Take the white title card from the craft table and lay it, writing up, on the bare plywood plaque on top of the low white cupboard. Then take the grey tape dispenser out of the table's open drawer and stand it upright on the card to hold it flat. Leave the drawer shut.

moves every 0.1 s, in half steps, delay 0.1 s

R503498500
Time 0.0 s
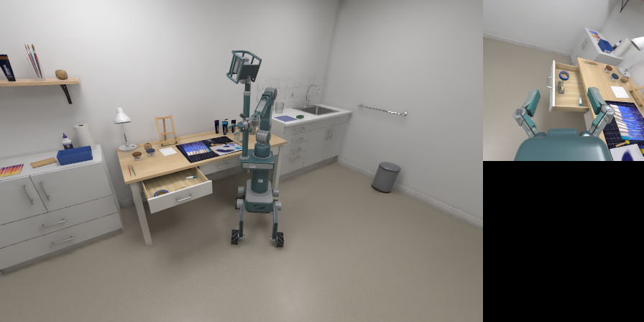C527 R480622605412530463454465582070

E491497
E468491
E435482
E401472
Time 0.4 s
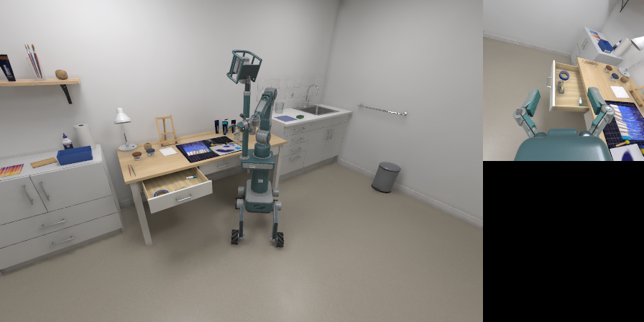C527 R480622605412530463454465582070

E376465
E363461
E365462
E381466
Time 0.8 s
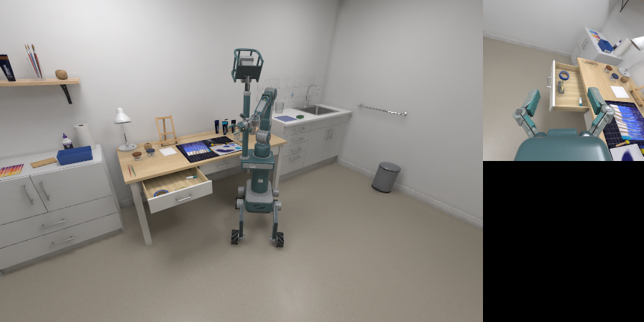C527 R480622605412530463454465582070

R502496500 E410475
E446485
hold
hold
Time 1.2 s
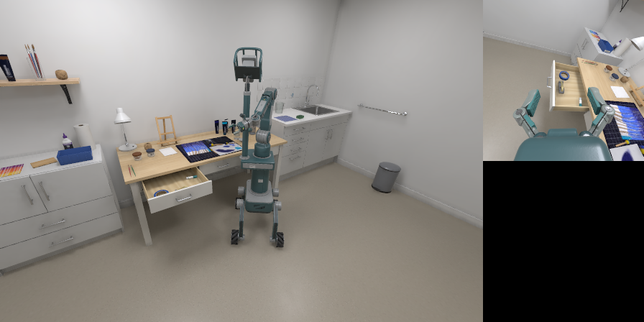C527 R480622605412530463454465582070

hold
hold
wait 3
B499497503
B496493508
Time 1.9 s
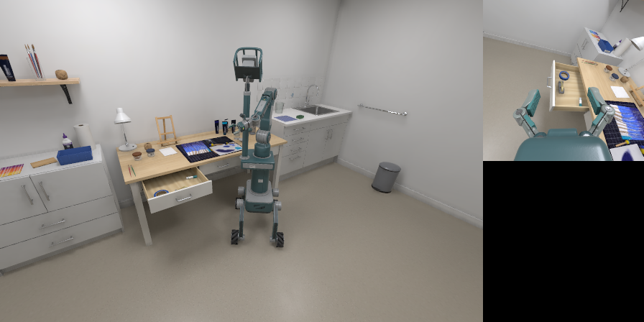C527 R480622605412530463454465582070

B493488513
B491482519
B489477524
B487473529
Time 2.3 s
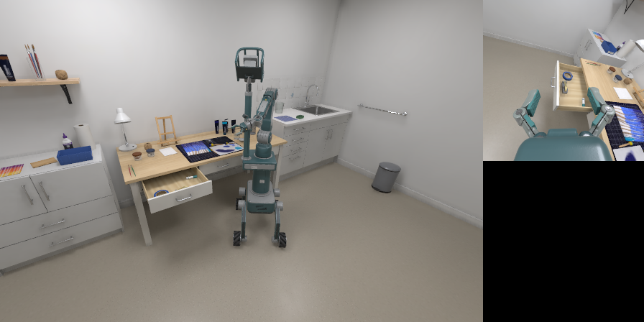C527 R486622600414530460451465580070

B485469534
B483465539
B480461543
B479457547
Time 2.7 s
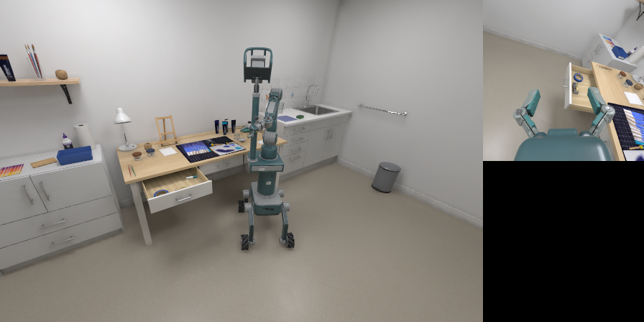C527 R506622587418530451443465574070

B477452552
B476449555
B475445559
B474443561
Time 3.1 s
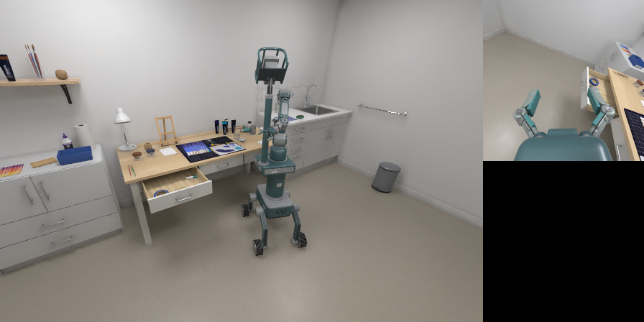C527 R544622570428530438431465563070

B473440565
B472438567
B471436570
B470434571
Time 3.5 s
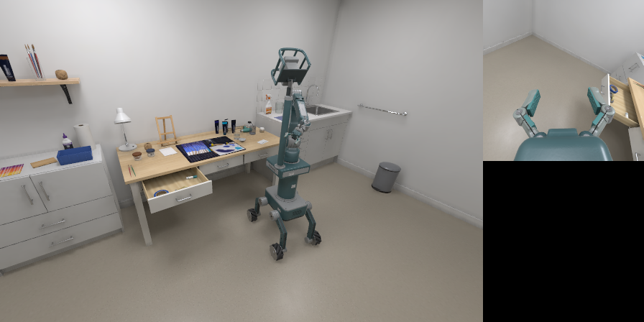C527 R589622559441530425420465549070

B469433572
B469432573
B470432574
B470431574
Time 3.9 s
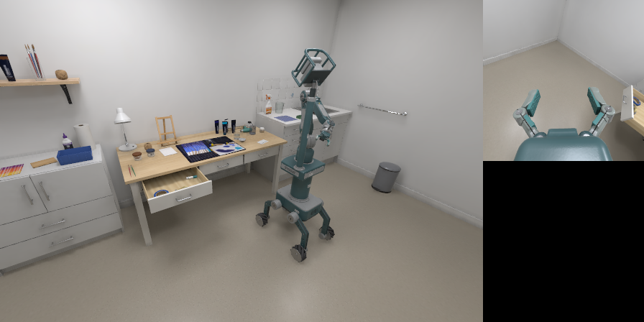C527 R634622556456530415412465533070

B469431574
B469432573
B470433573
B471434571
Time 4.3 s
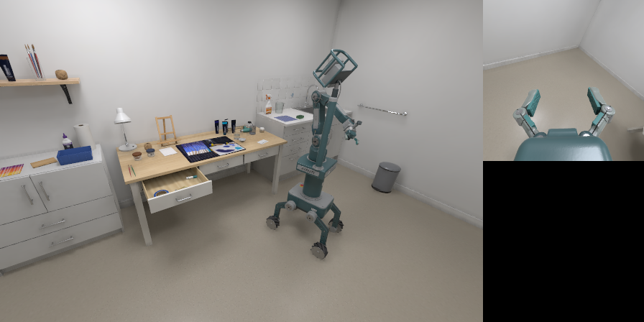C527 R692622566479530407407465510070

B471435570
B471438567
B473441564
B474443562
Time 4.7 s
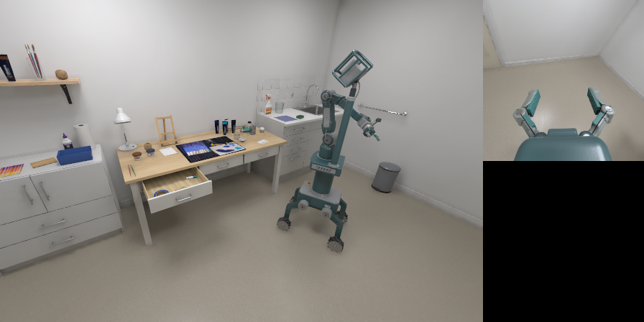C527 R737622585498530404407465491070

B475446559
B476449555
B478453551
B479457547
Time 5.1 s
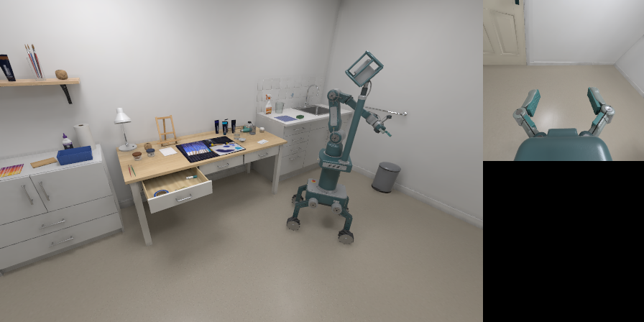C527 R771622608515530406410465475070

B481461543
B483465539
B485470534
B487474529
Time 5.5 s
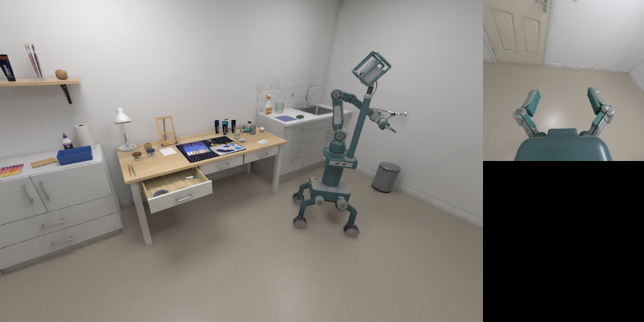C527 R791622626525530408413465465070

B489479524
B492483518
B494488513
B496493507
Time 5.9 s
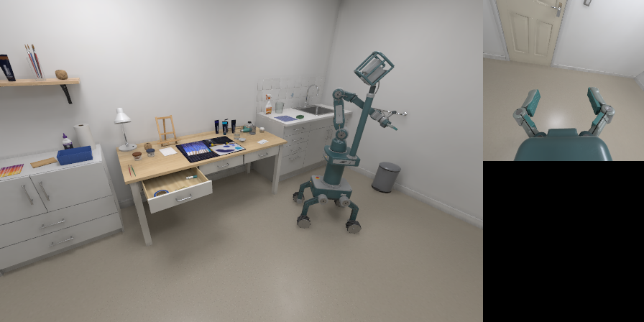C527 R804622640532529410416465458070

hold
hold
hold
hold
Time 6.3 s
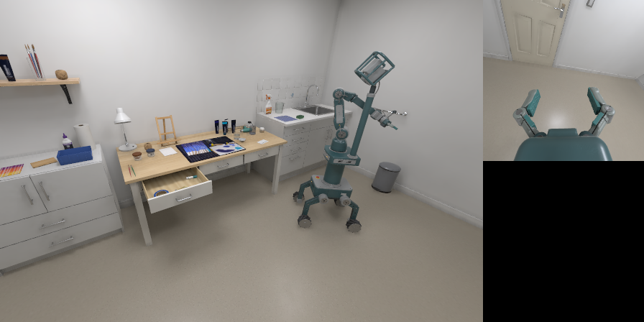C527 R805622641533530410416465458070

hold
hold
R508496508504502493460
R514496515509504487460
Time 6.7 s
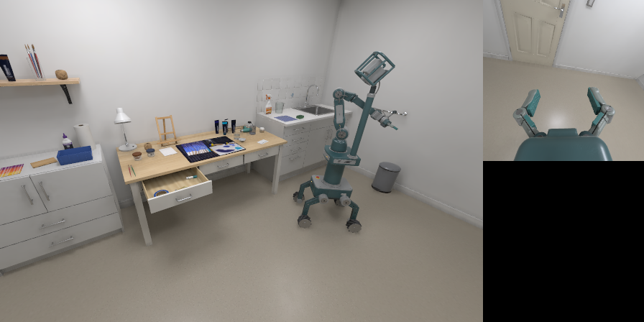C527 R805622641533530410416465458070

R506502517517508484460
R492510516522514482500
R483516514524520482500
R479520515527522483460
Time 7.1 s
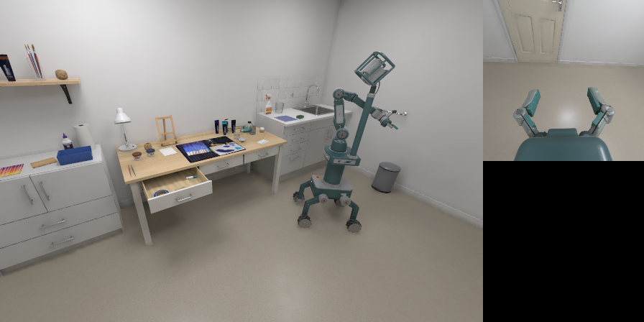C527 R806623644531536412411480460067

R476522518529522485460
R474524521530522487475
R477524524530520487500
R478524526530520487500
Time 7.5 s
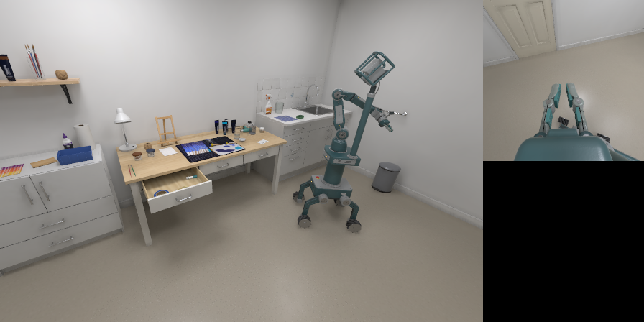C527 R801628647523550417404498473011

R479524530530520488500
R479524532532520488500
R482522535532520488500
R482520537530520488500
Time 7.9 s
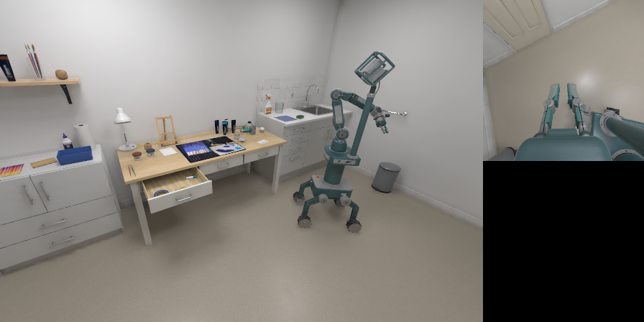C527 R796634654517568429401514491012

R485520541533520490500
R488518542533518490500
R491516546532516488500
R491514548534516488500
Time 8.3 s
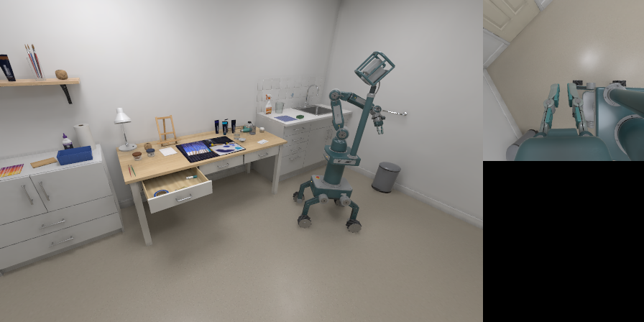C527 R793638661514580442403522506012

R493510549534516488500
R496506550534516488500
R496504552534516488500
R498500552534514489500
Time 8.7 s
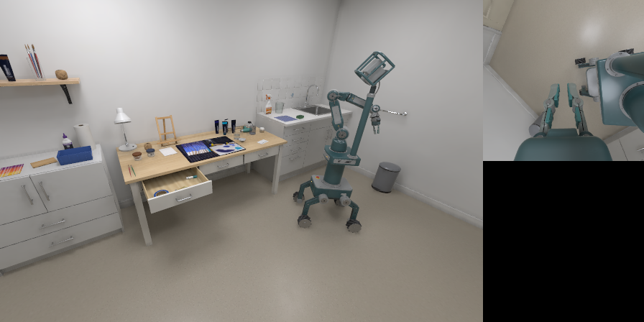C527 R792641673518592464408528526012

R501496553534514488500
R503492555534514488500
R501488555534514488500
R501482553534514488500
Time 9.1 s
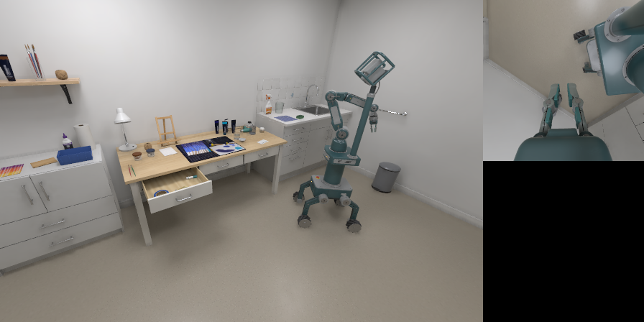C527 R792641683523596482413528541012

R501478553534512488500
R503474553536512487500
R498468552534514488500
R494462551534514489500
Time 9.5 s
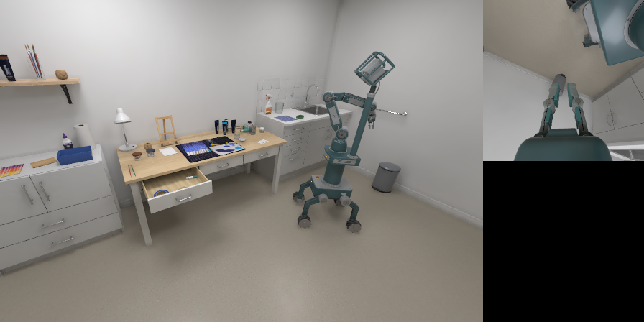C527 R792637694532595504420524555012

R488458550534514489500
R480454546533516492500
R461452541531522499500
R444454530526524506500
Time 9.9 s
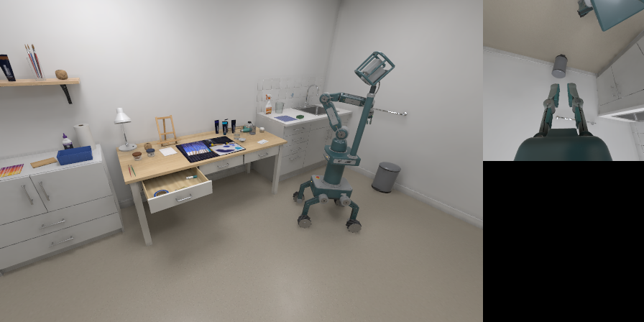C527 R790628705541588523429515569012

R427468514514526515500
R417486496502526524500
R416502484493524531500
R416510477490522533500
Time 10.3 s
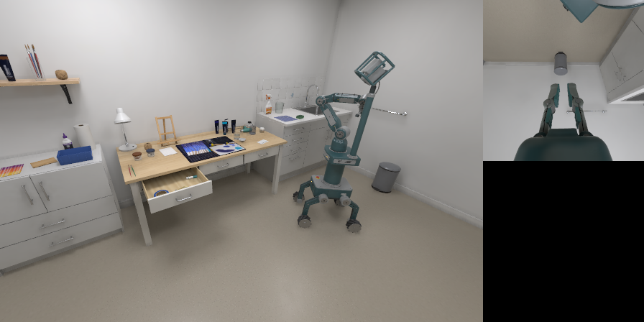C527 R773622708536590524444500583012

R413514474488518536500
R415516472490516535500
R412516470493514537500
R411512466493512539500
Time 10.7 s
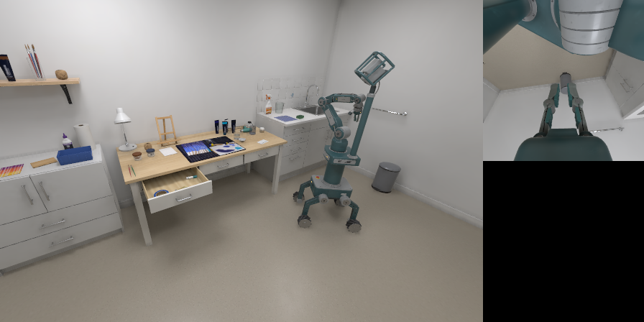C527 R755625703517598514457495590012

R412504462497514540500
R409496458499516539500
R408490459501518537500
R408486461502518534500
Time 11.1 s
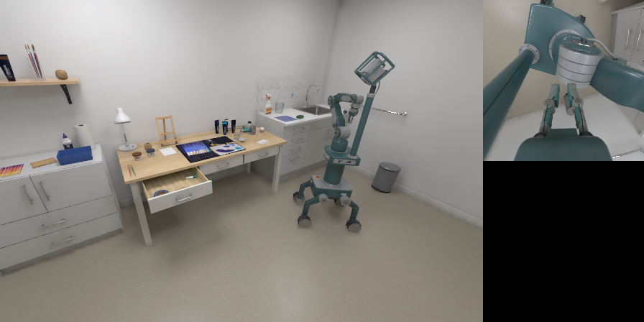C527 R736626695492599512469486594012

R408482461504518532500
R408478463503518530500
R407478467503518530500
R406478470503518528500
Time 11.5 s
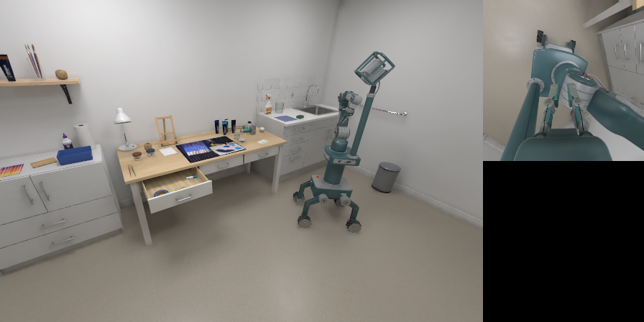C527 R719623688476596517485479597012

R405478472502518526500
R404478476504516526500
R403480481504516524500
R402482485504516524500
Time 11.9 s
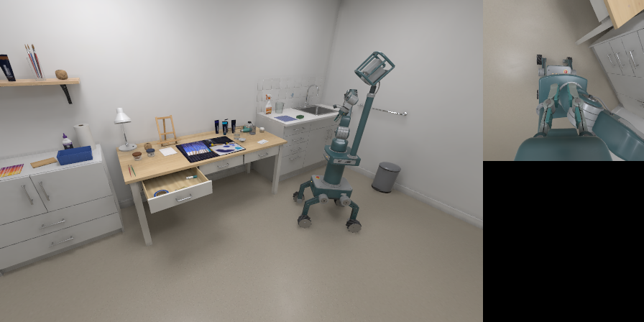C527 R700619683462590524502475597012

R403482489503514522500
R402484493503512522500
R401486498501512522500
R401488500501512520500
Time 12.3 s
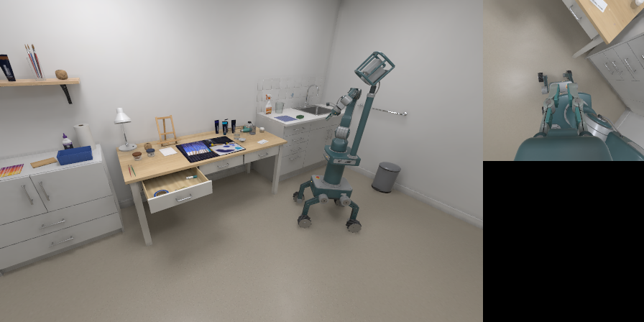C527 R679616680453583531517474595012

R400490504500512518500
R407494506502510518500
R442496506503506512500
R478496503501502506500
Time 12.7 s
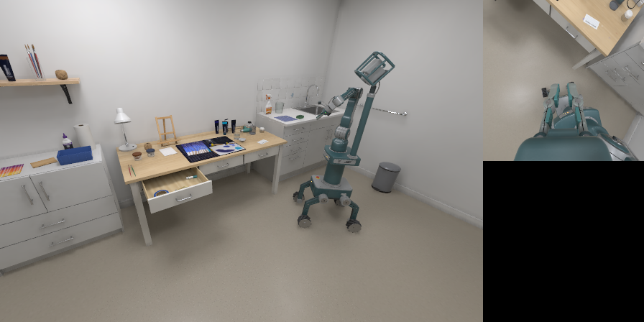C527 R657615681446576536529476593012

hold
R499496502
R493496504500500502500
R461498510501504506500
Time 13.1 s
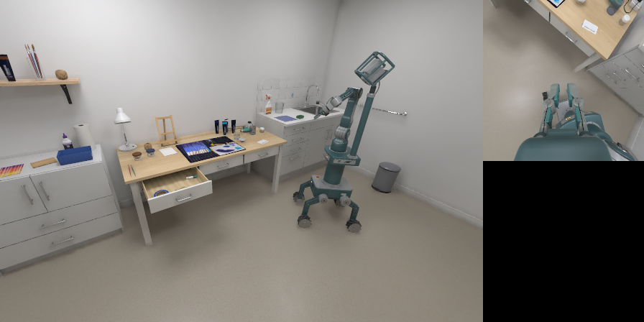C527 R656615681445575537530477593012

R425500514501508512500
R408500520499508515500
R407502525499508515500
R408504529501508514500
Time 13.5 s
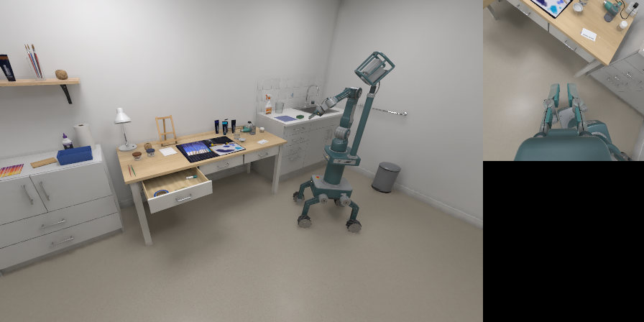C527 R642615684442571540536478591012

R409506531501508514500
R412510534501508512500
R413512538499506513500
R413516542499506513500
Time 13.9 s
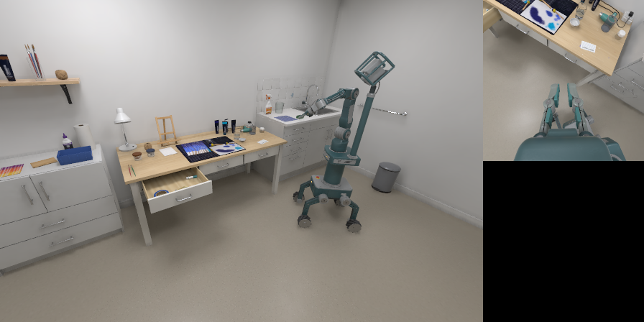C527 R621618691438565544544482588012

R418516545501504512500
R419520549500504510500
R422524552498504511500
R427526553498504509500
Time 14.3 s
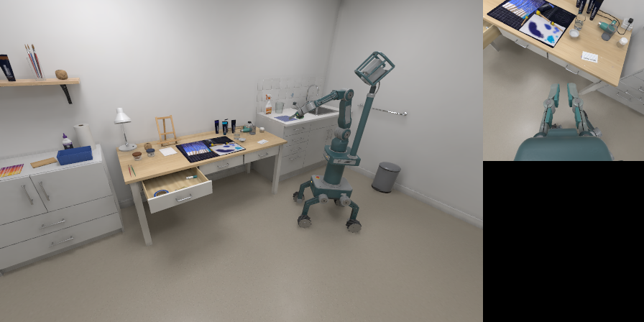C527 R605622700435561546548485587012

R429528555498504509500
R432530558498504509500
R434532559498504507500
R439534562498504507500
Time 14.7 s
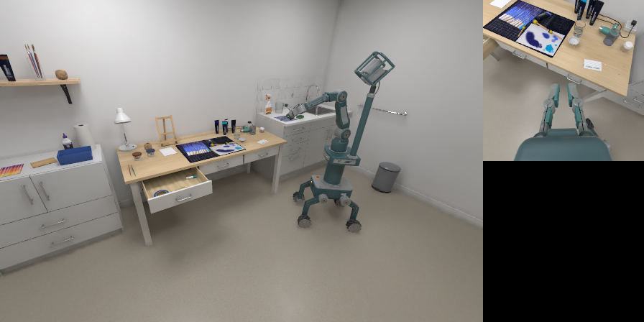C527 R589629711434558548552489585012

R443538563498502507500
R446540567498502507500
R449542568497502505500
R451544570497502505500
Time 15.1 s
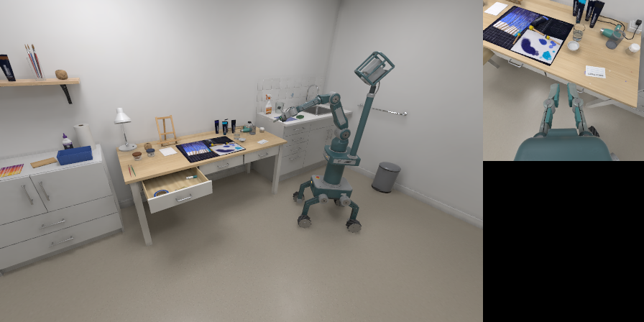C527 R576637725433556548554493584012

R455546569497502505500
R459550570495504503500
R464550571495504503500
R468552572495502503500
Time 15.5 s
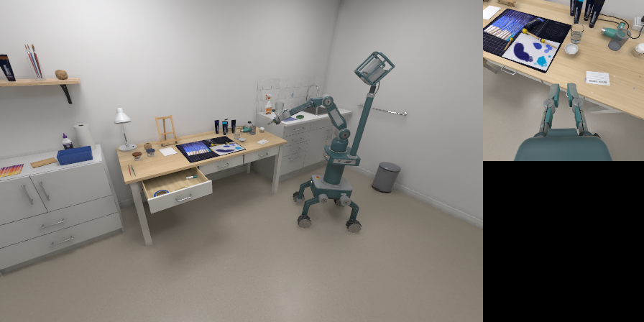C527 R566648740432556548556496583012

R471552573497502503500
R474556572497502503500
R478558571494502501500
R483560572494504501500
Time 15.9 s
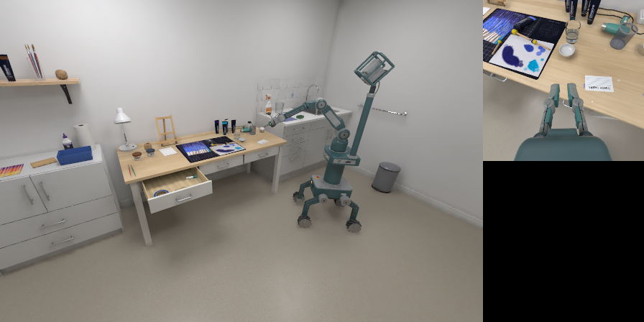C527 R560660755432556548558500582012

R486558569496504501500
R492562568496502501500
R496564569496502499500
R504566567496504499500
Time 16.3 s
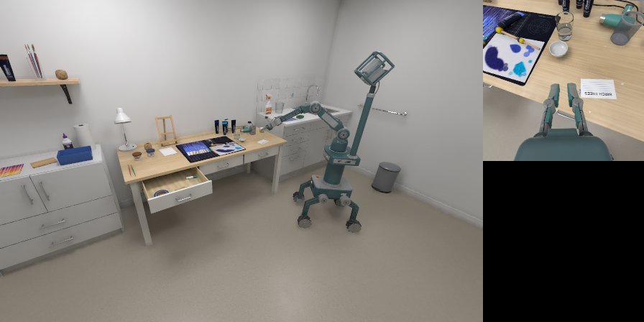C527 R556676772433558547560503580012

R511566563495506497500
R521570559497506495500
R525570553499506494500
R530566548501508494500
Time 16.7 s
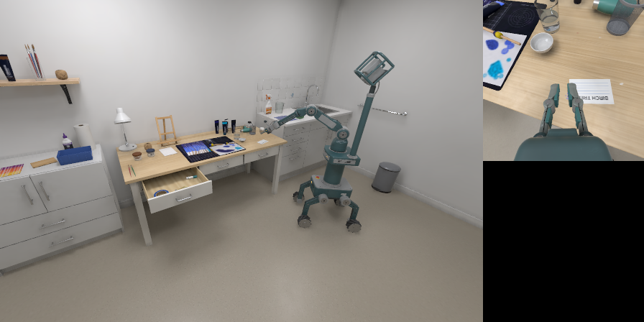C527 R558689784437561548563504578012

R531560542501508494500
R526542529501504494500
R521528518501502496500
R512510507501502498500
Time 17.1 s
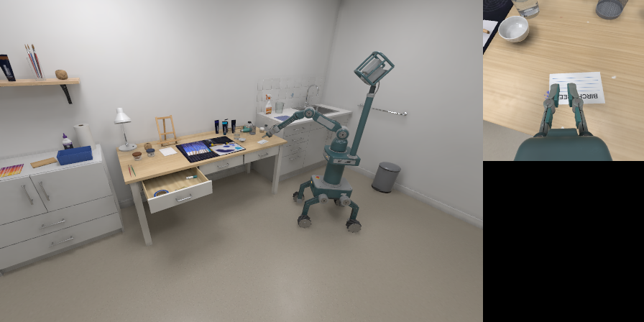C527 R564703793442564551566501575012

hold
hold
hold
R502498500
R500500502500502500500
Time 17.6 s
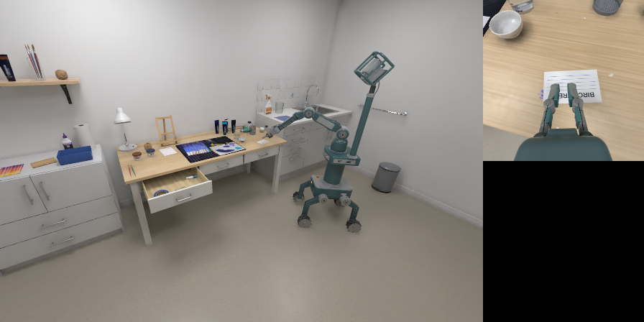C527 R565704793443564551567500574012

R497510513500506500500
R494520524500512500500
R490530535500518500500
R489534538500520500500
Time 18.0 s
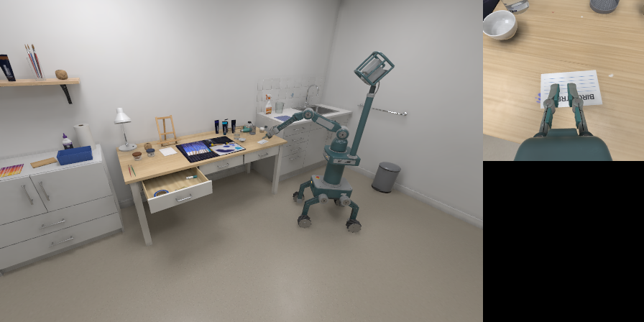C527 R564708797447565555571500570012

R491532531500516500500
R495524520500510500500
R498516509500506502500
R499514504
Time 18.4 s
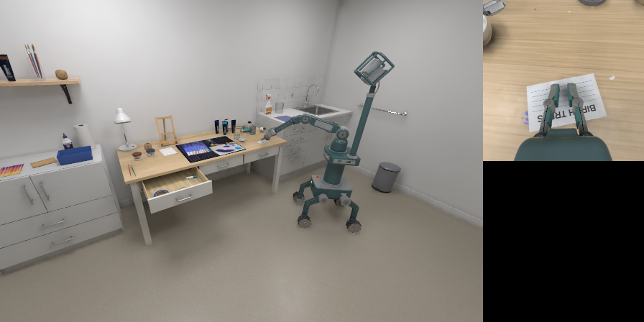C527 R562714803452565560578500563012

R500516500
R503514497
R514512482
R526512465500500498500
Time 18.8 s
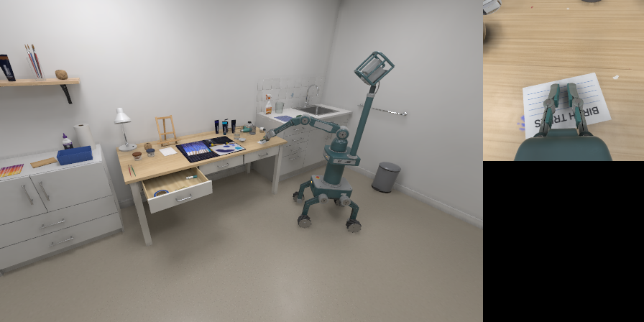C527 R562717803452563561579500562012

R535512450
R540512445
R543512442
R543510440
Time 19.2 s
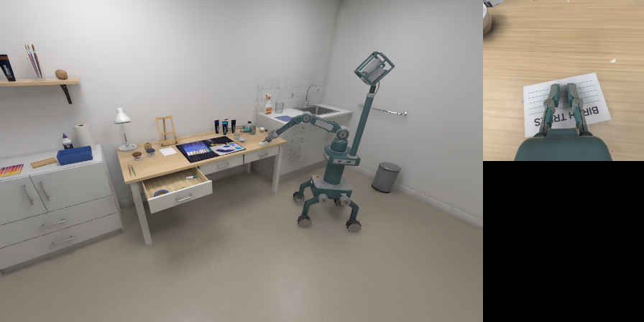C527 R567717795452563561579500561012

R543510440
R541510442
R534510455
R527510467
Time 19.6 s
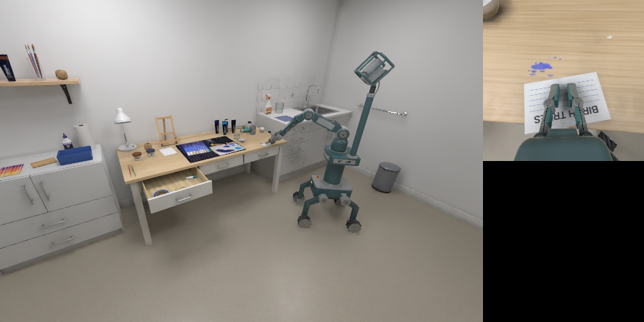C527 R575717783452563561579500561012

R518510479
hold
hold
hold
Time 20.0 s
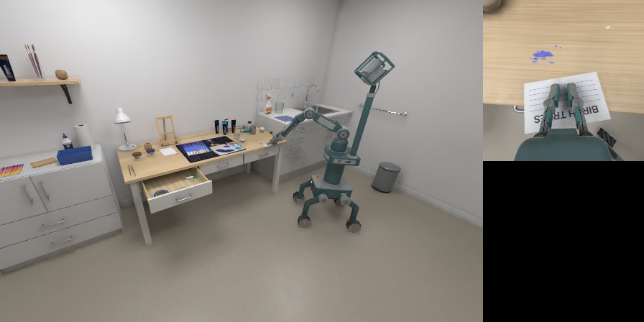C527 R577717779453564561579500561012

R509510494
R510510489
R510510491
hold
hold
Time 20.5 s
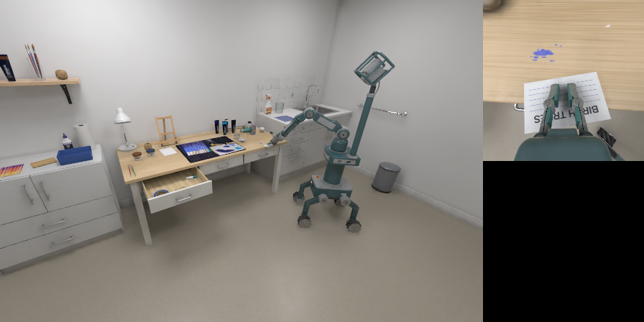C527 R578717778453563561579500561012

R509490494500498498520
R511474493503498495500
R514468490512494489500
R521478487520488483500
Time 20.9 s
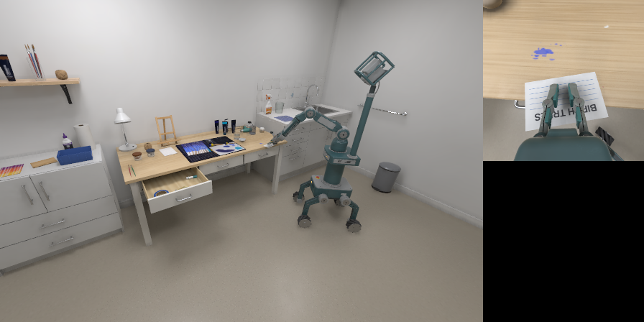C527 R579715778453564561578498562020

R525486484526486481500
R527488483530484480500
R526486481530484480500
R524484480528484481500
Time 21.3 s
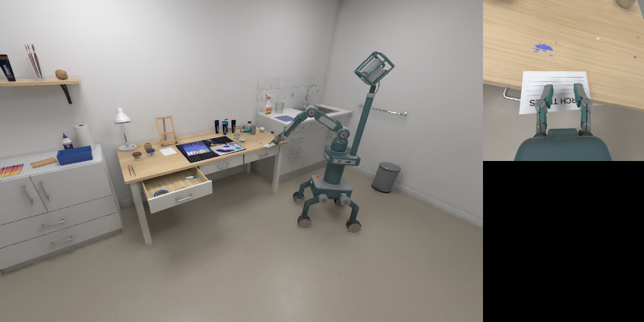C527 R583712774455558568570476567032

R522482480528486481500
R522482480530484480500
R522482480531484482500
R523480478531484482500
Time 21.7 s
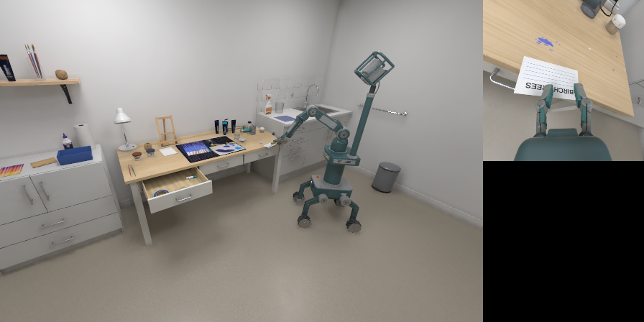C527 R588709770455550574557452567032

R521478476531484482500
R521476476531484484500
R521476476531484484500
R520474474531486484500
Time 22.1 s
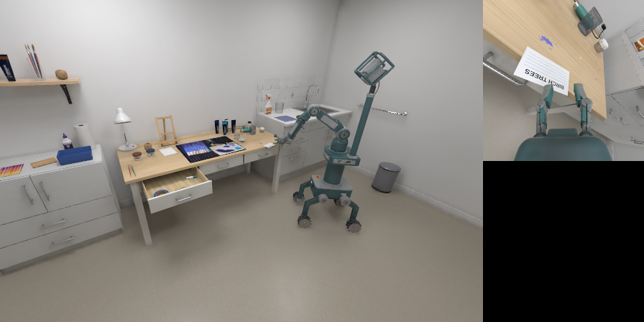C527 R593704764451537579539429558032

R518474473529486485500
R518476473531484484500
R514484480532484486500
R507494488532484486500
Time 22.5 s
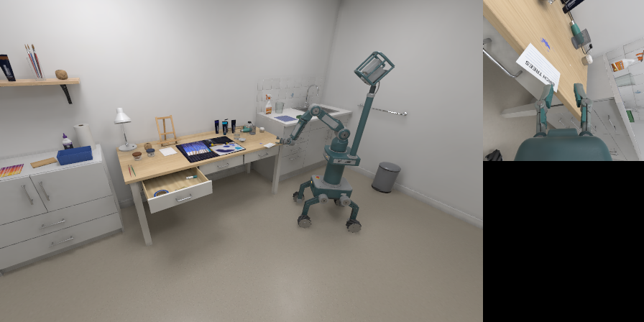C527 R596700759446527580525415546032

R500512500532484486500
R492526510532484486500
R488542517532484488500
R486550518532484488500
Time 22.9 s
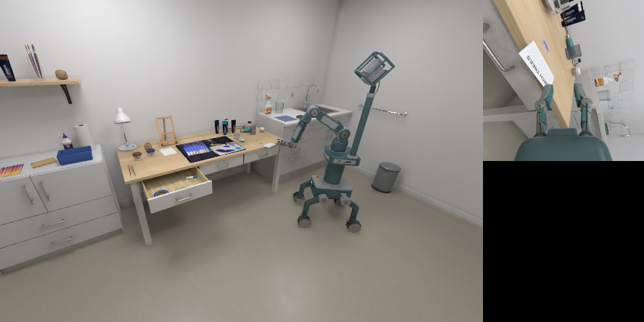C527 R596703758439515578511404526032

R490552517528484489500
R495544514523486492500
R498532509517490496500
R499522506512494497500
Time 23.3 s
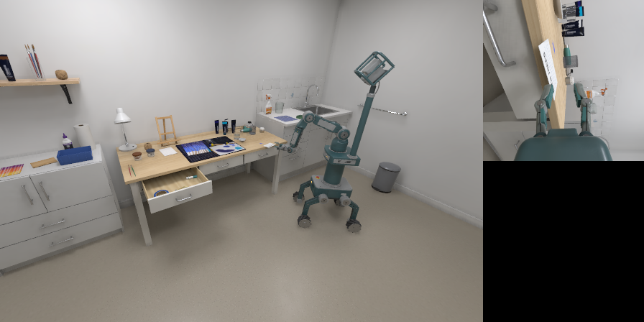C527 R593714762431503572500400505032

R501508504506496499500
R502500501
hold
hold
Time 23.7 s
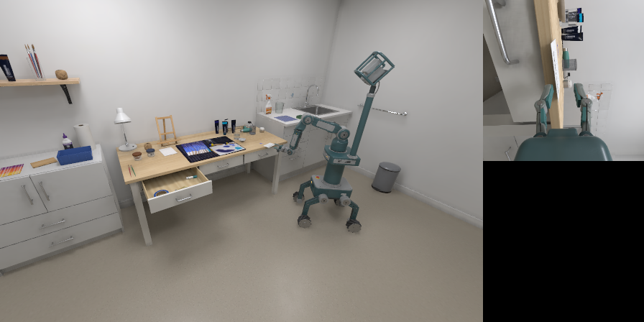C527 R593717762429501570499400501032

hold
hold
R502494501
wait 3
R490506511
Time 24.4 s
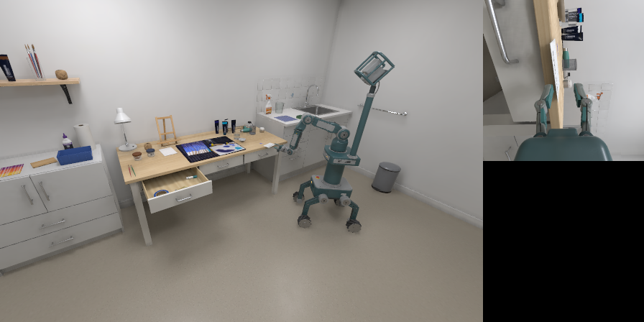C527 R593716762429501570499400501032

R477516522
R472518529
R474512529
R477504524
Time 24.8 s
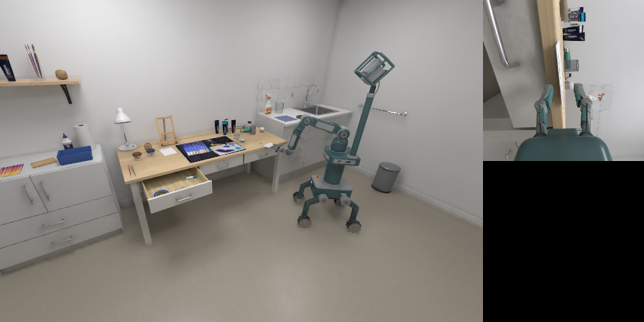C527 R588720767429501570499400501032

R481498521
hold
R499498502
hold
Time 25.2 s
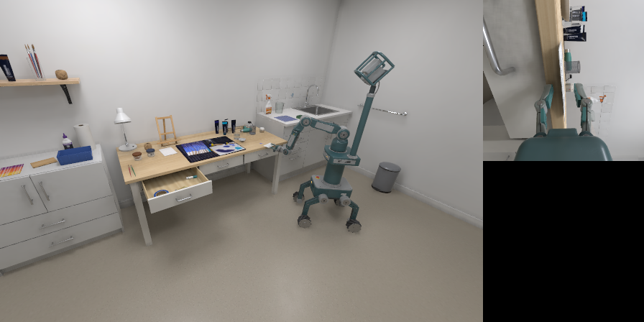C527 R585720771429501570499400501032

R502496501500500500468
R502496501
hold
hold
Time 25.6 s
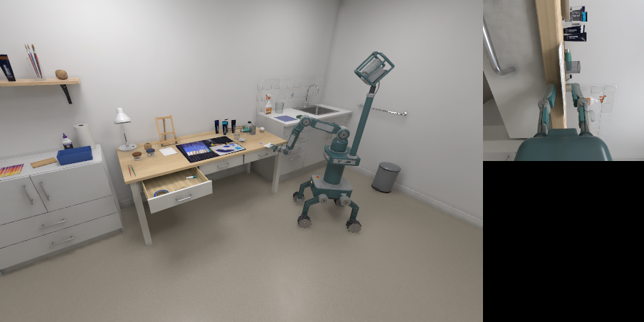C527 R585720771429501570499400501008

hold
hold
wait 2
R500478500498500499500
R500454500497500497500
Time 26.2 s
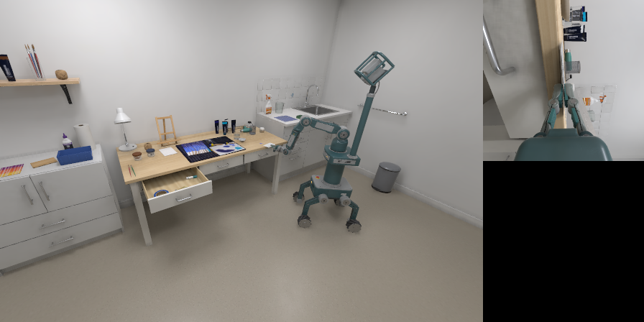C527 R585720771429502570499400501001

R500428500491502488500
R502414500483502480500
R509408504477502475500
R520414514478500470500
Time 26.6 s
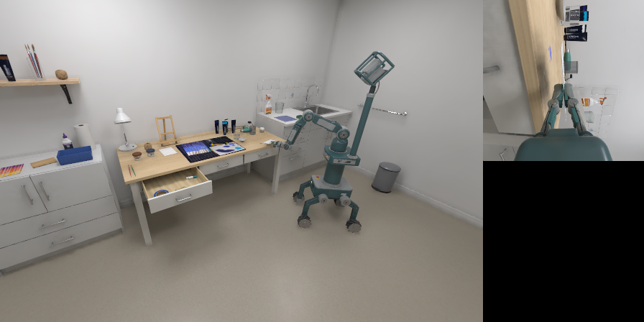C527 R585707770430512570491401508001

R530430530479498466500
R535446543481496465500
R542452547483494465500
R549454548483490465500
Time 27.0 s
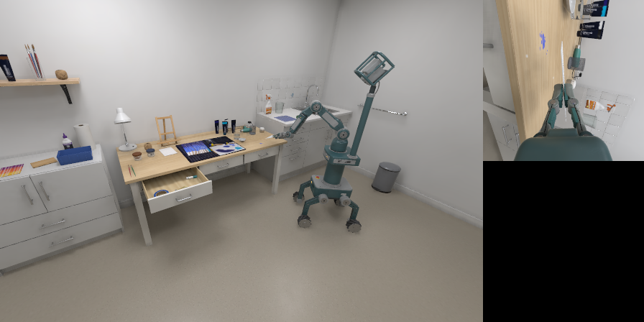C527 R591691777436541564465409524001

R551452541482484469500
R556450534483480471500
R562442524482476476500
R563438513481474480500
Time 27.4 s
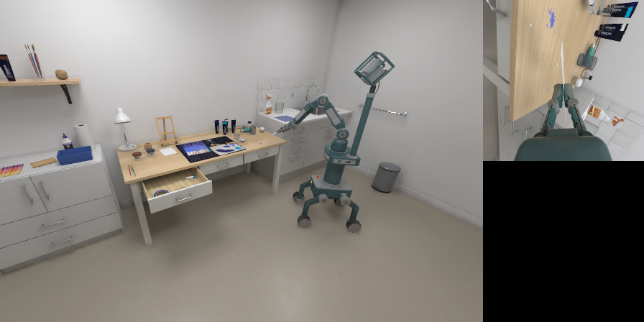C527 R603681785440563550443423528001

R565436505482472484500
R565434496485468487500
R564434491485466491500
R554440487487468497500
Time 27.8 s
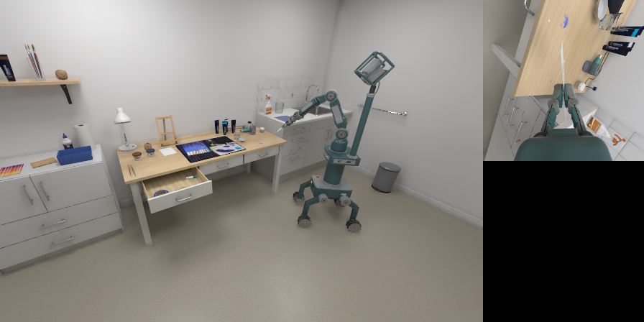C527 R615669785439573531431432524001

R542454488491476498500
R528468489496484499500
R515482494
R506492499498498500500
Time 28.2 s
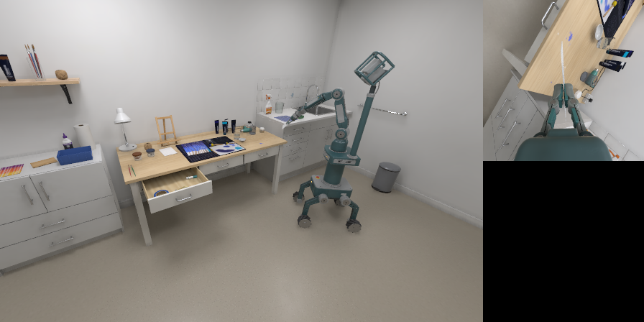C527 R624659782436575514426434515001

hold
hold
hold
hold
B501501500
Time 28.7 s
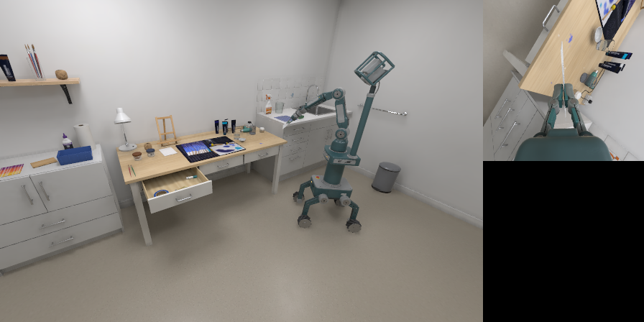C527 R624658782436575513426434515001

B502503500
B505505500
B507507501
B510510501
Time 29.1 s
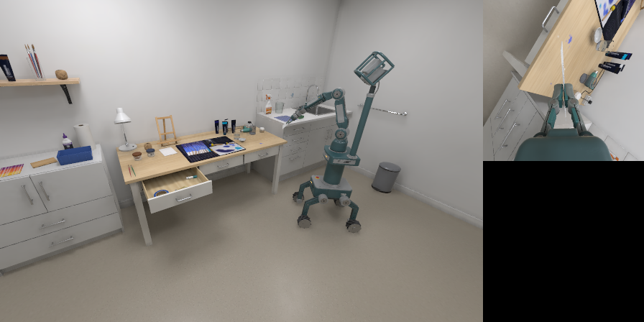C527 R623658781436575513426434515001

B512513501
B515515501
B517517501
B520520501
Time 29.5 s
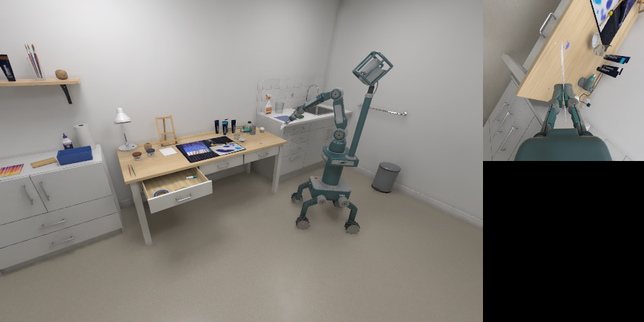C527 R615658775436575513426434514001

B522522501
B524525501
B526527502
B528528502
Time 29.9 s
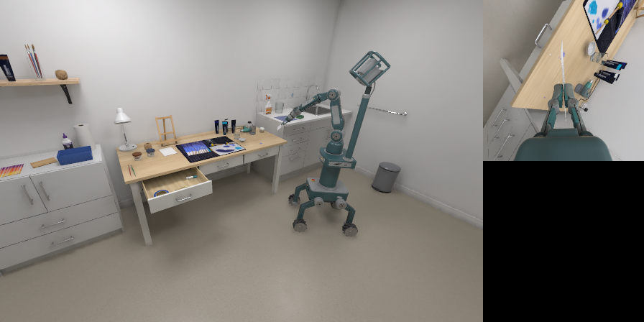C527 R604658765435575512426434514001

B531531502
B533533502
B535535502
B536537502
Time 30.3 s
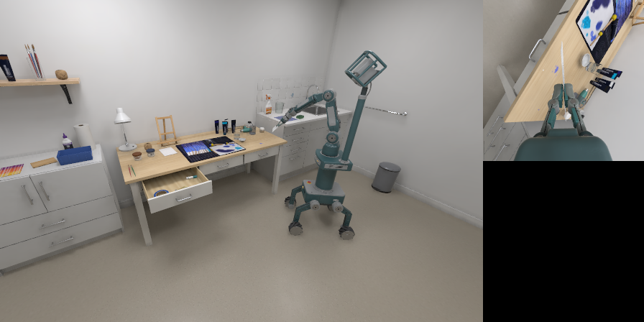C527 R591658753435575512426434514001

B538539503
B539541503
B541542503
B543543502
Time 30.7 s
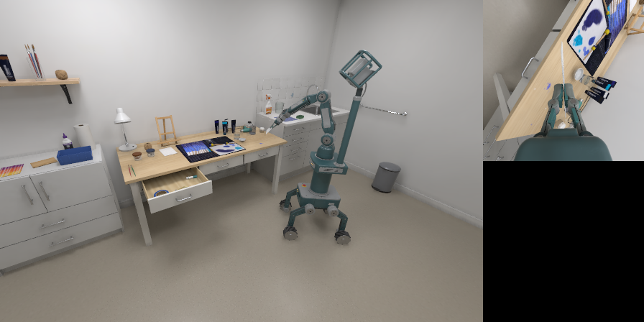C527 R570658734435575511426434513001

B545545503
B546547503
B547549503
B549550503
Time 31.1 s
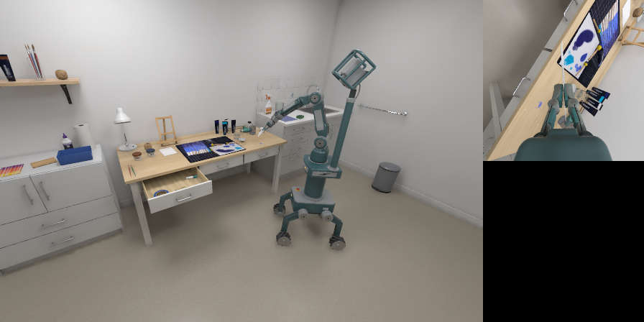C527 R551658718435575511426434513001

B549550503
B551551503
B552552503
B553553504
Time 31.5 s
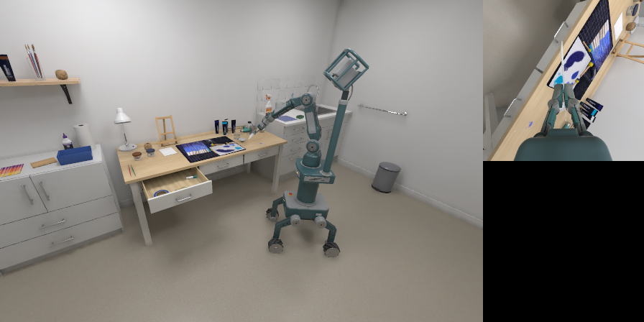C527 R527658696435575510426434512001

B552554504
B553555503
B554555503
B555555504
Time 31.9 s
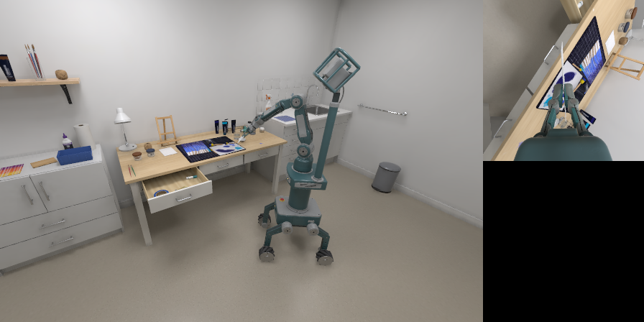C527 R499658670435575510425434511001

B554555504
B554556503
B554556503
B555556504
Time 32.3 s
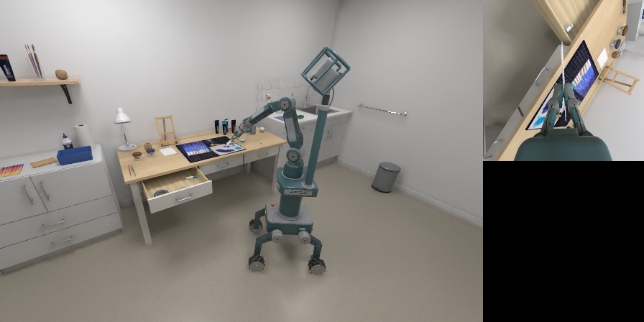C527 R474658646435575509425434510001

B554555504
B554555503
B554554503
B553553503
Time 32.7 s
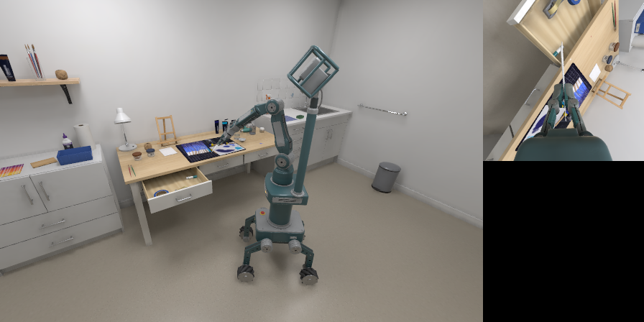C527 R453658625435575508425434510001

B552553504
B551552504
B550551503
B549550503
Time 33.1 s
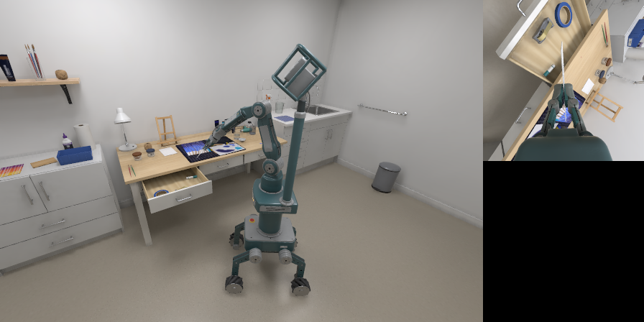C527 R429658602435575508425434509001

B548549503
B547548503
B545546503
B544544503
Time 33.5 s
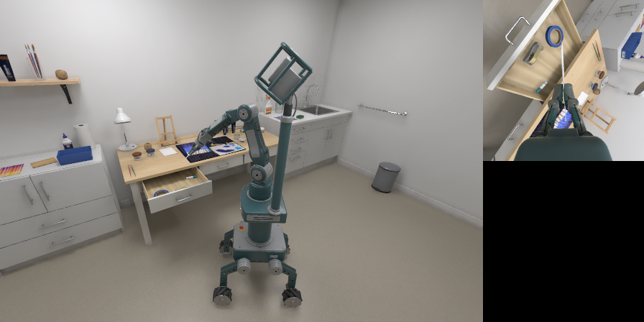C527 R407658580435575507425434508001

B542543503
B541542502
B539540502
B538538502
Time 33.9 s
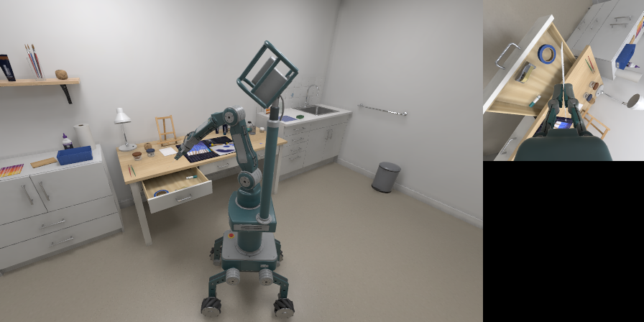C527 R389658561435575507425434507001

B535536503
B534534502
B532532502
B530530502
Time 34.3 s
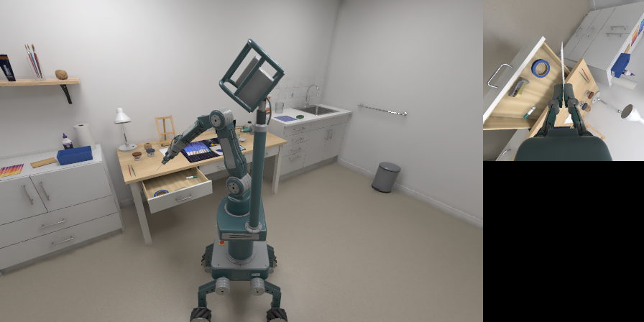C527 R373658544435575506425434507001

B527528502
B525526502
B523524501
B521521501
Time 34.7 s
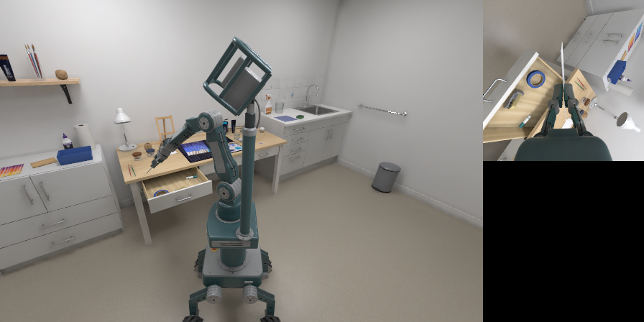C527 R360658530435575506425434506001

B518518501
B516516501
B514514501
B511511501
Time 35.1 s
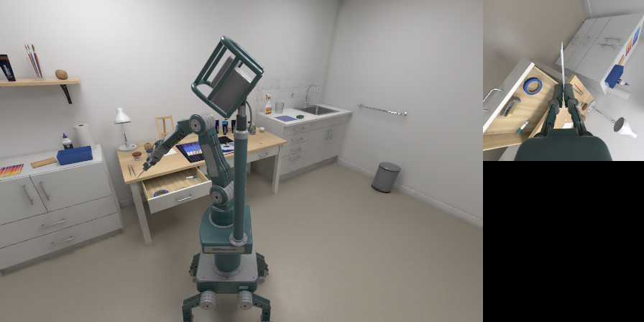C527 R353658523435575506425434506001

B509509501
B506506500
B504504500
hold
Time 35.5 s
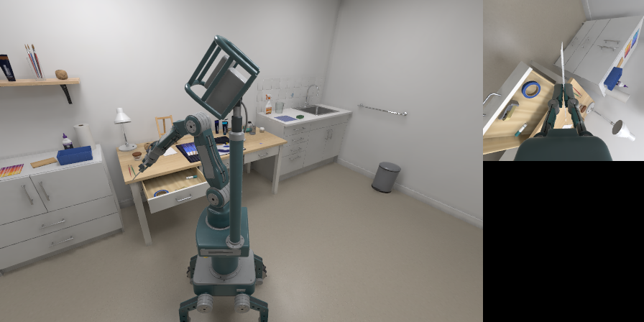C527 R350658520435575506425434506001

B503501499
B506502498
B511504497
B516506495
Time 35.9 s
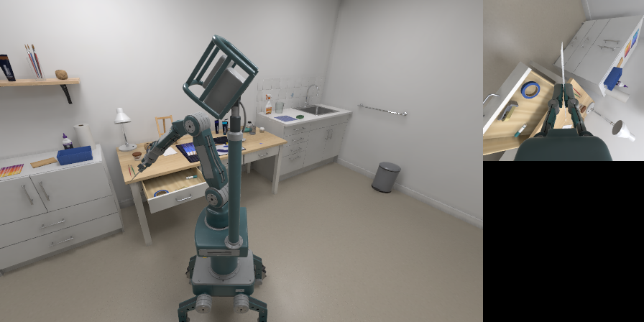C527 R349658520435575506425434506001

B520507493
B524508492
B528510491
B532511489
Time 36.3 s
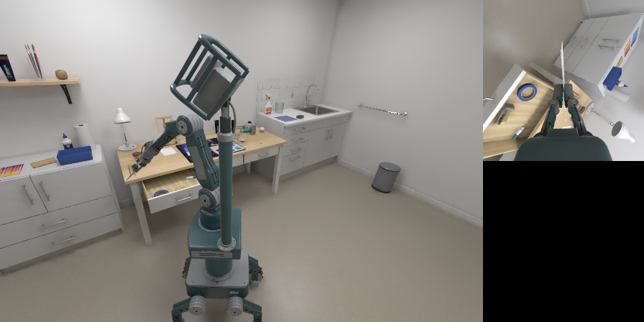C527 R341658519435575507425434508001

B536512488
B540513487
B544514486
B547516484
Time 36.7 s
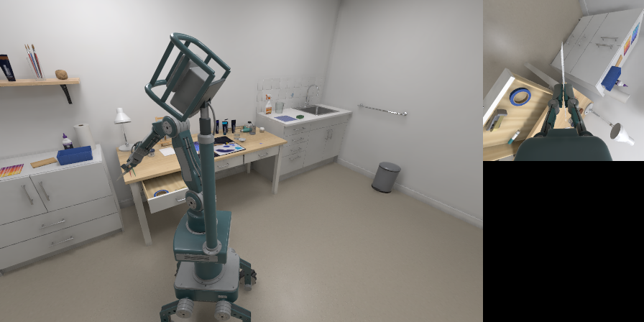C527 R327658519435575509425434511001

B550517483
B553518482
B557518482
B558519481
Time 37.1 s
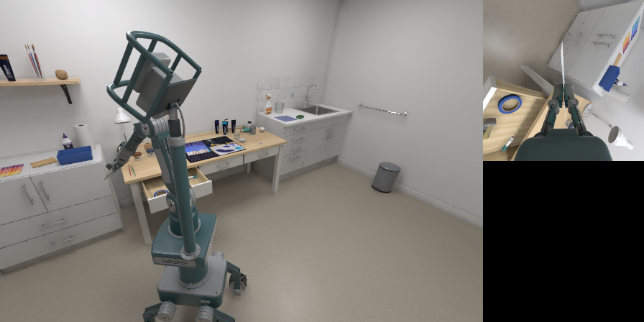C527 R308658519436575513426434515001

B561520480
B564521479
B566522478
B568522477
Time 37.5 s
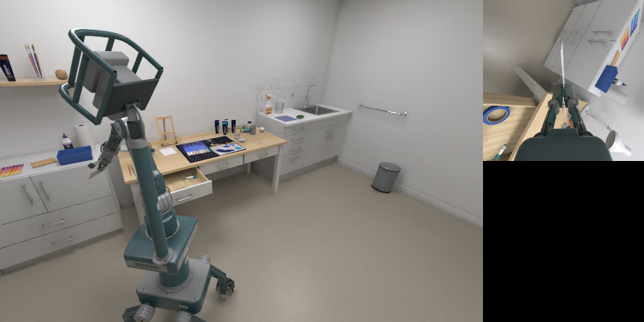C527 R285658521436575517427434519001

B568522477
B570523477
B571523477
B572523476
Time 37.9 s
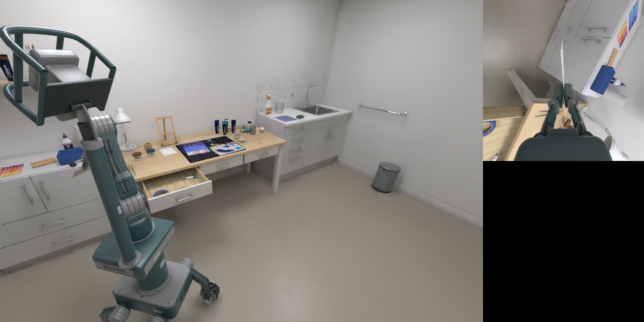C527 R260658524438575521429434524001

B573523476
B573524476
B573524476
B572524476
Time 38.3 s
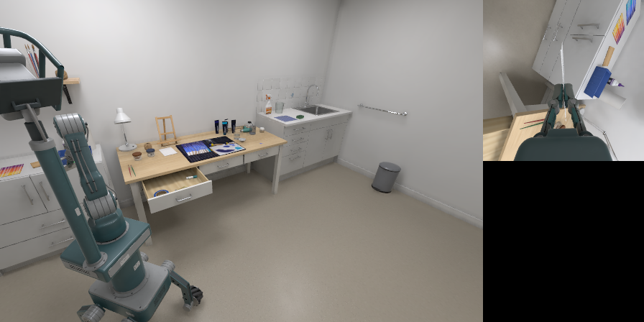C527 R233658529439575525430434529001

B571523477
B570523477
B570522477
B569522477
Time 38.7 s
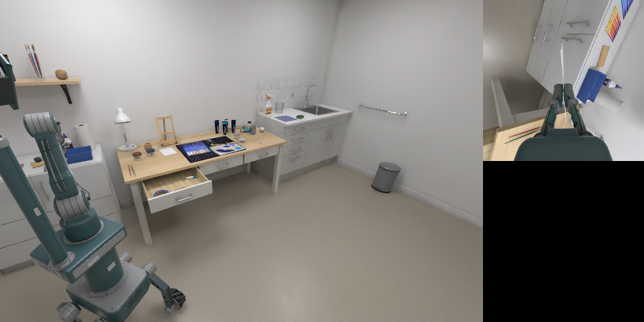C527 R208658536441575530433434534001

B567522478
B565522478
B562521479
B561520480
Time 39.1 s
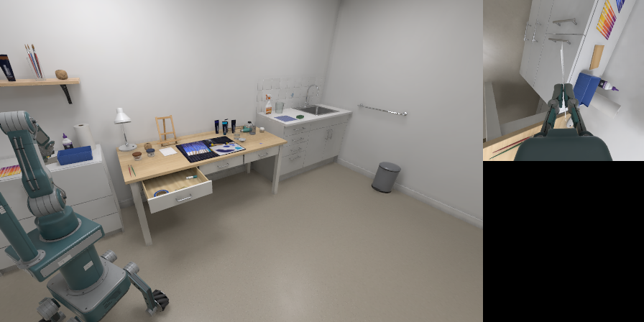C527 R185658544444575534435434538001

B558519481
B555518482
B552517483
B549516484
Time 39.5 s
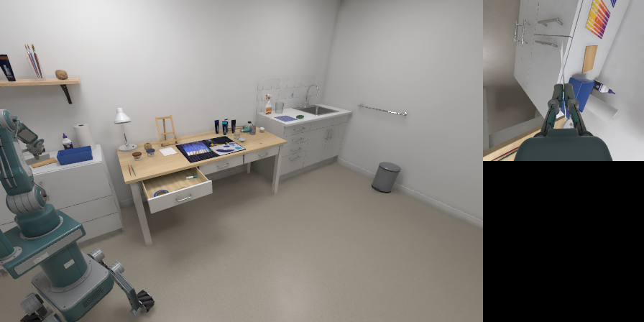C527 R165658553446575537437434542001

B545515485
B542514486
B538513487
B534511488
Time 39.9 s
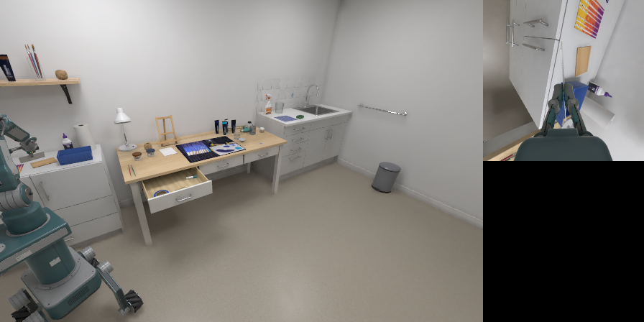C527 R150658560447575539439434545001

B530510490
B526509491
B523508492
B518506494
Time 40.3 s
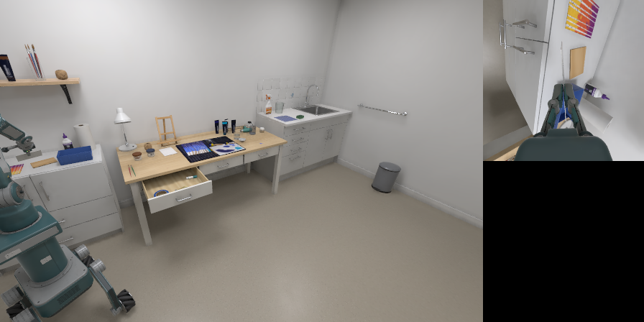C527 R141658565448575541441434546001

B514505496
B509503497
B505502498
hold
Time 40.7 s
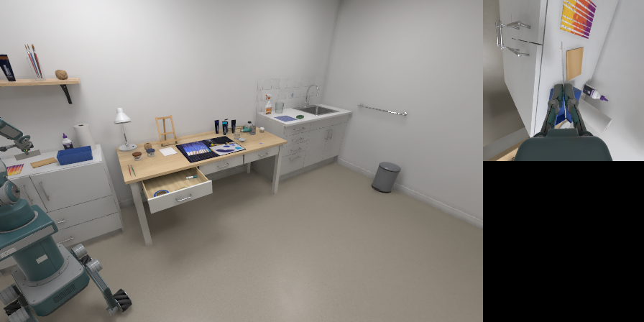C527 R136658568449575541441434547001

hold
hold
R489498521
R473502545
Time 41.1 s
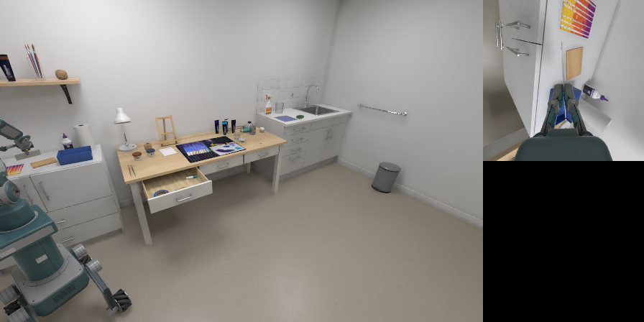C527 R136658568449575541441434547001

R457508570
R451512583500500503500
R446518590
R446524590
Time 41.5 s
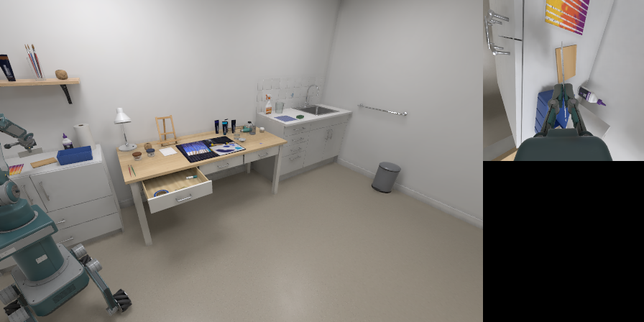C527 R126661586448576540441434548001

R445530589
R446536584
R448542580
R451548575
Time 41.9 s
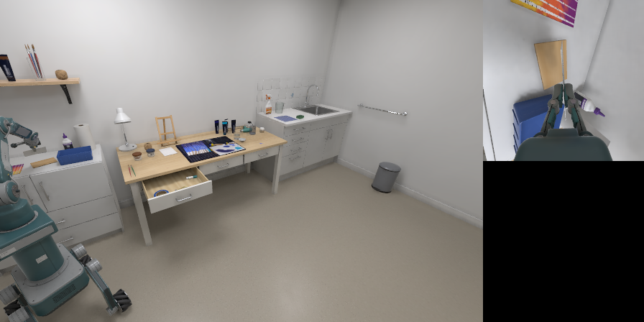C527 R116669603449576540441435548001

R459546563501502502500
R467540550
R477528534503502500500
R486520520
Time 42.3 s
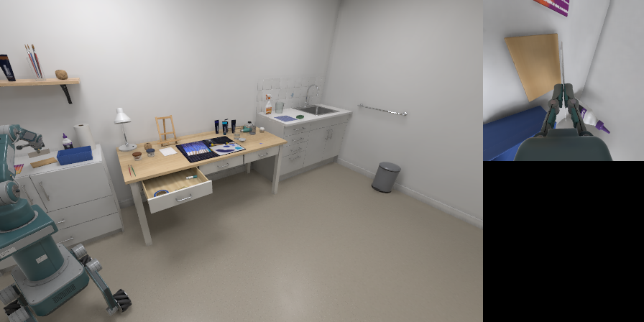C527 R107679616449576541442434548001

R494508508
hold
R502494499
hold
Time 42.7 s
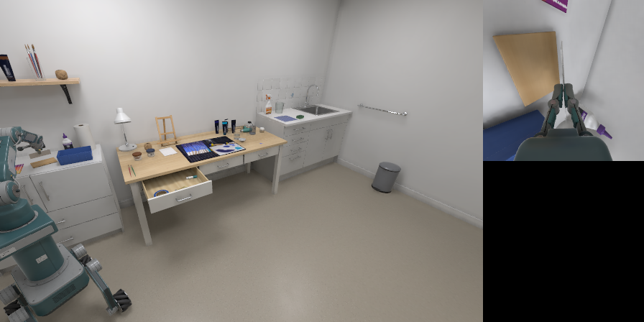C527 R106681618449575542442434548001

R502498499
R503512497
R503524497500502500500
R503528497
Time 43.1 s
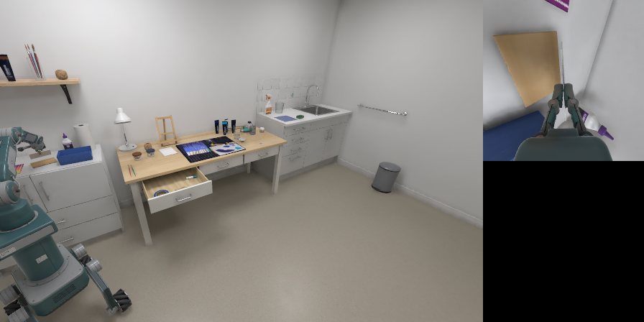C527 R106683618449575542442434548001

R502524496
R502520496
R503514497500500500522
R502506499
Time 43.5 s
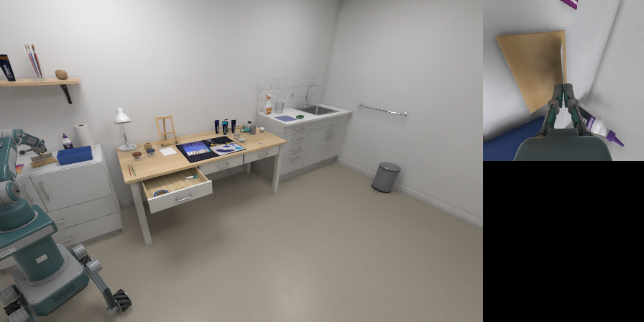C527 R106688618449575542442434549002

R502500499
hold
R502500496
R509512492
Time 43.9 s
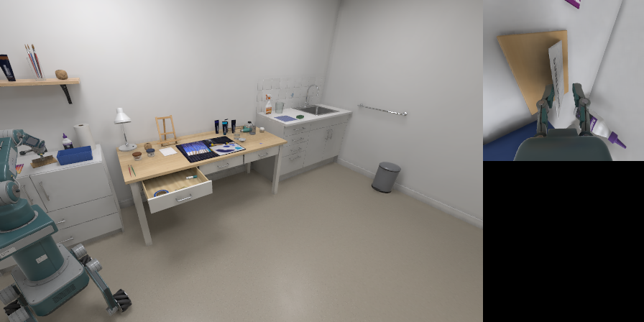C527 R106689618449575542442434549028

R517524485
R518528484
R517524485
R517514485
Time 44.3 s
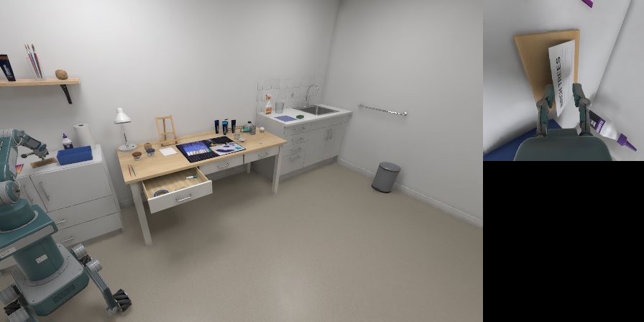C527 R109695615449575542442434549028

R520504483
R520498483
R517496485
hold
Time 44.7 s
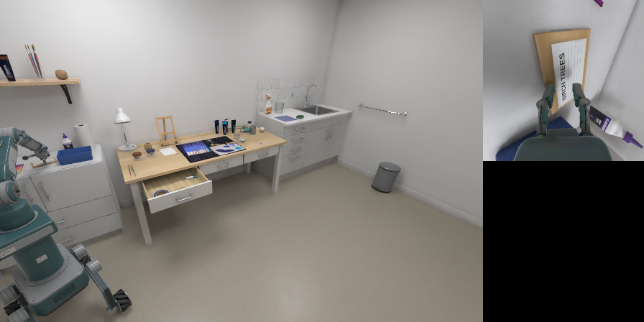C527 R113697612449575542443434548028

R505496496
hold
hold
R508476491
R515452484500502500537
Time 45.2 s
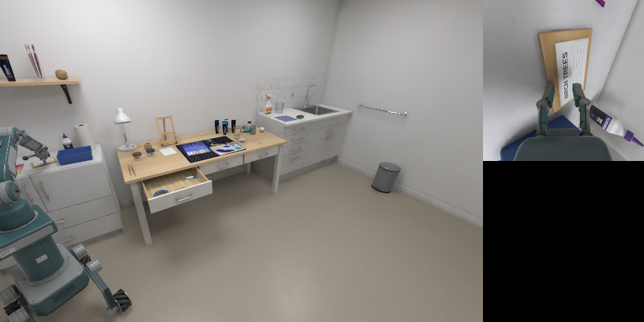C527 R114696612449575542443434549028

R520432477498508504500
R517428474497514508500
R507438478493520514500
R496456480490526519500
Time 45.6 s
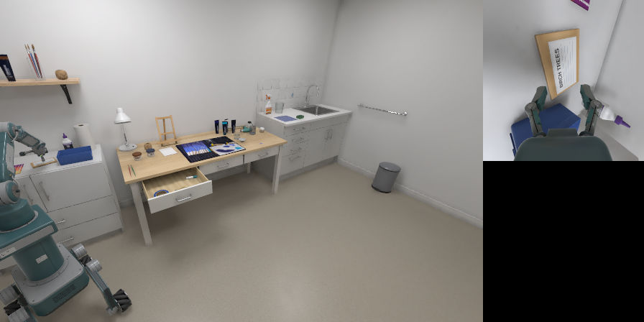C527 R117685608449574544447433552060

R494468481490530522500
R494470481492532521500
R495470483490532519500
R497470481489530521500
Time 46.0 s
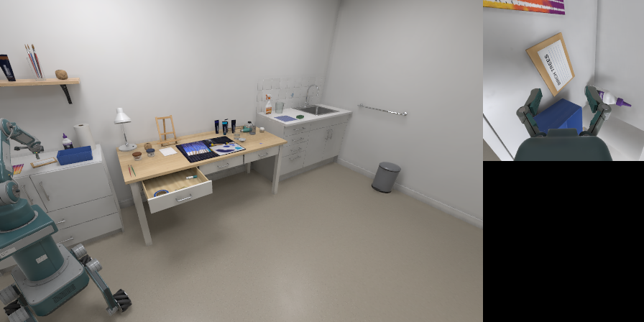C527 R116677604449570550470431566065

R501472480489530521500
R503474479490532519500
R504476480490532519500
R506478479489532521500
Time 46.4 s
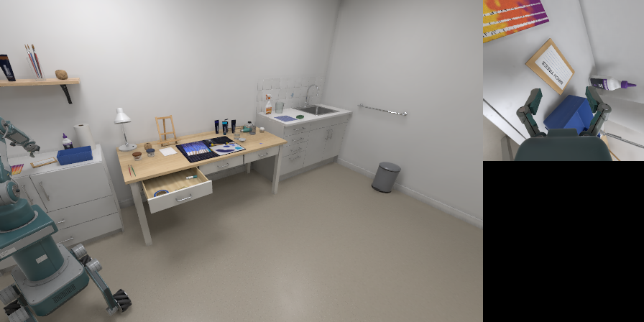C527 R115672600451566556497434575065

R510480478489530521500
R510480475489530521500
R513482475487532519500
R513484475487532519500
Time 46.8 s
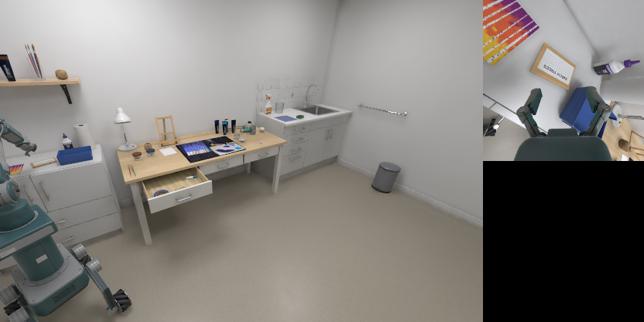C527 R117667595455564562528444578065

R514486474489530518500
R517488471488530516500
R519488470486532518500
R519490470486532518500
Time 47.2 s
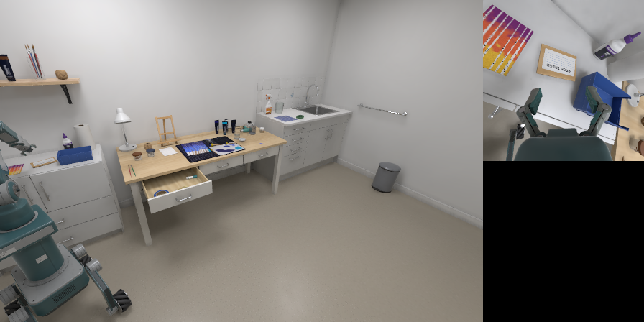C527 R120665590462564566552456573065

R520492469486532518500
R522494467488532516500
R523496466488532516500
R523496466486532515500
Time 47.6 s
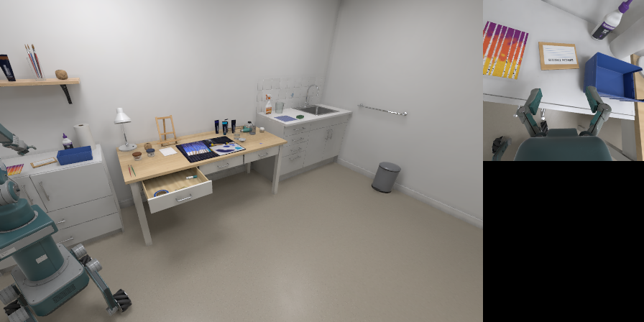C527 R123664584468566568571469563065

R526496463485532516500
R527498461486532515500
R527500461486532515500
R527500461486532515500
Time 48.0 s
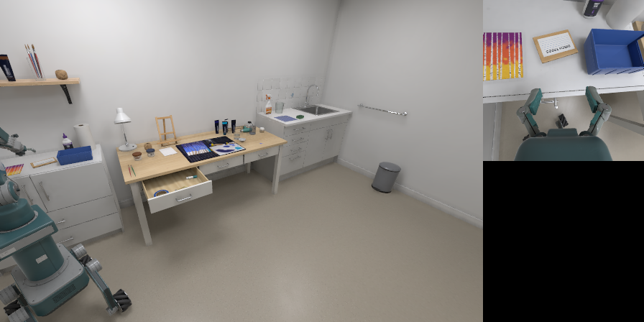C527 R129663575477570567589486544065

R525500462488530513500
R522502467489526509500
R517502474491518508500
R512500484494512505500
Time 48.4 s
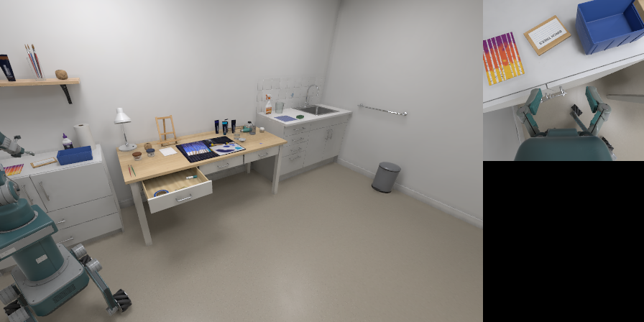C527 R134664568484574565597498526065

R506498492
hold
hold
hold
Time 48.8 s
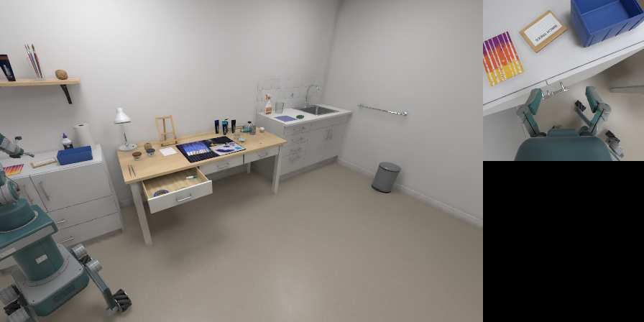C527 R134664566485575564597500522065

B500499498
B498498492
B495495484
B492492475
B490489466
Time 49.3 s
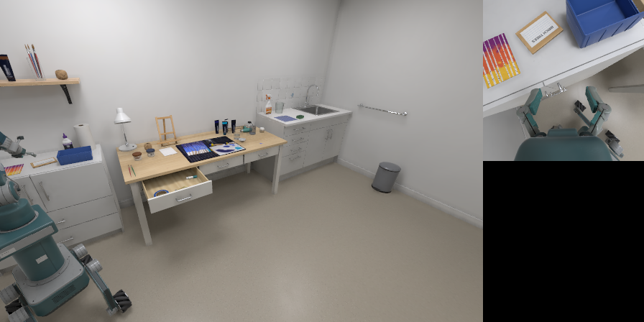C527 R138664568487575565598500520065

B487487457
B485485450
B483483443
B481481437
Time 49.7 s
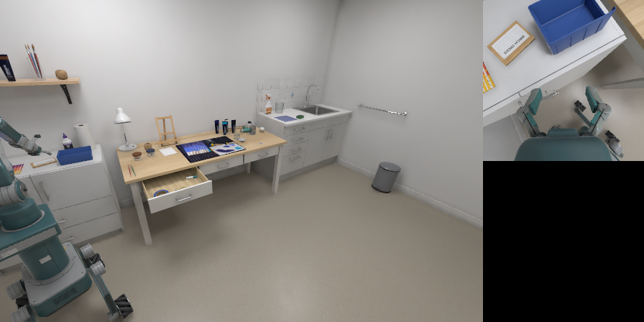C527 R165664579496575566600500506065

B478480431
B477478426
B476477423
B475477420
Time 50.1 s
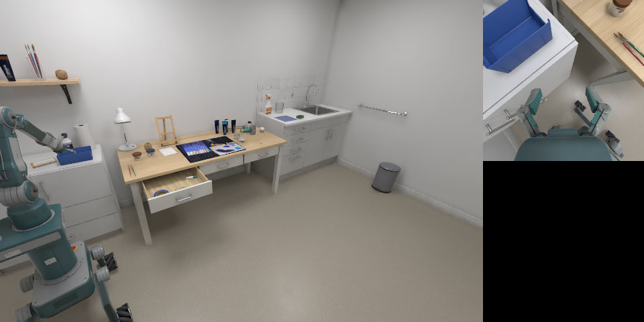C527 R199664587508575565599500488065

B474476419
R501496496500502500500 B474476417
B474476416
R501496498 B474476417
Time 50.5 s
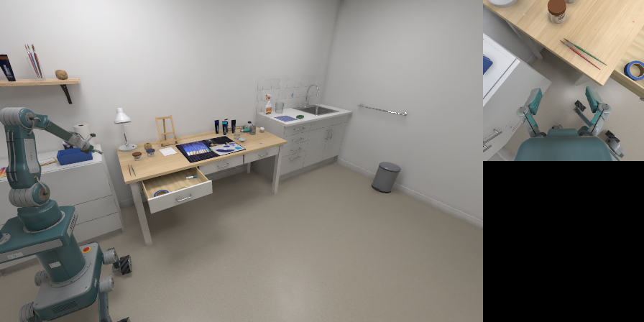C527 R248664588524575561593500464065

B475477420
B476477422
B477478425
B479480430
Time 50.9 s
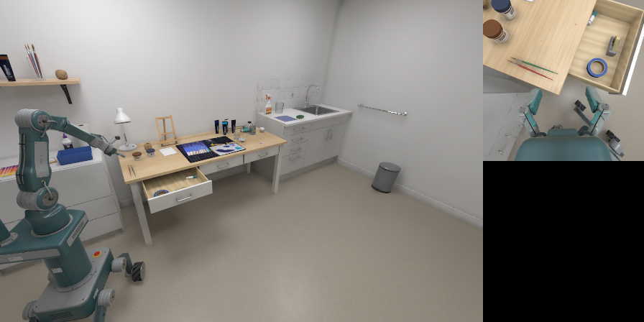C527 R295664577538575554582500442065

B480481436
B483483443
B485485450
B487487457
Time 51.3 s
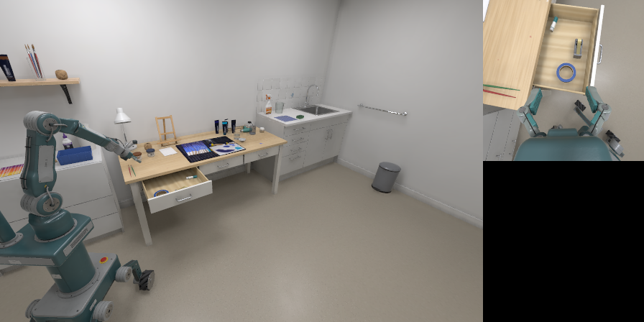C527 R330664560547575545569500428065

B489489464
B492492473
B495495482
B498497491
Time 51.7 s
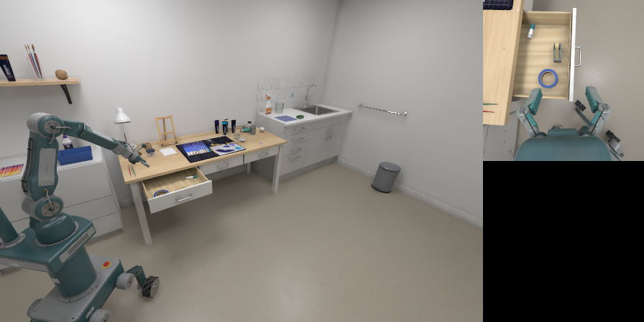C527 R349664546552575539560500420065

hold
hold
hold
hold
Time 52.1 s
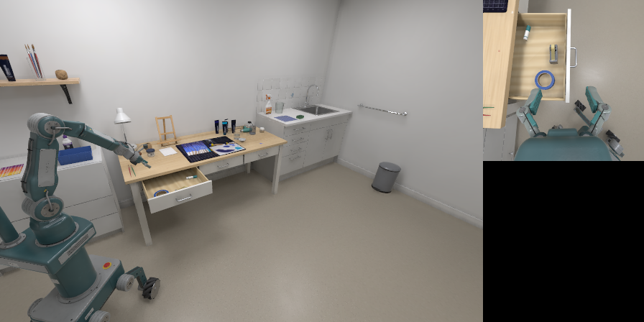C527 R350664545553575539559500419065

hold
R511506515
R522516535
R536532556
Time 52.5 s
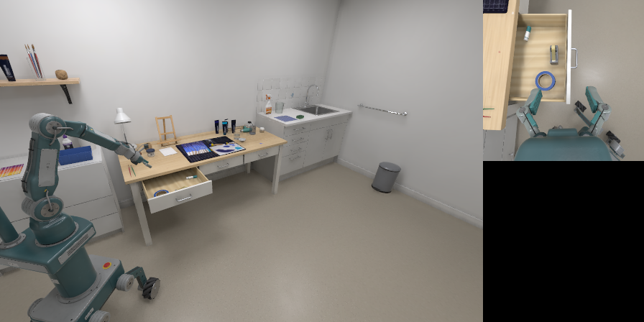C527 R352666549553575539559500419065

R544542568
R549552575
R548556571
R546564567
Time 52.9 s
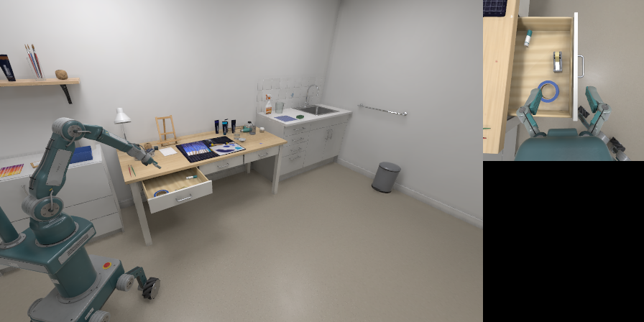C527 R361676563553576538559500419065

R545568563
R544574560
R541578556
R538582549
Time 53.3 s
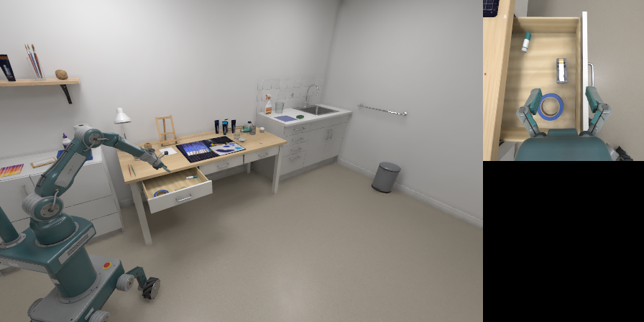C527 R371692576553576538559500419065

R534588542
R527592531502502499500
R520594523
R512586513
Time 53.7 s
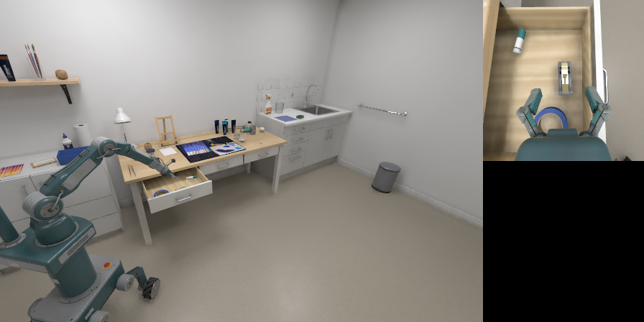C527 R378712584553576538558500419065

R506574505
R500554500
R497534499
R497514499
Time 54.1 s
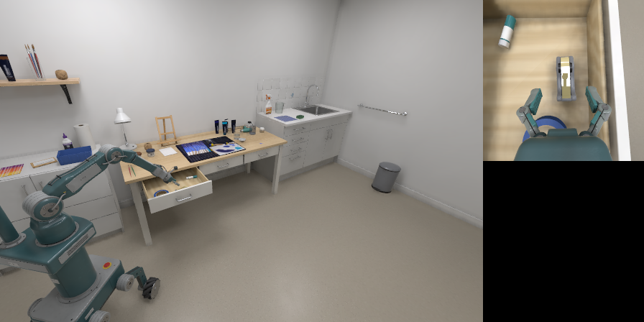C527 R379727586553576538558500419065

hold
R499498498500498500500
hold
hold
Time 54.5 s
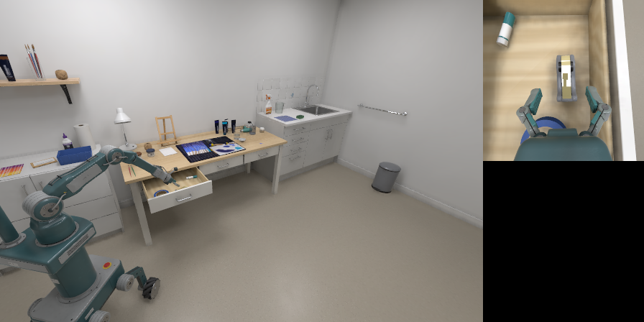C527 R379728586553576539559500419065

R509514503
R519532509
R527550512
R528556514
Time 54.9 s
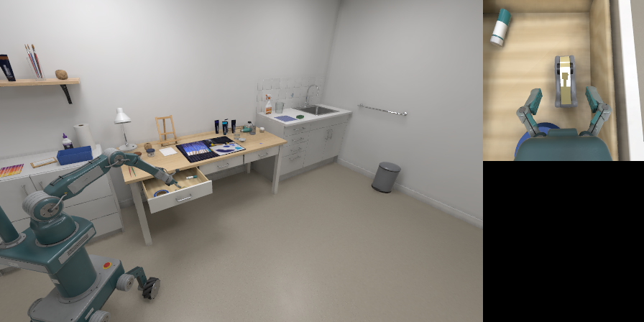C527 R382733587553576538559500419065

R520558510
R510550505
R505536503
R502526499
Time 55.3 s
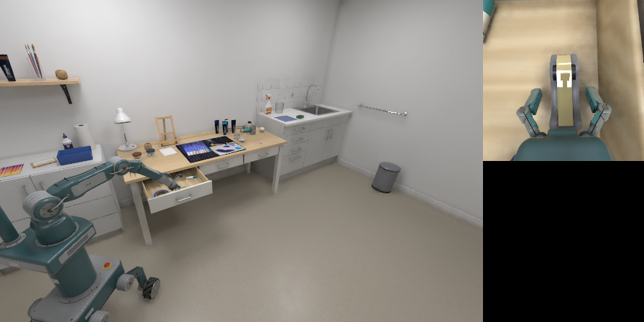C527 R385745589553576538559500419065

R499510498
R499502498
hold
R499498498500500500460
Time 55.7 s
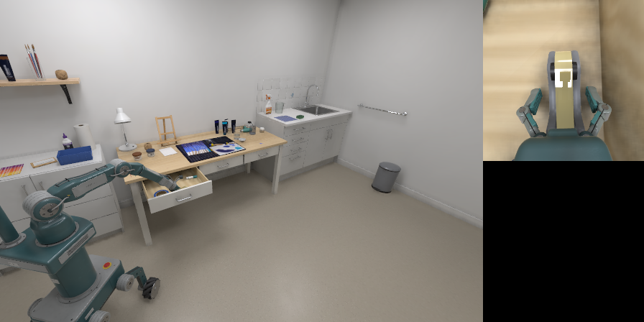C527 R386748589553575539559500419065

R499496498500500500460
R497496499500500500460
R497496499500500500460
R497496499500500500460
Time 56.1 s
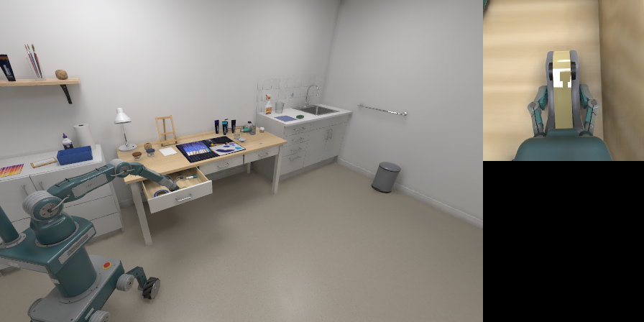C527 R386748589553576538559500419046

R497496499500500500490
R497496499500500500490
R497496499500500500490
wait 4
R498474501
R501450502
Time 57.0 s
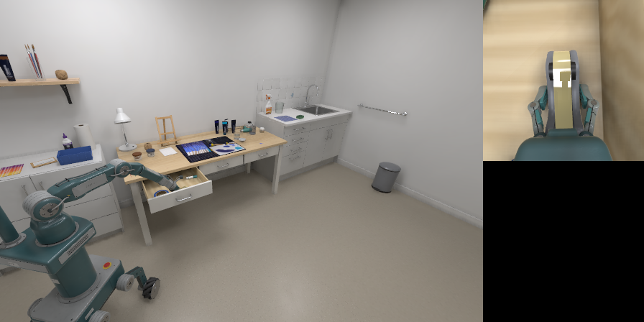C527 R386748589553576538559500419046

R506414505
R505392503501502497500
R503382501
R498382501
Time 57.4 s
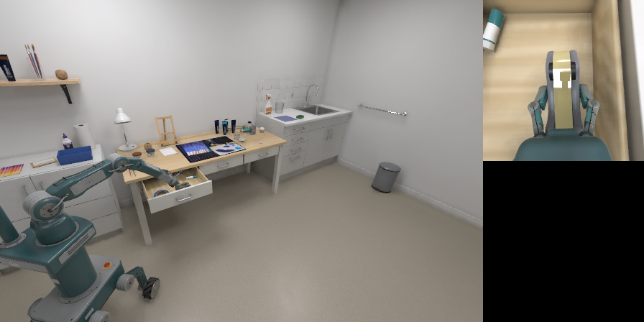C527 R386734590553575538558500419046

R490384495500502500500
R481382491499502503500
R463390482499506504500
R447400473499510504500
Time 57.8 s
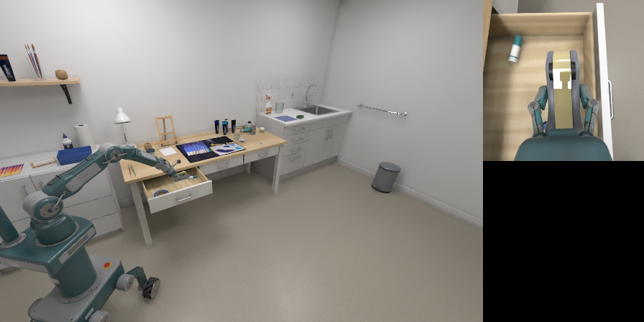C527 R385711589553576537557500418046

R434414464497516505500
R428422458497518503500
R425428448497520503500
R425430442499520503500
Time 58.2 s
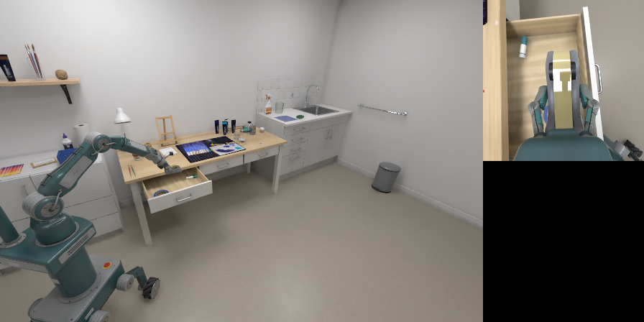C527 R372693582554578531549500413046

R428434439498520501500
R428436432499520498500
R432440429499520498500
R434444424499520496500
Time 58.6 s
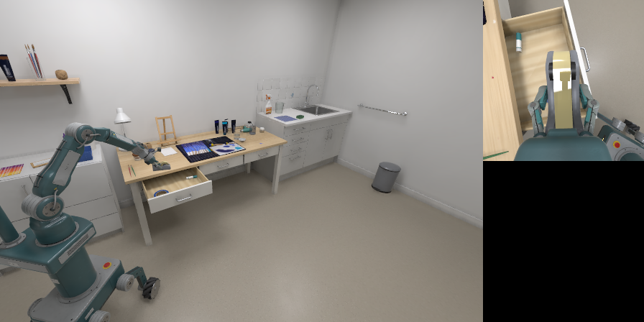C527 R356680570557579522536500407046

R439446421501520496500
R442448418503518495500
R450454421502516493500
R459462431502516493500
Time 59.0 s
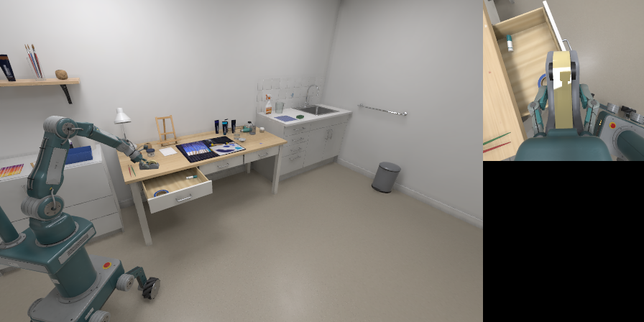C527 R341669552562578513521500402046

R470472446501512496500
R482480464501508497500
R490488482501504497500
R498492492
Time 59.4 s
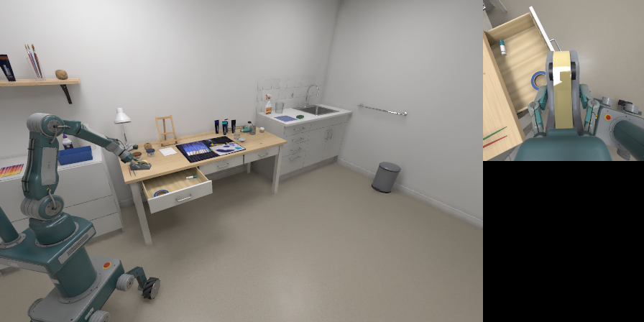C527 R335664542564576509514500401046

hold
hold
R499494498
B502504504
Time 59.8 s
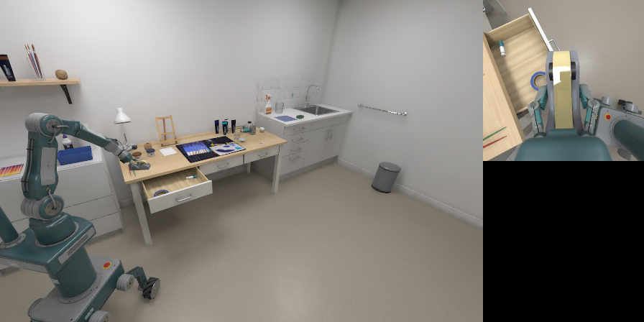C527 R335664542565576509514500401046

B505511510
B508521517
B511529524
B514536531
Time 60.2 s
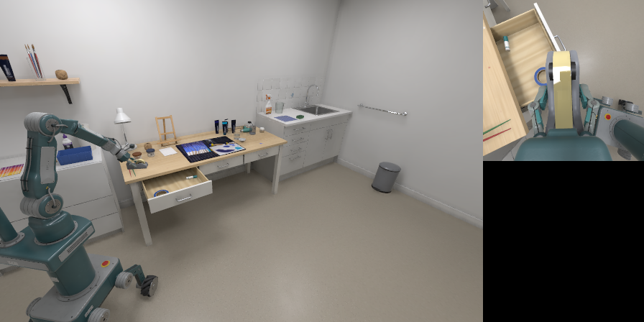C527 R327665547564576511517500401046

B517543538
R495494497500500498500 B519549543
B520554549
B522558553
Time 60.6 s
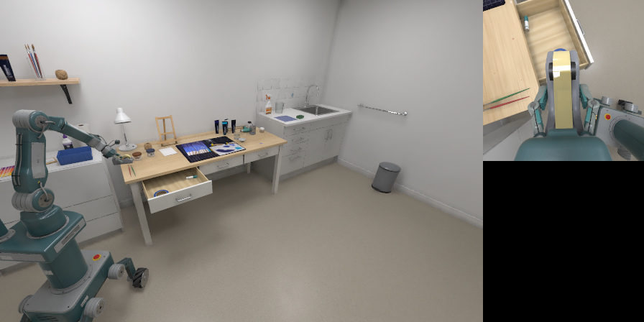C527 R289665564563575520531500405046

B523561555
B524565558
B524567559
B524568560
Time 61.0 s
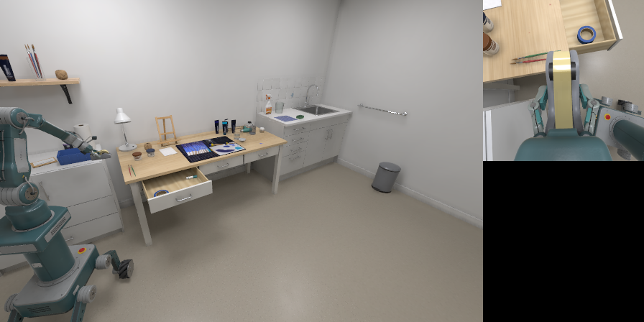C527 R240665579558575530546500411046

B524567559
B523564557
B523562556
R500494498 B522558553
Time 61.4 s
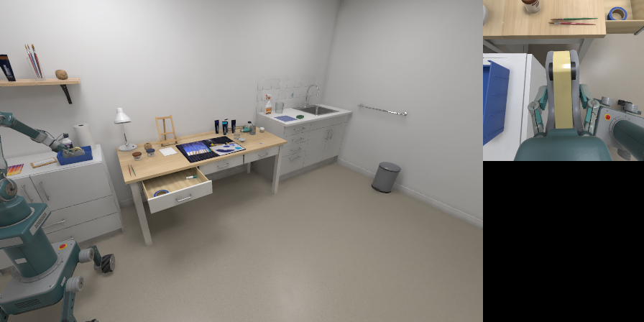C527 R188665584552575540561500421046

B521554549
B518548543
B516542537
B513535531
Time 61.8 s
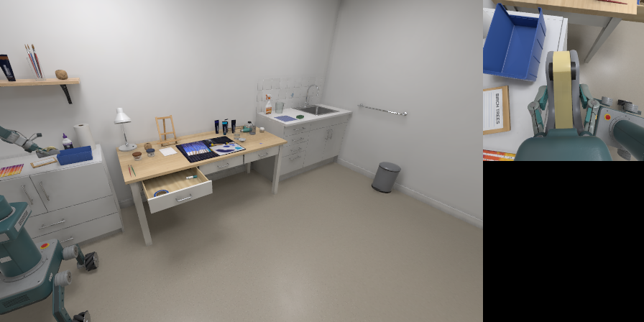C527 R151664582547575546570500429046

B511527525
B508519518
B505511511
R504494500
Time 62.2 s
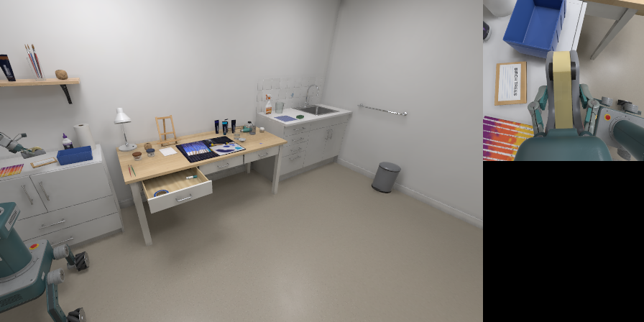C527 R131664580544575549575500433046

hold
hold
hold
hold
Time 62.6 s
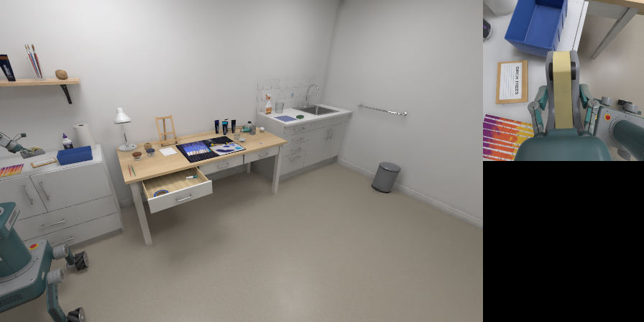C527 R131665580544575549575500434046

hold
hold
hold
hold
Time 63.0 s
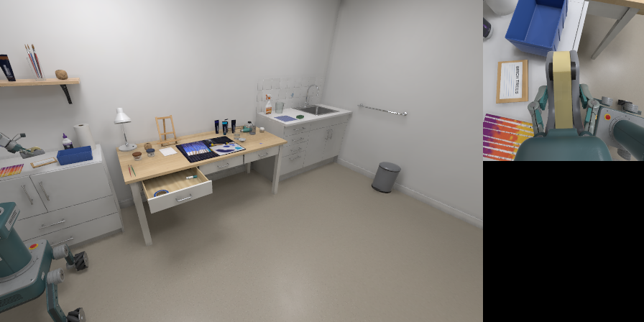C527 R130664580544575549575500434046

R488496519
R472500540
R454508561
R444512574
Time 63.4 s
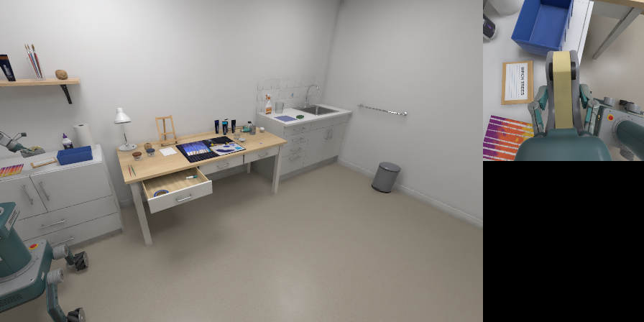C527 R126665586544575549575500433046

R438520580
R434524578503498499500
R434530574
R434536572502498501500
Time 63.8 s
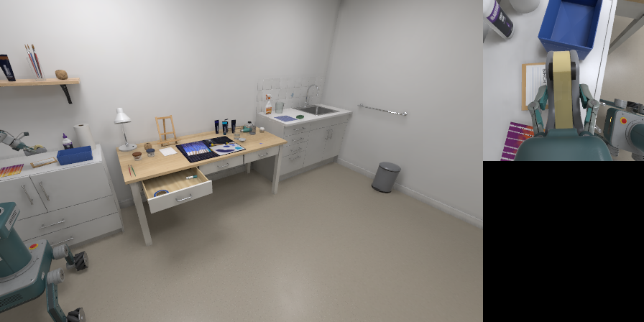C527 R111672605544575549575499434046

R443544563
R457552551
R478560536
R497562523500498500500
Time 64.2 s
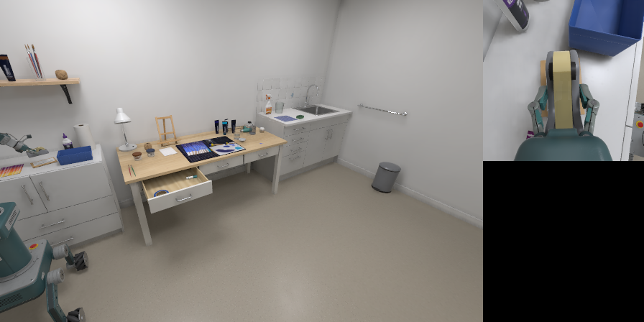C527 R102682616544575549575500434046

R508550512
R508538506
R506526502
R503518499
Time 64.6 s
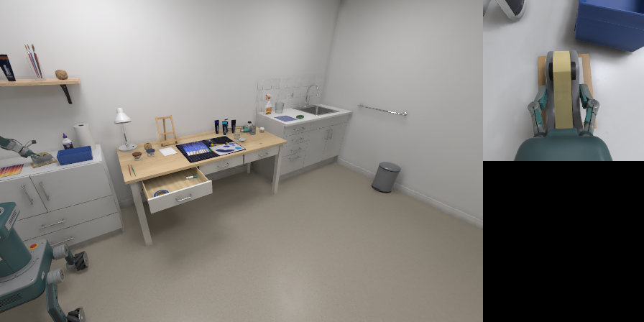C527 R103694619543575549576499435046

R501514498
R501512498
R501506498
hold
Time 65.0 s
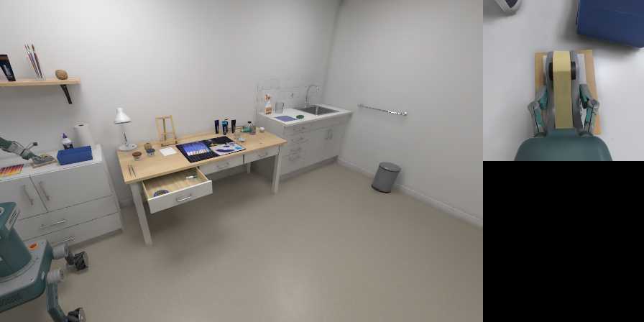C527 R103698619543575550576500435046

hold
R501502498500500500524
hold
hold
hold
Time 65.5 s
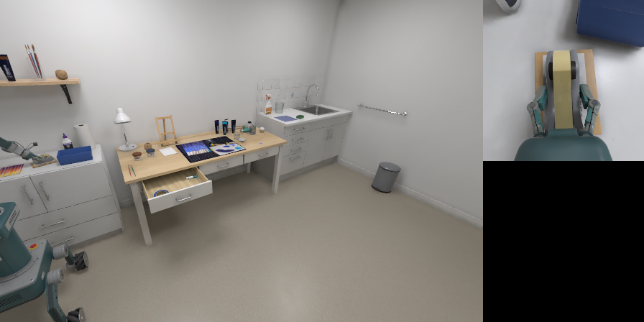C527 R103698619543576550576500435052

hold
hold
R502486496
R497466492
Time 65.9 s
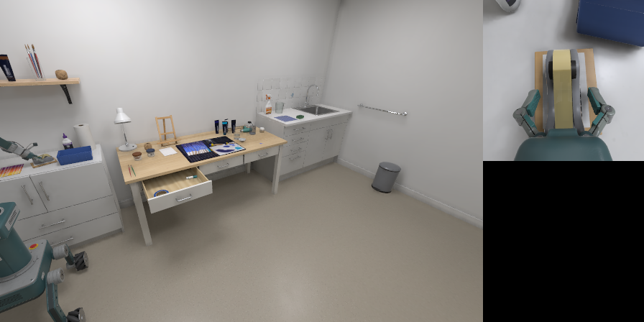C527 R103698619543575550576500435070

R491442485
R485424478
R475416467
R463416454
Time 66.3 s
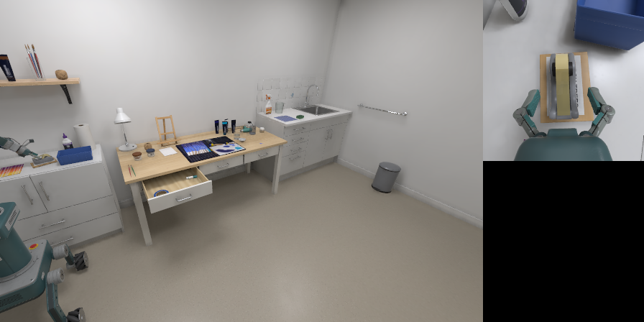C527 R101688616543575550576500435070

R475430467502494501460
R506450502504484500460
R540470534507474499460
R559482551509468499460
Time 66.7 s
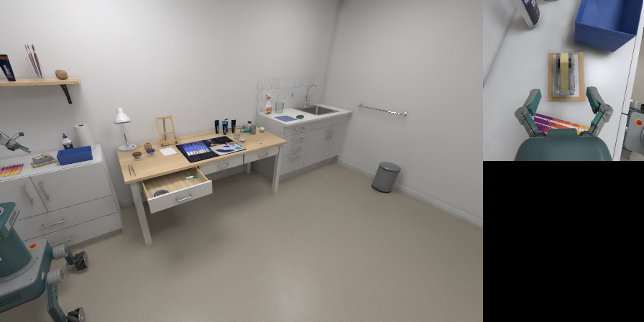C527 R096674611540574554579501439062

R568486555509464499460
R568486551509462499473
R564486543509462499500
R562488533508464497500
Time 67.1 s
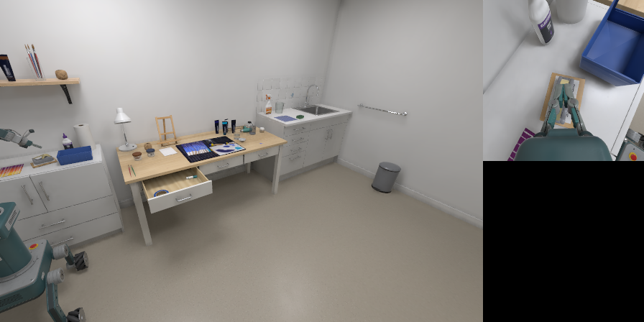C527 R111670623523570568594504465000

R557488524506464496500
R556490517506464496500
R555490508506464496500
R554492501504462495500
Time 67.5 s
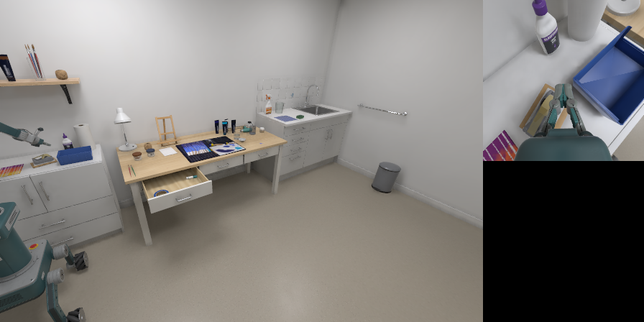C527 R122669628508566575599502488000

R548490494505464498500
R547494487505464498500
R544496478503464497500
R545496471502464496500
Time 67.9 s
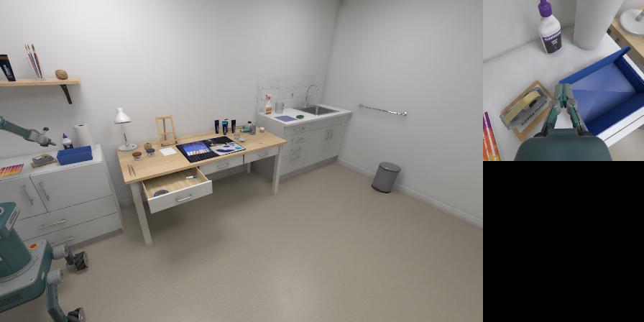C527 R134667627487563577598499518000

R542498463501464498500
R540498456500462500500
R539498449502462501500
R538498442502462501500
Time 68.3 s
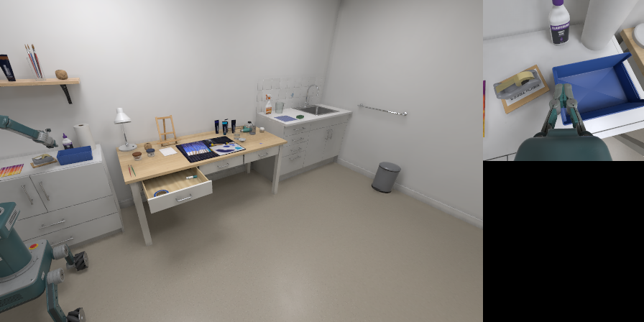C527 R141667620470562572591497541000

R536498437501464503500
R533496432500464504500
R531494428500464504500
R525494432498468506500
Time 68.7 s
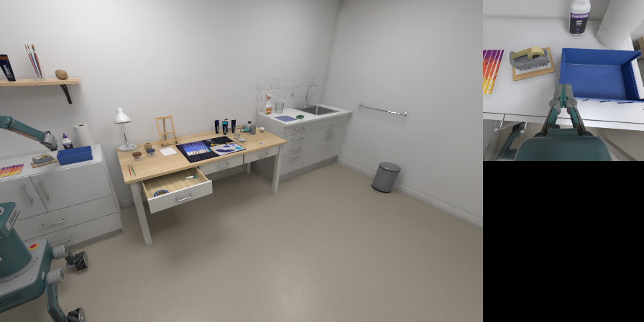C527 R150667604448561560574498567000

R518494442498476506500
R513494460500484504500
R507496475501490503500
R503496488
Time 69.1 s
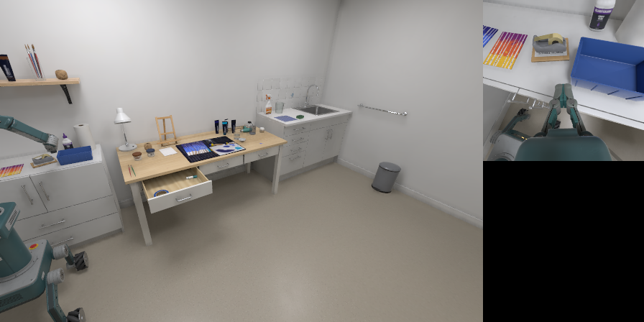C527 R153667594438559552564500577000

hold
hold
B499499499
B497495497
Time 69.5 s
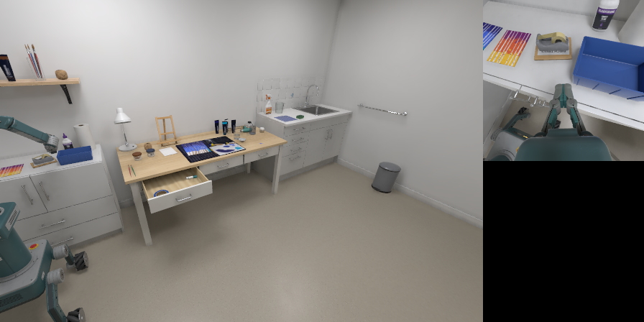C527 R154667593437559550562500578000

B494488493
B490481488
B486474483
B482468479
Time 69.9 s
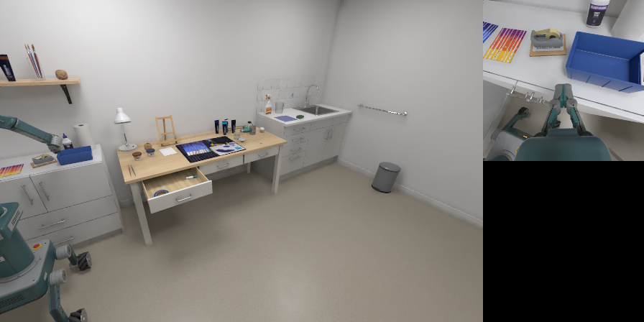C527 R163666593438559552564500577000

B478463476
B475458473
B473454469
B471449466
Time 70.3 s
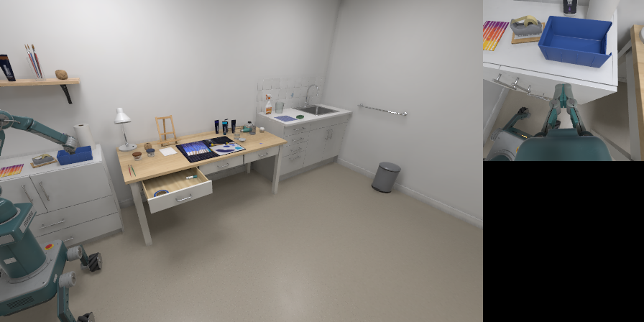C527 R193667592442559557570500572000

B468446464
B466443462
B464441460
B463439459
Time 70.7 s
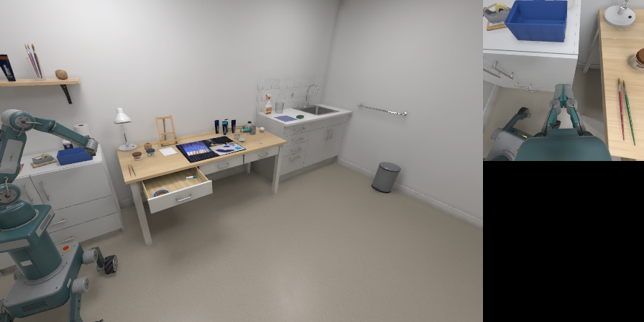C527 R241667586450559563578500562000

B463438458
B463437458
B463438458
B463439459
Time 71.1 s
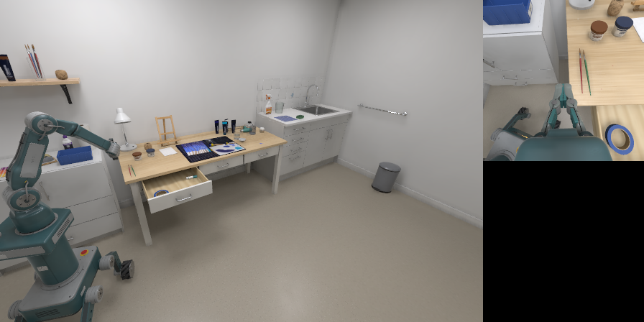C527 R283667576457559569585500553000

B464441461
B466442462
B469446464
B471450466
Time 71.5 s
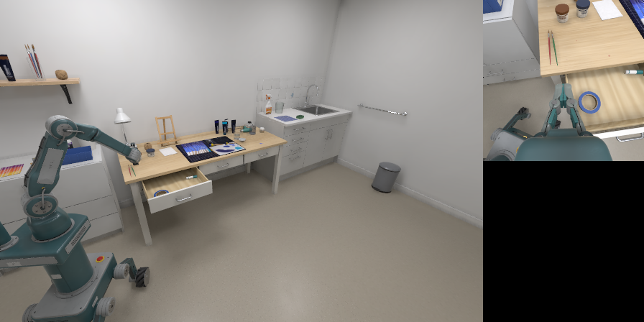C527 R326667560465559573590500543000

B473454469
B476459473
B479464476
B483470480
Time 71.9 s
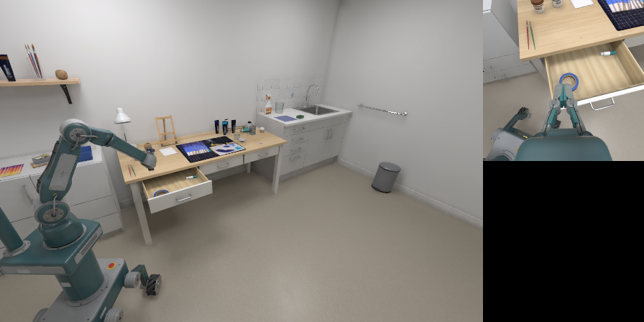C527 R360667543472559576594500534000

B486476484
B490482488
B494488492
hold
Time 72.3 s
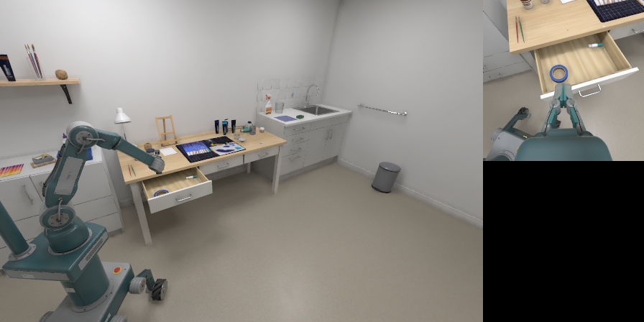C527 R373667536475559577595500531000

hold
hold
hold
hold
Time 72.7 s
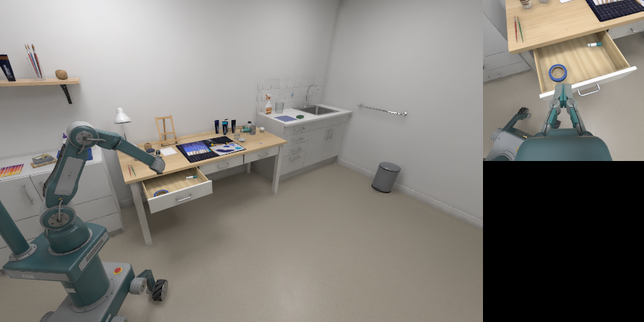C527 R372666536475559577595500530000

hold
R502520502500498500500
R505546505498496500500
R510574508498494498500
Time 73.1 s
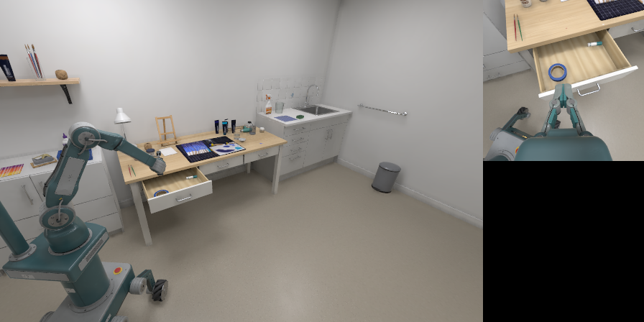C527 R373672536474559576595500532000

R510594508498494498500
R507608505498492498500
R502610502498492498500
R500610498498492498500
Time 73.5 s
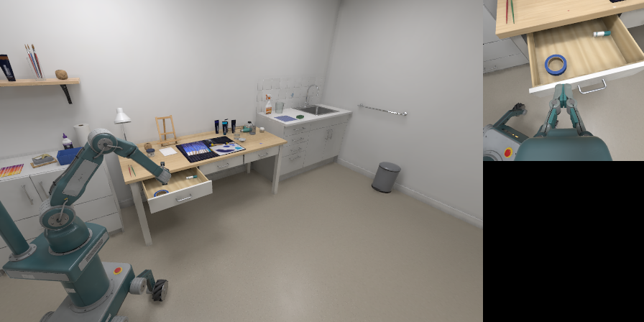C527 R375691538471561574593500537000

R495610495496494499500
R493610493498494498500
R491610496498494498500
R492610500
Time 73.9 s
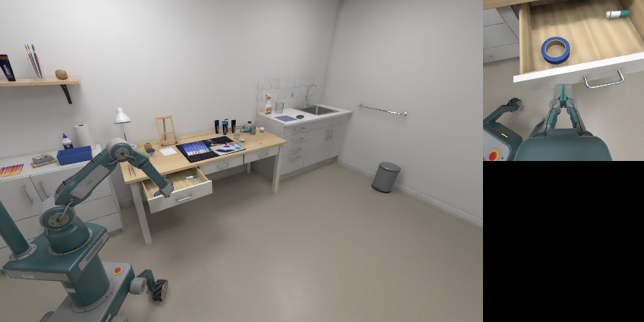C527 R374716538468562571591500541000

R489604506
R483582516
R478556523
R479526526
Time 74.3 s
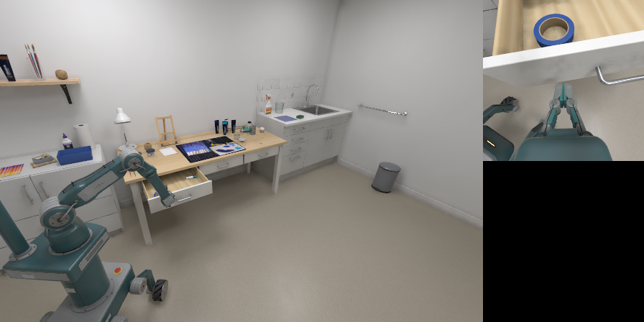C527 R372736540467563571591500542000

R480506524
R485498519
R488496512
R490496510
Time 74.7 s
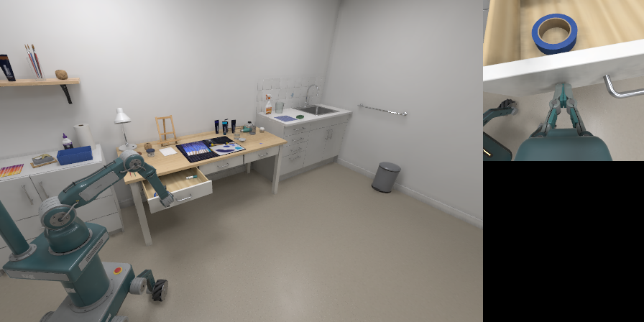C527 R368739545468563571591500542000

R492496512500500500500
R487496517
R484496521
R483496526
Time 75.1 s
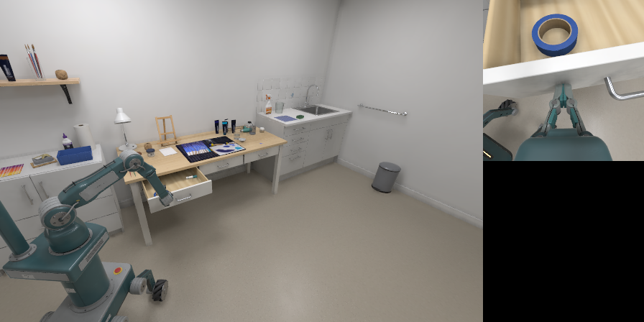C527 R367739548468563570591500542000

R481496526
R479496528
R477496531
R476496535
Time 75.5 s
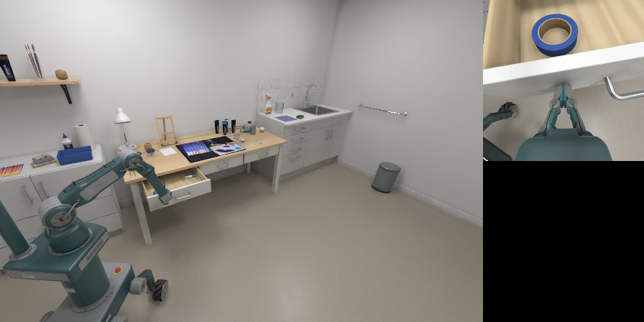C527 R363739553468563570591500542000

R474496535
R473496540
R471496540
R469496542
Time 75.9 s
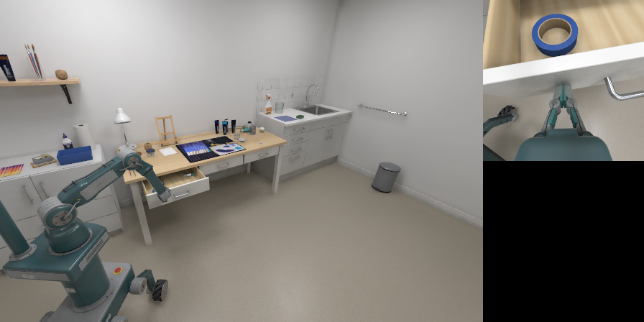C527 R360739559467563570591500542000

R468496545
R466496547
R466496547
R465496549
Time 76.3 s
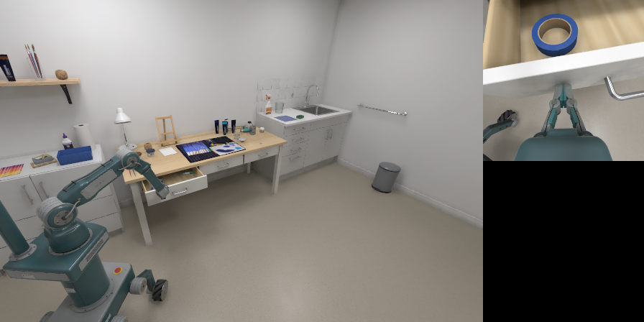C527 R354739567468563570591500542000

R464496548
R466496547
R466496547
R466496547
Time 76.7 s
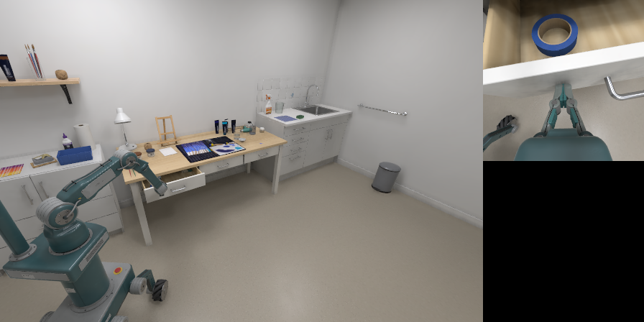C527 R348739577467563570591500542000

R464496548
R466496547
R464496548
R466496547502500500500
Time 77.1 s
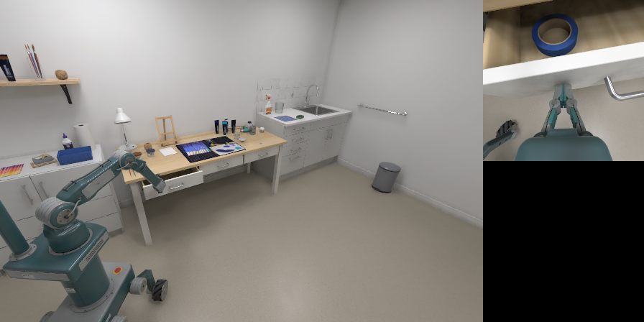C527 R342739586467563570591501542000

R464496548
R466496547
R464496548
R466496547
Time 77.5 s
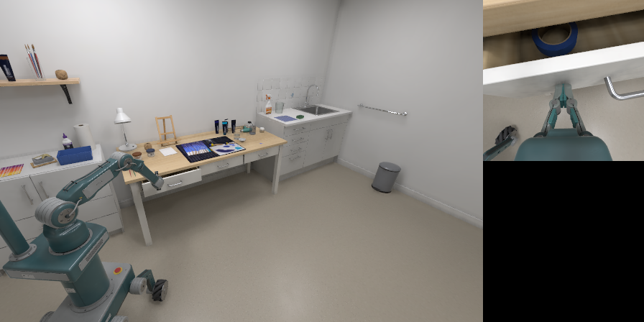C527 R337739594468563570591500542000

R466496547
R466496545
R467496543
R471496538
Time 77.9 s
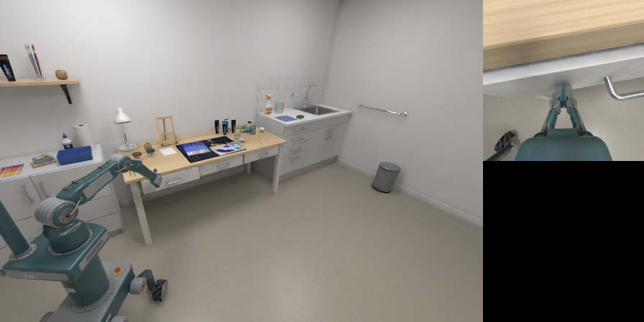C527 R331739603467563570591500542000

R472496536
R477496529
R480496524
R483496519502500500500
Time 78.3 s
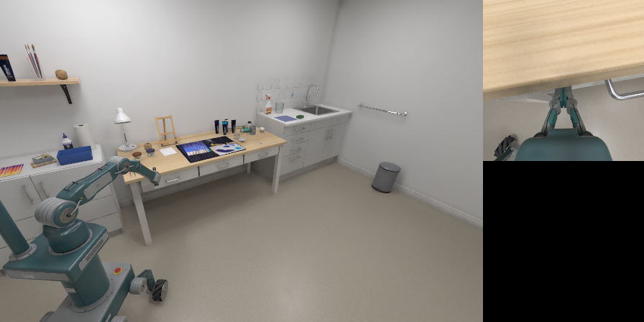C527 R328739609467563570591500542000

R500498500500500500510
R500500500500500500505
hold
hold
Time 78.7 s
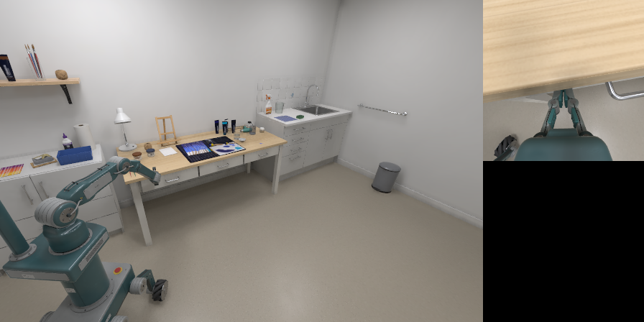C527 R327739609467563570591500542000

hold
hold
hold
hold
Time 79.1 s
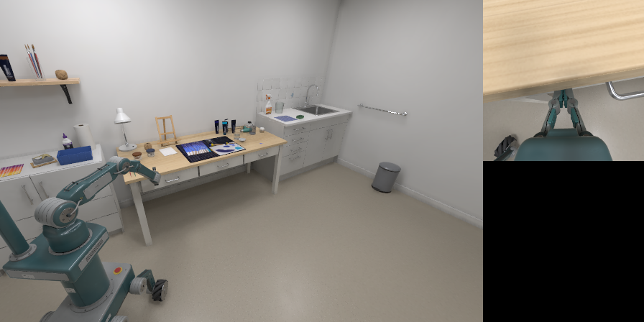C527 R328739609467563570591500542000

R512498479
R528494456500500500540
R541482437500500500540
R546464430500500500540
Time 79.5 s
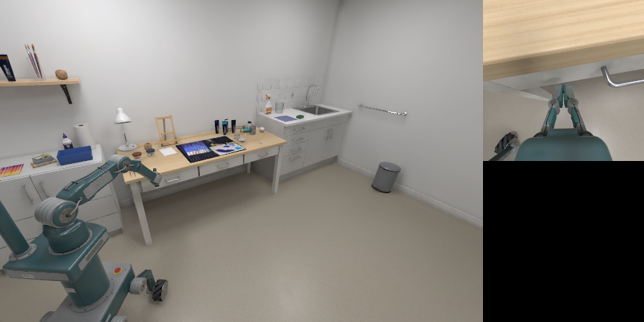C527 R332738601467563570591500542011

R544438433500500500540
R539416438500500500540
R531412449500500500523
R527420458
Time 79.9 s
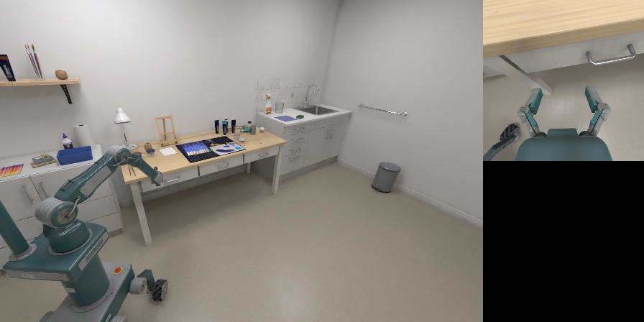C527 R340725589468563571591500542069

R519438470
R513460481
R504478491
R501490496
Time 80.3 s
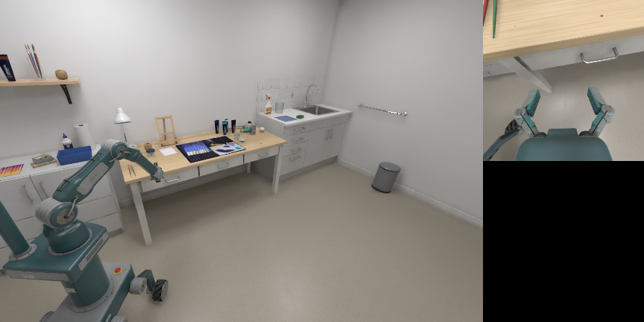C527 R344714584468563570591500542070

hold
hold
hold
hold
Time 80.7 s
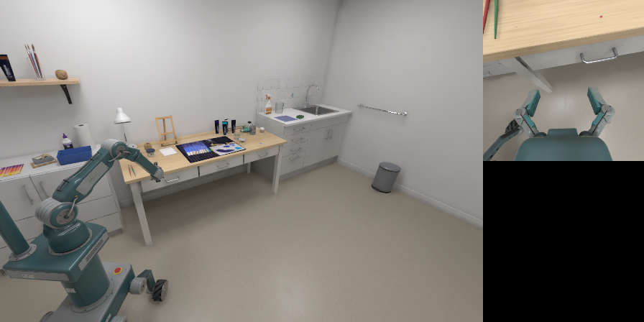C527 R344714584468563570591500542070

hold
hold
hold
hold
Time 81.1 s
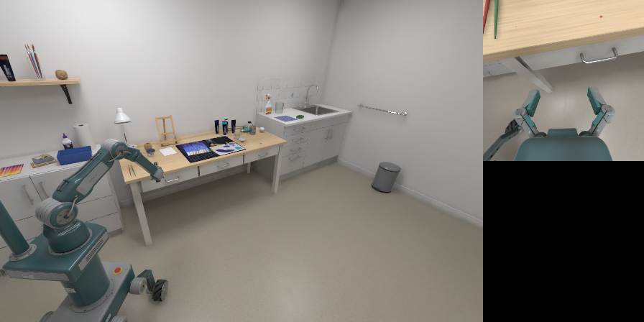C527 R344714584468563570591500542070

done
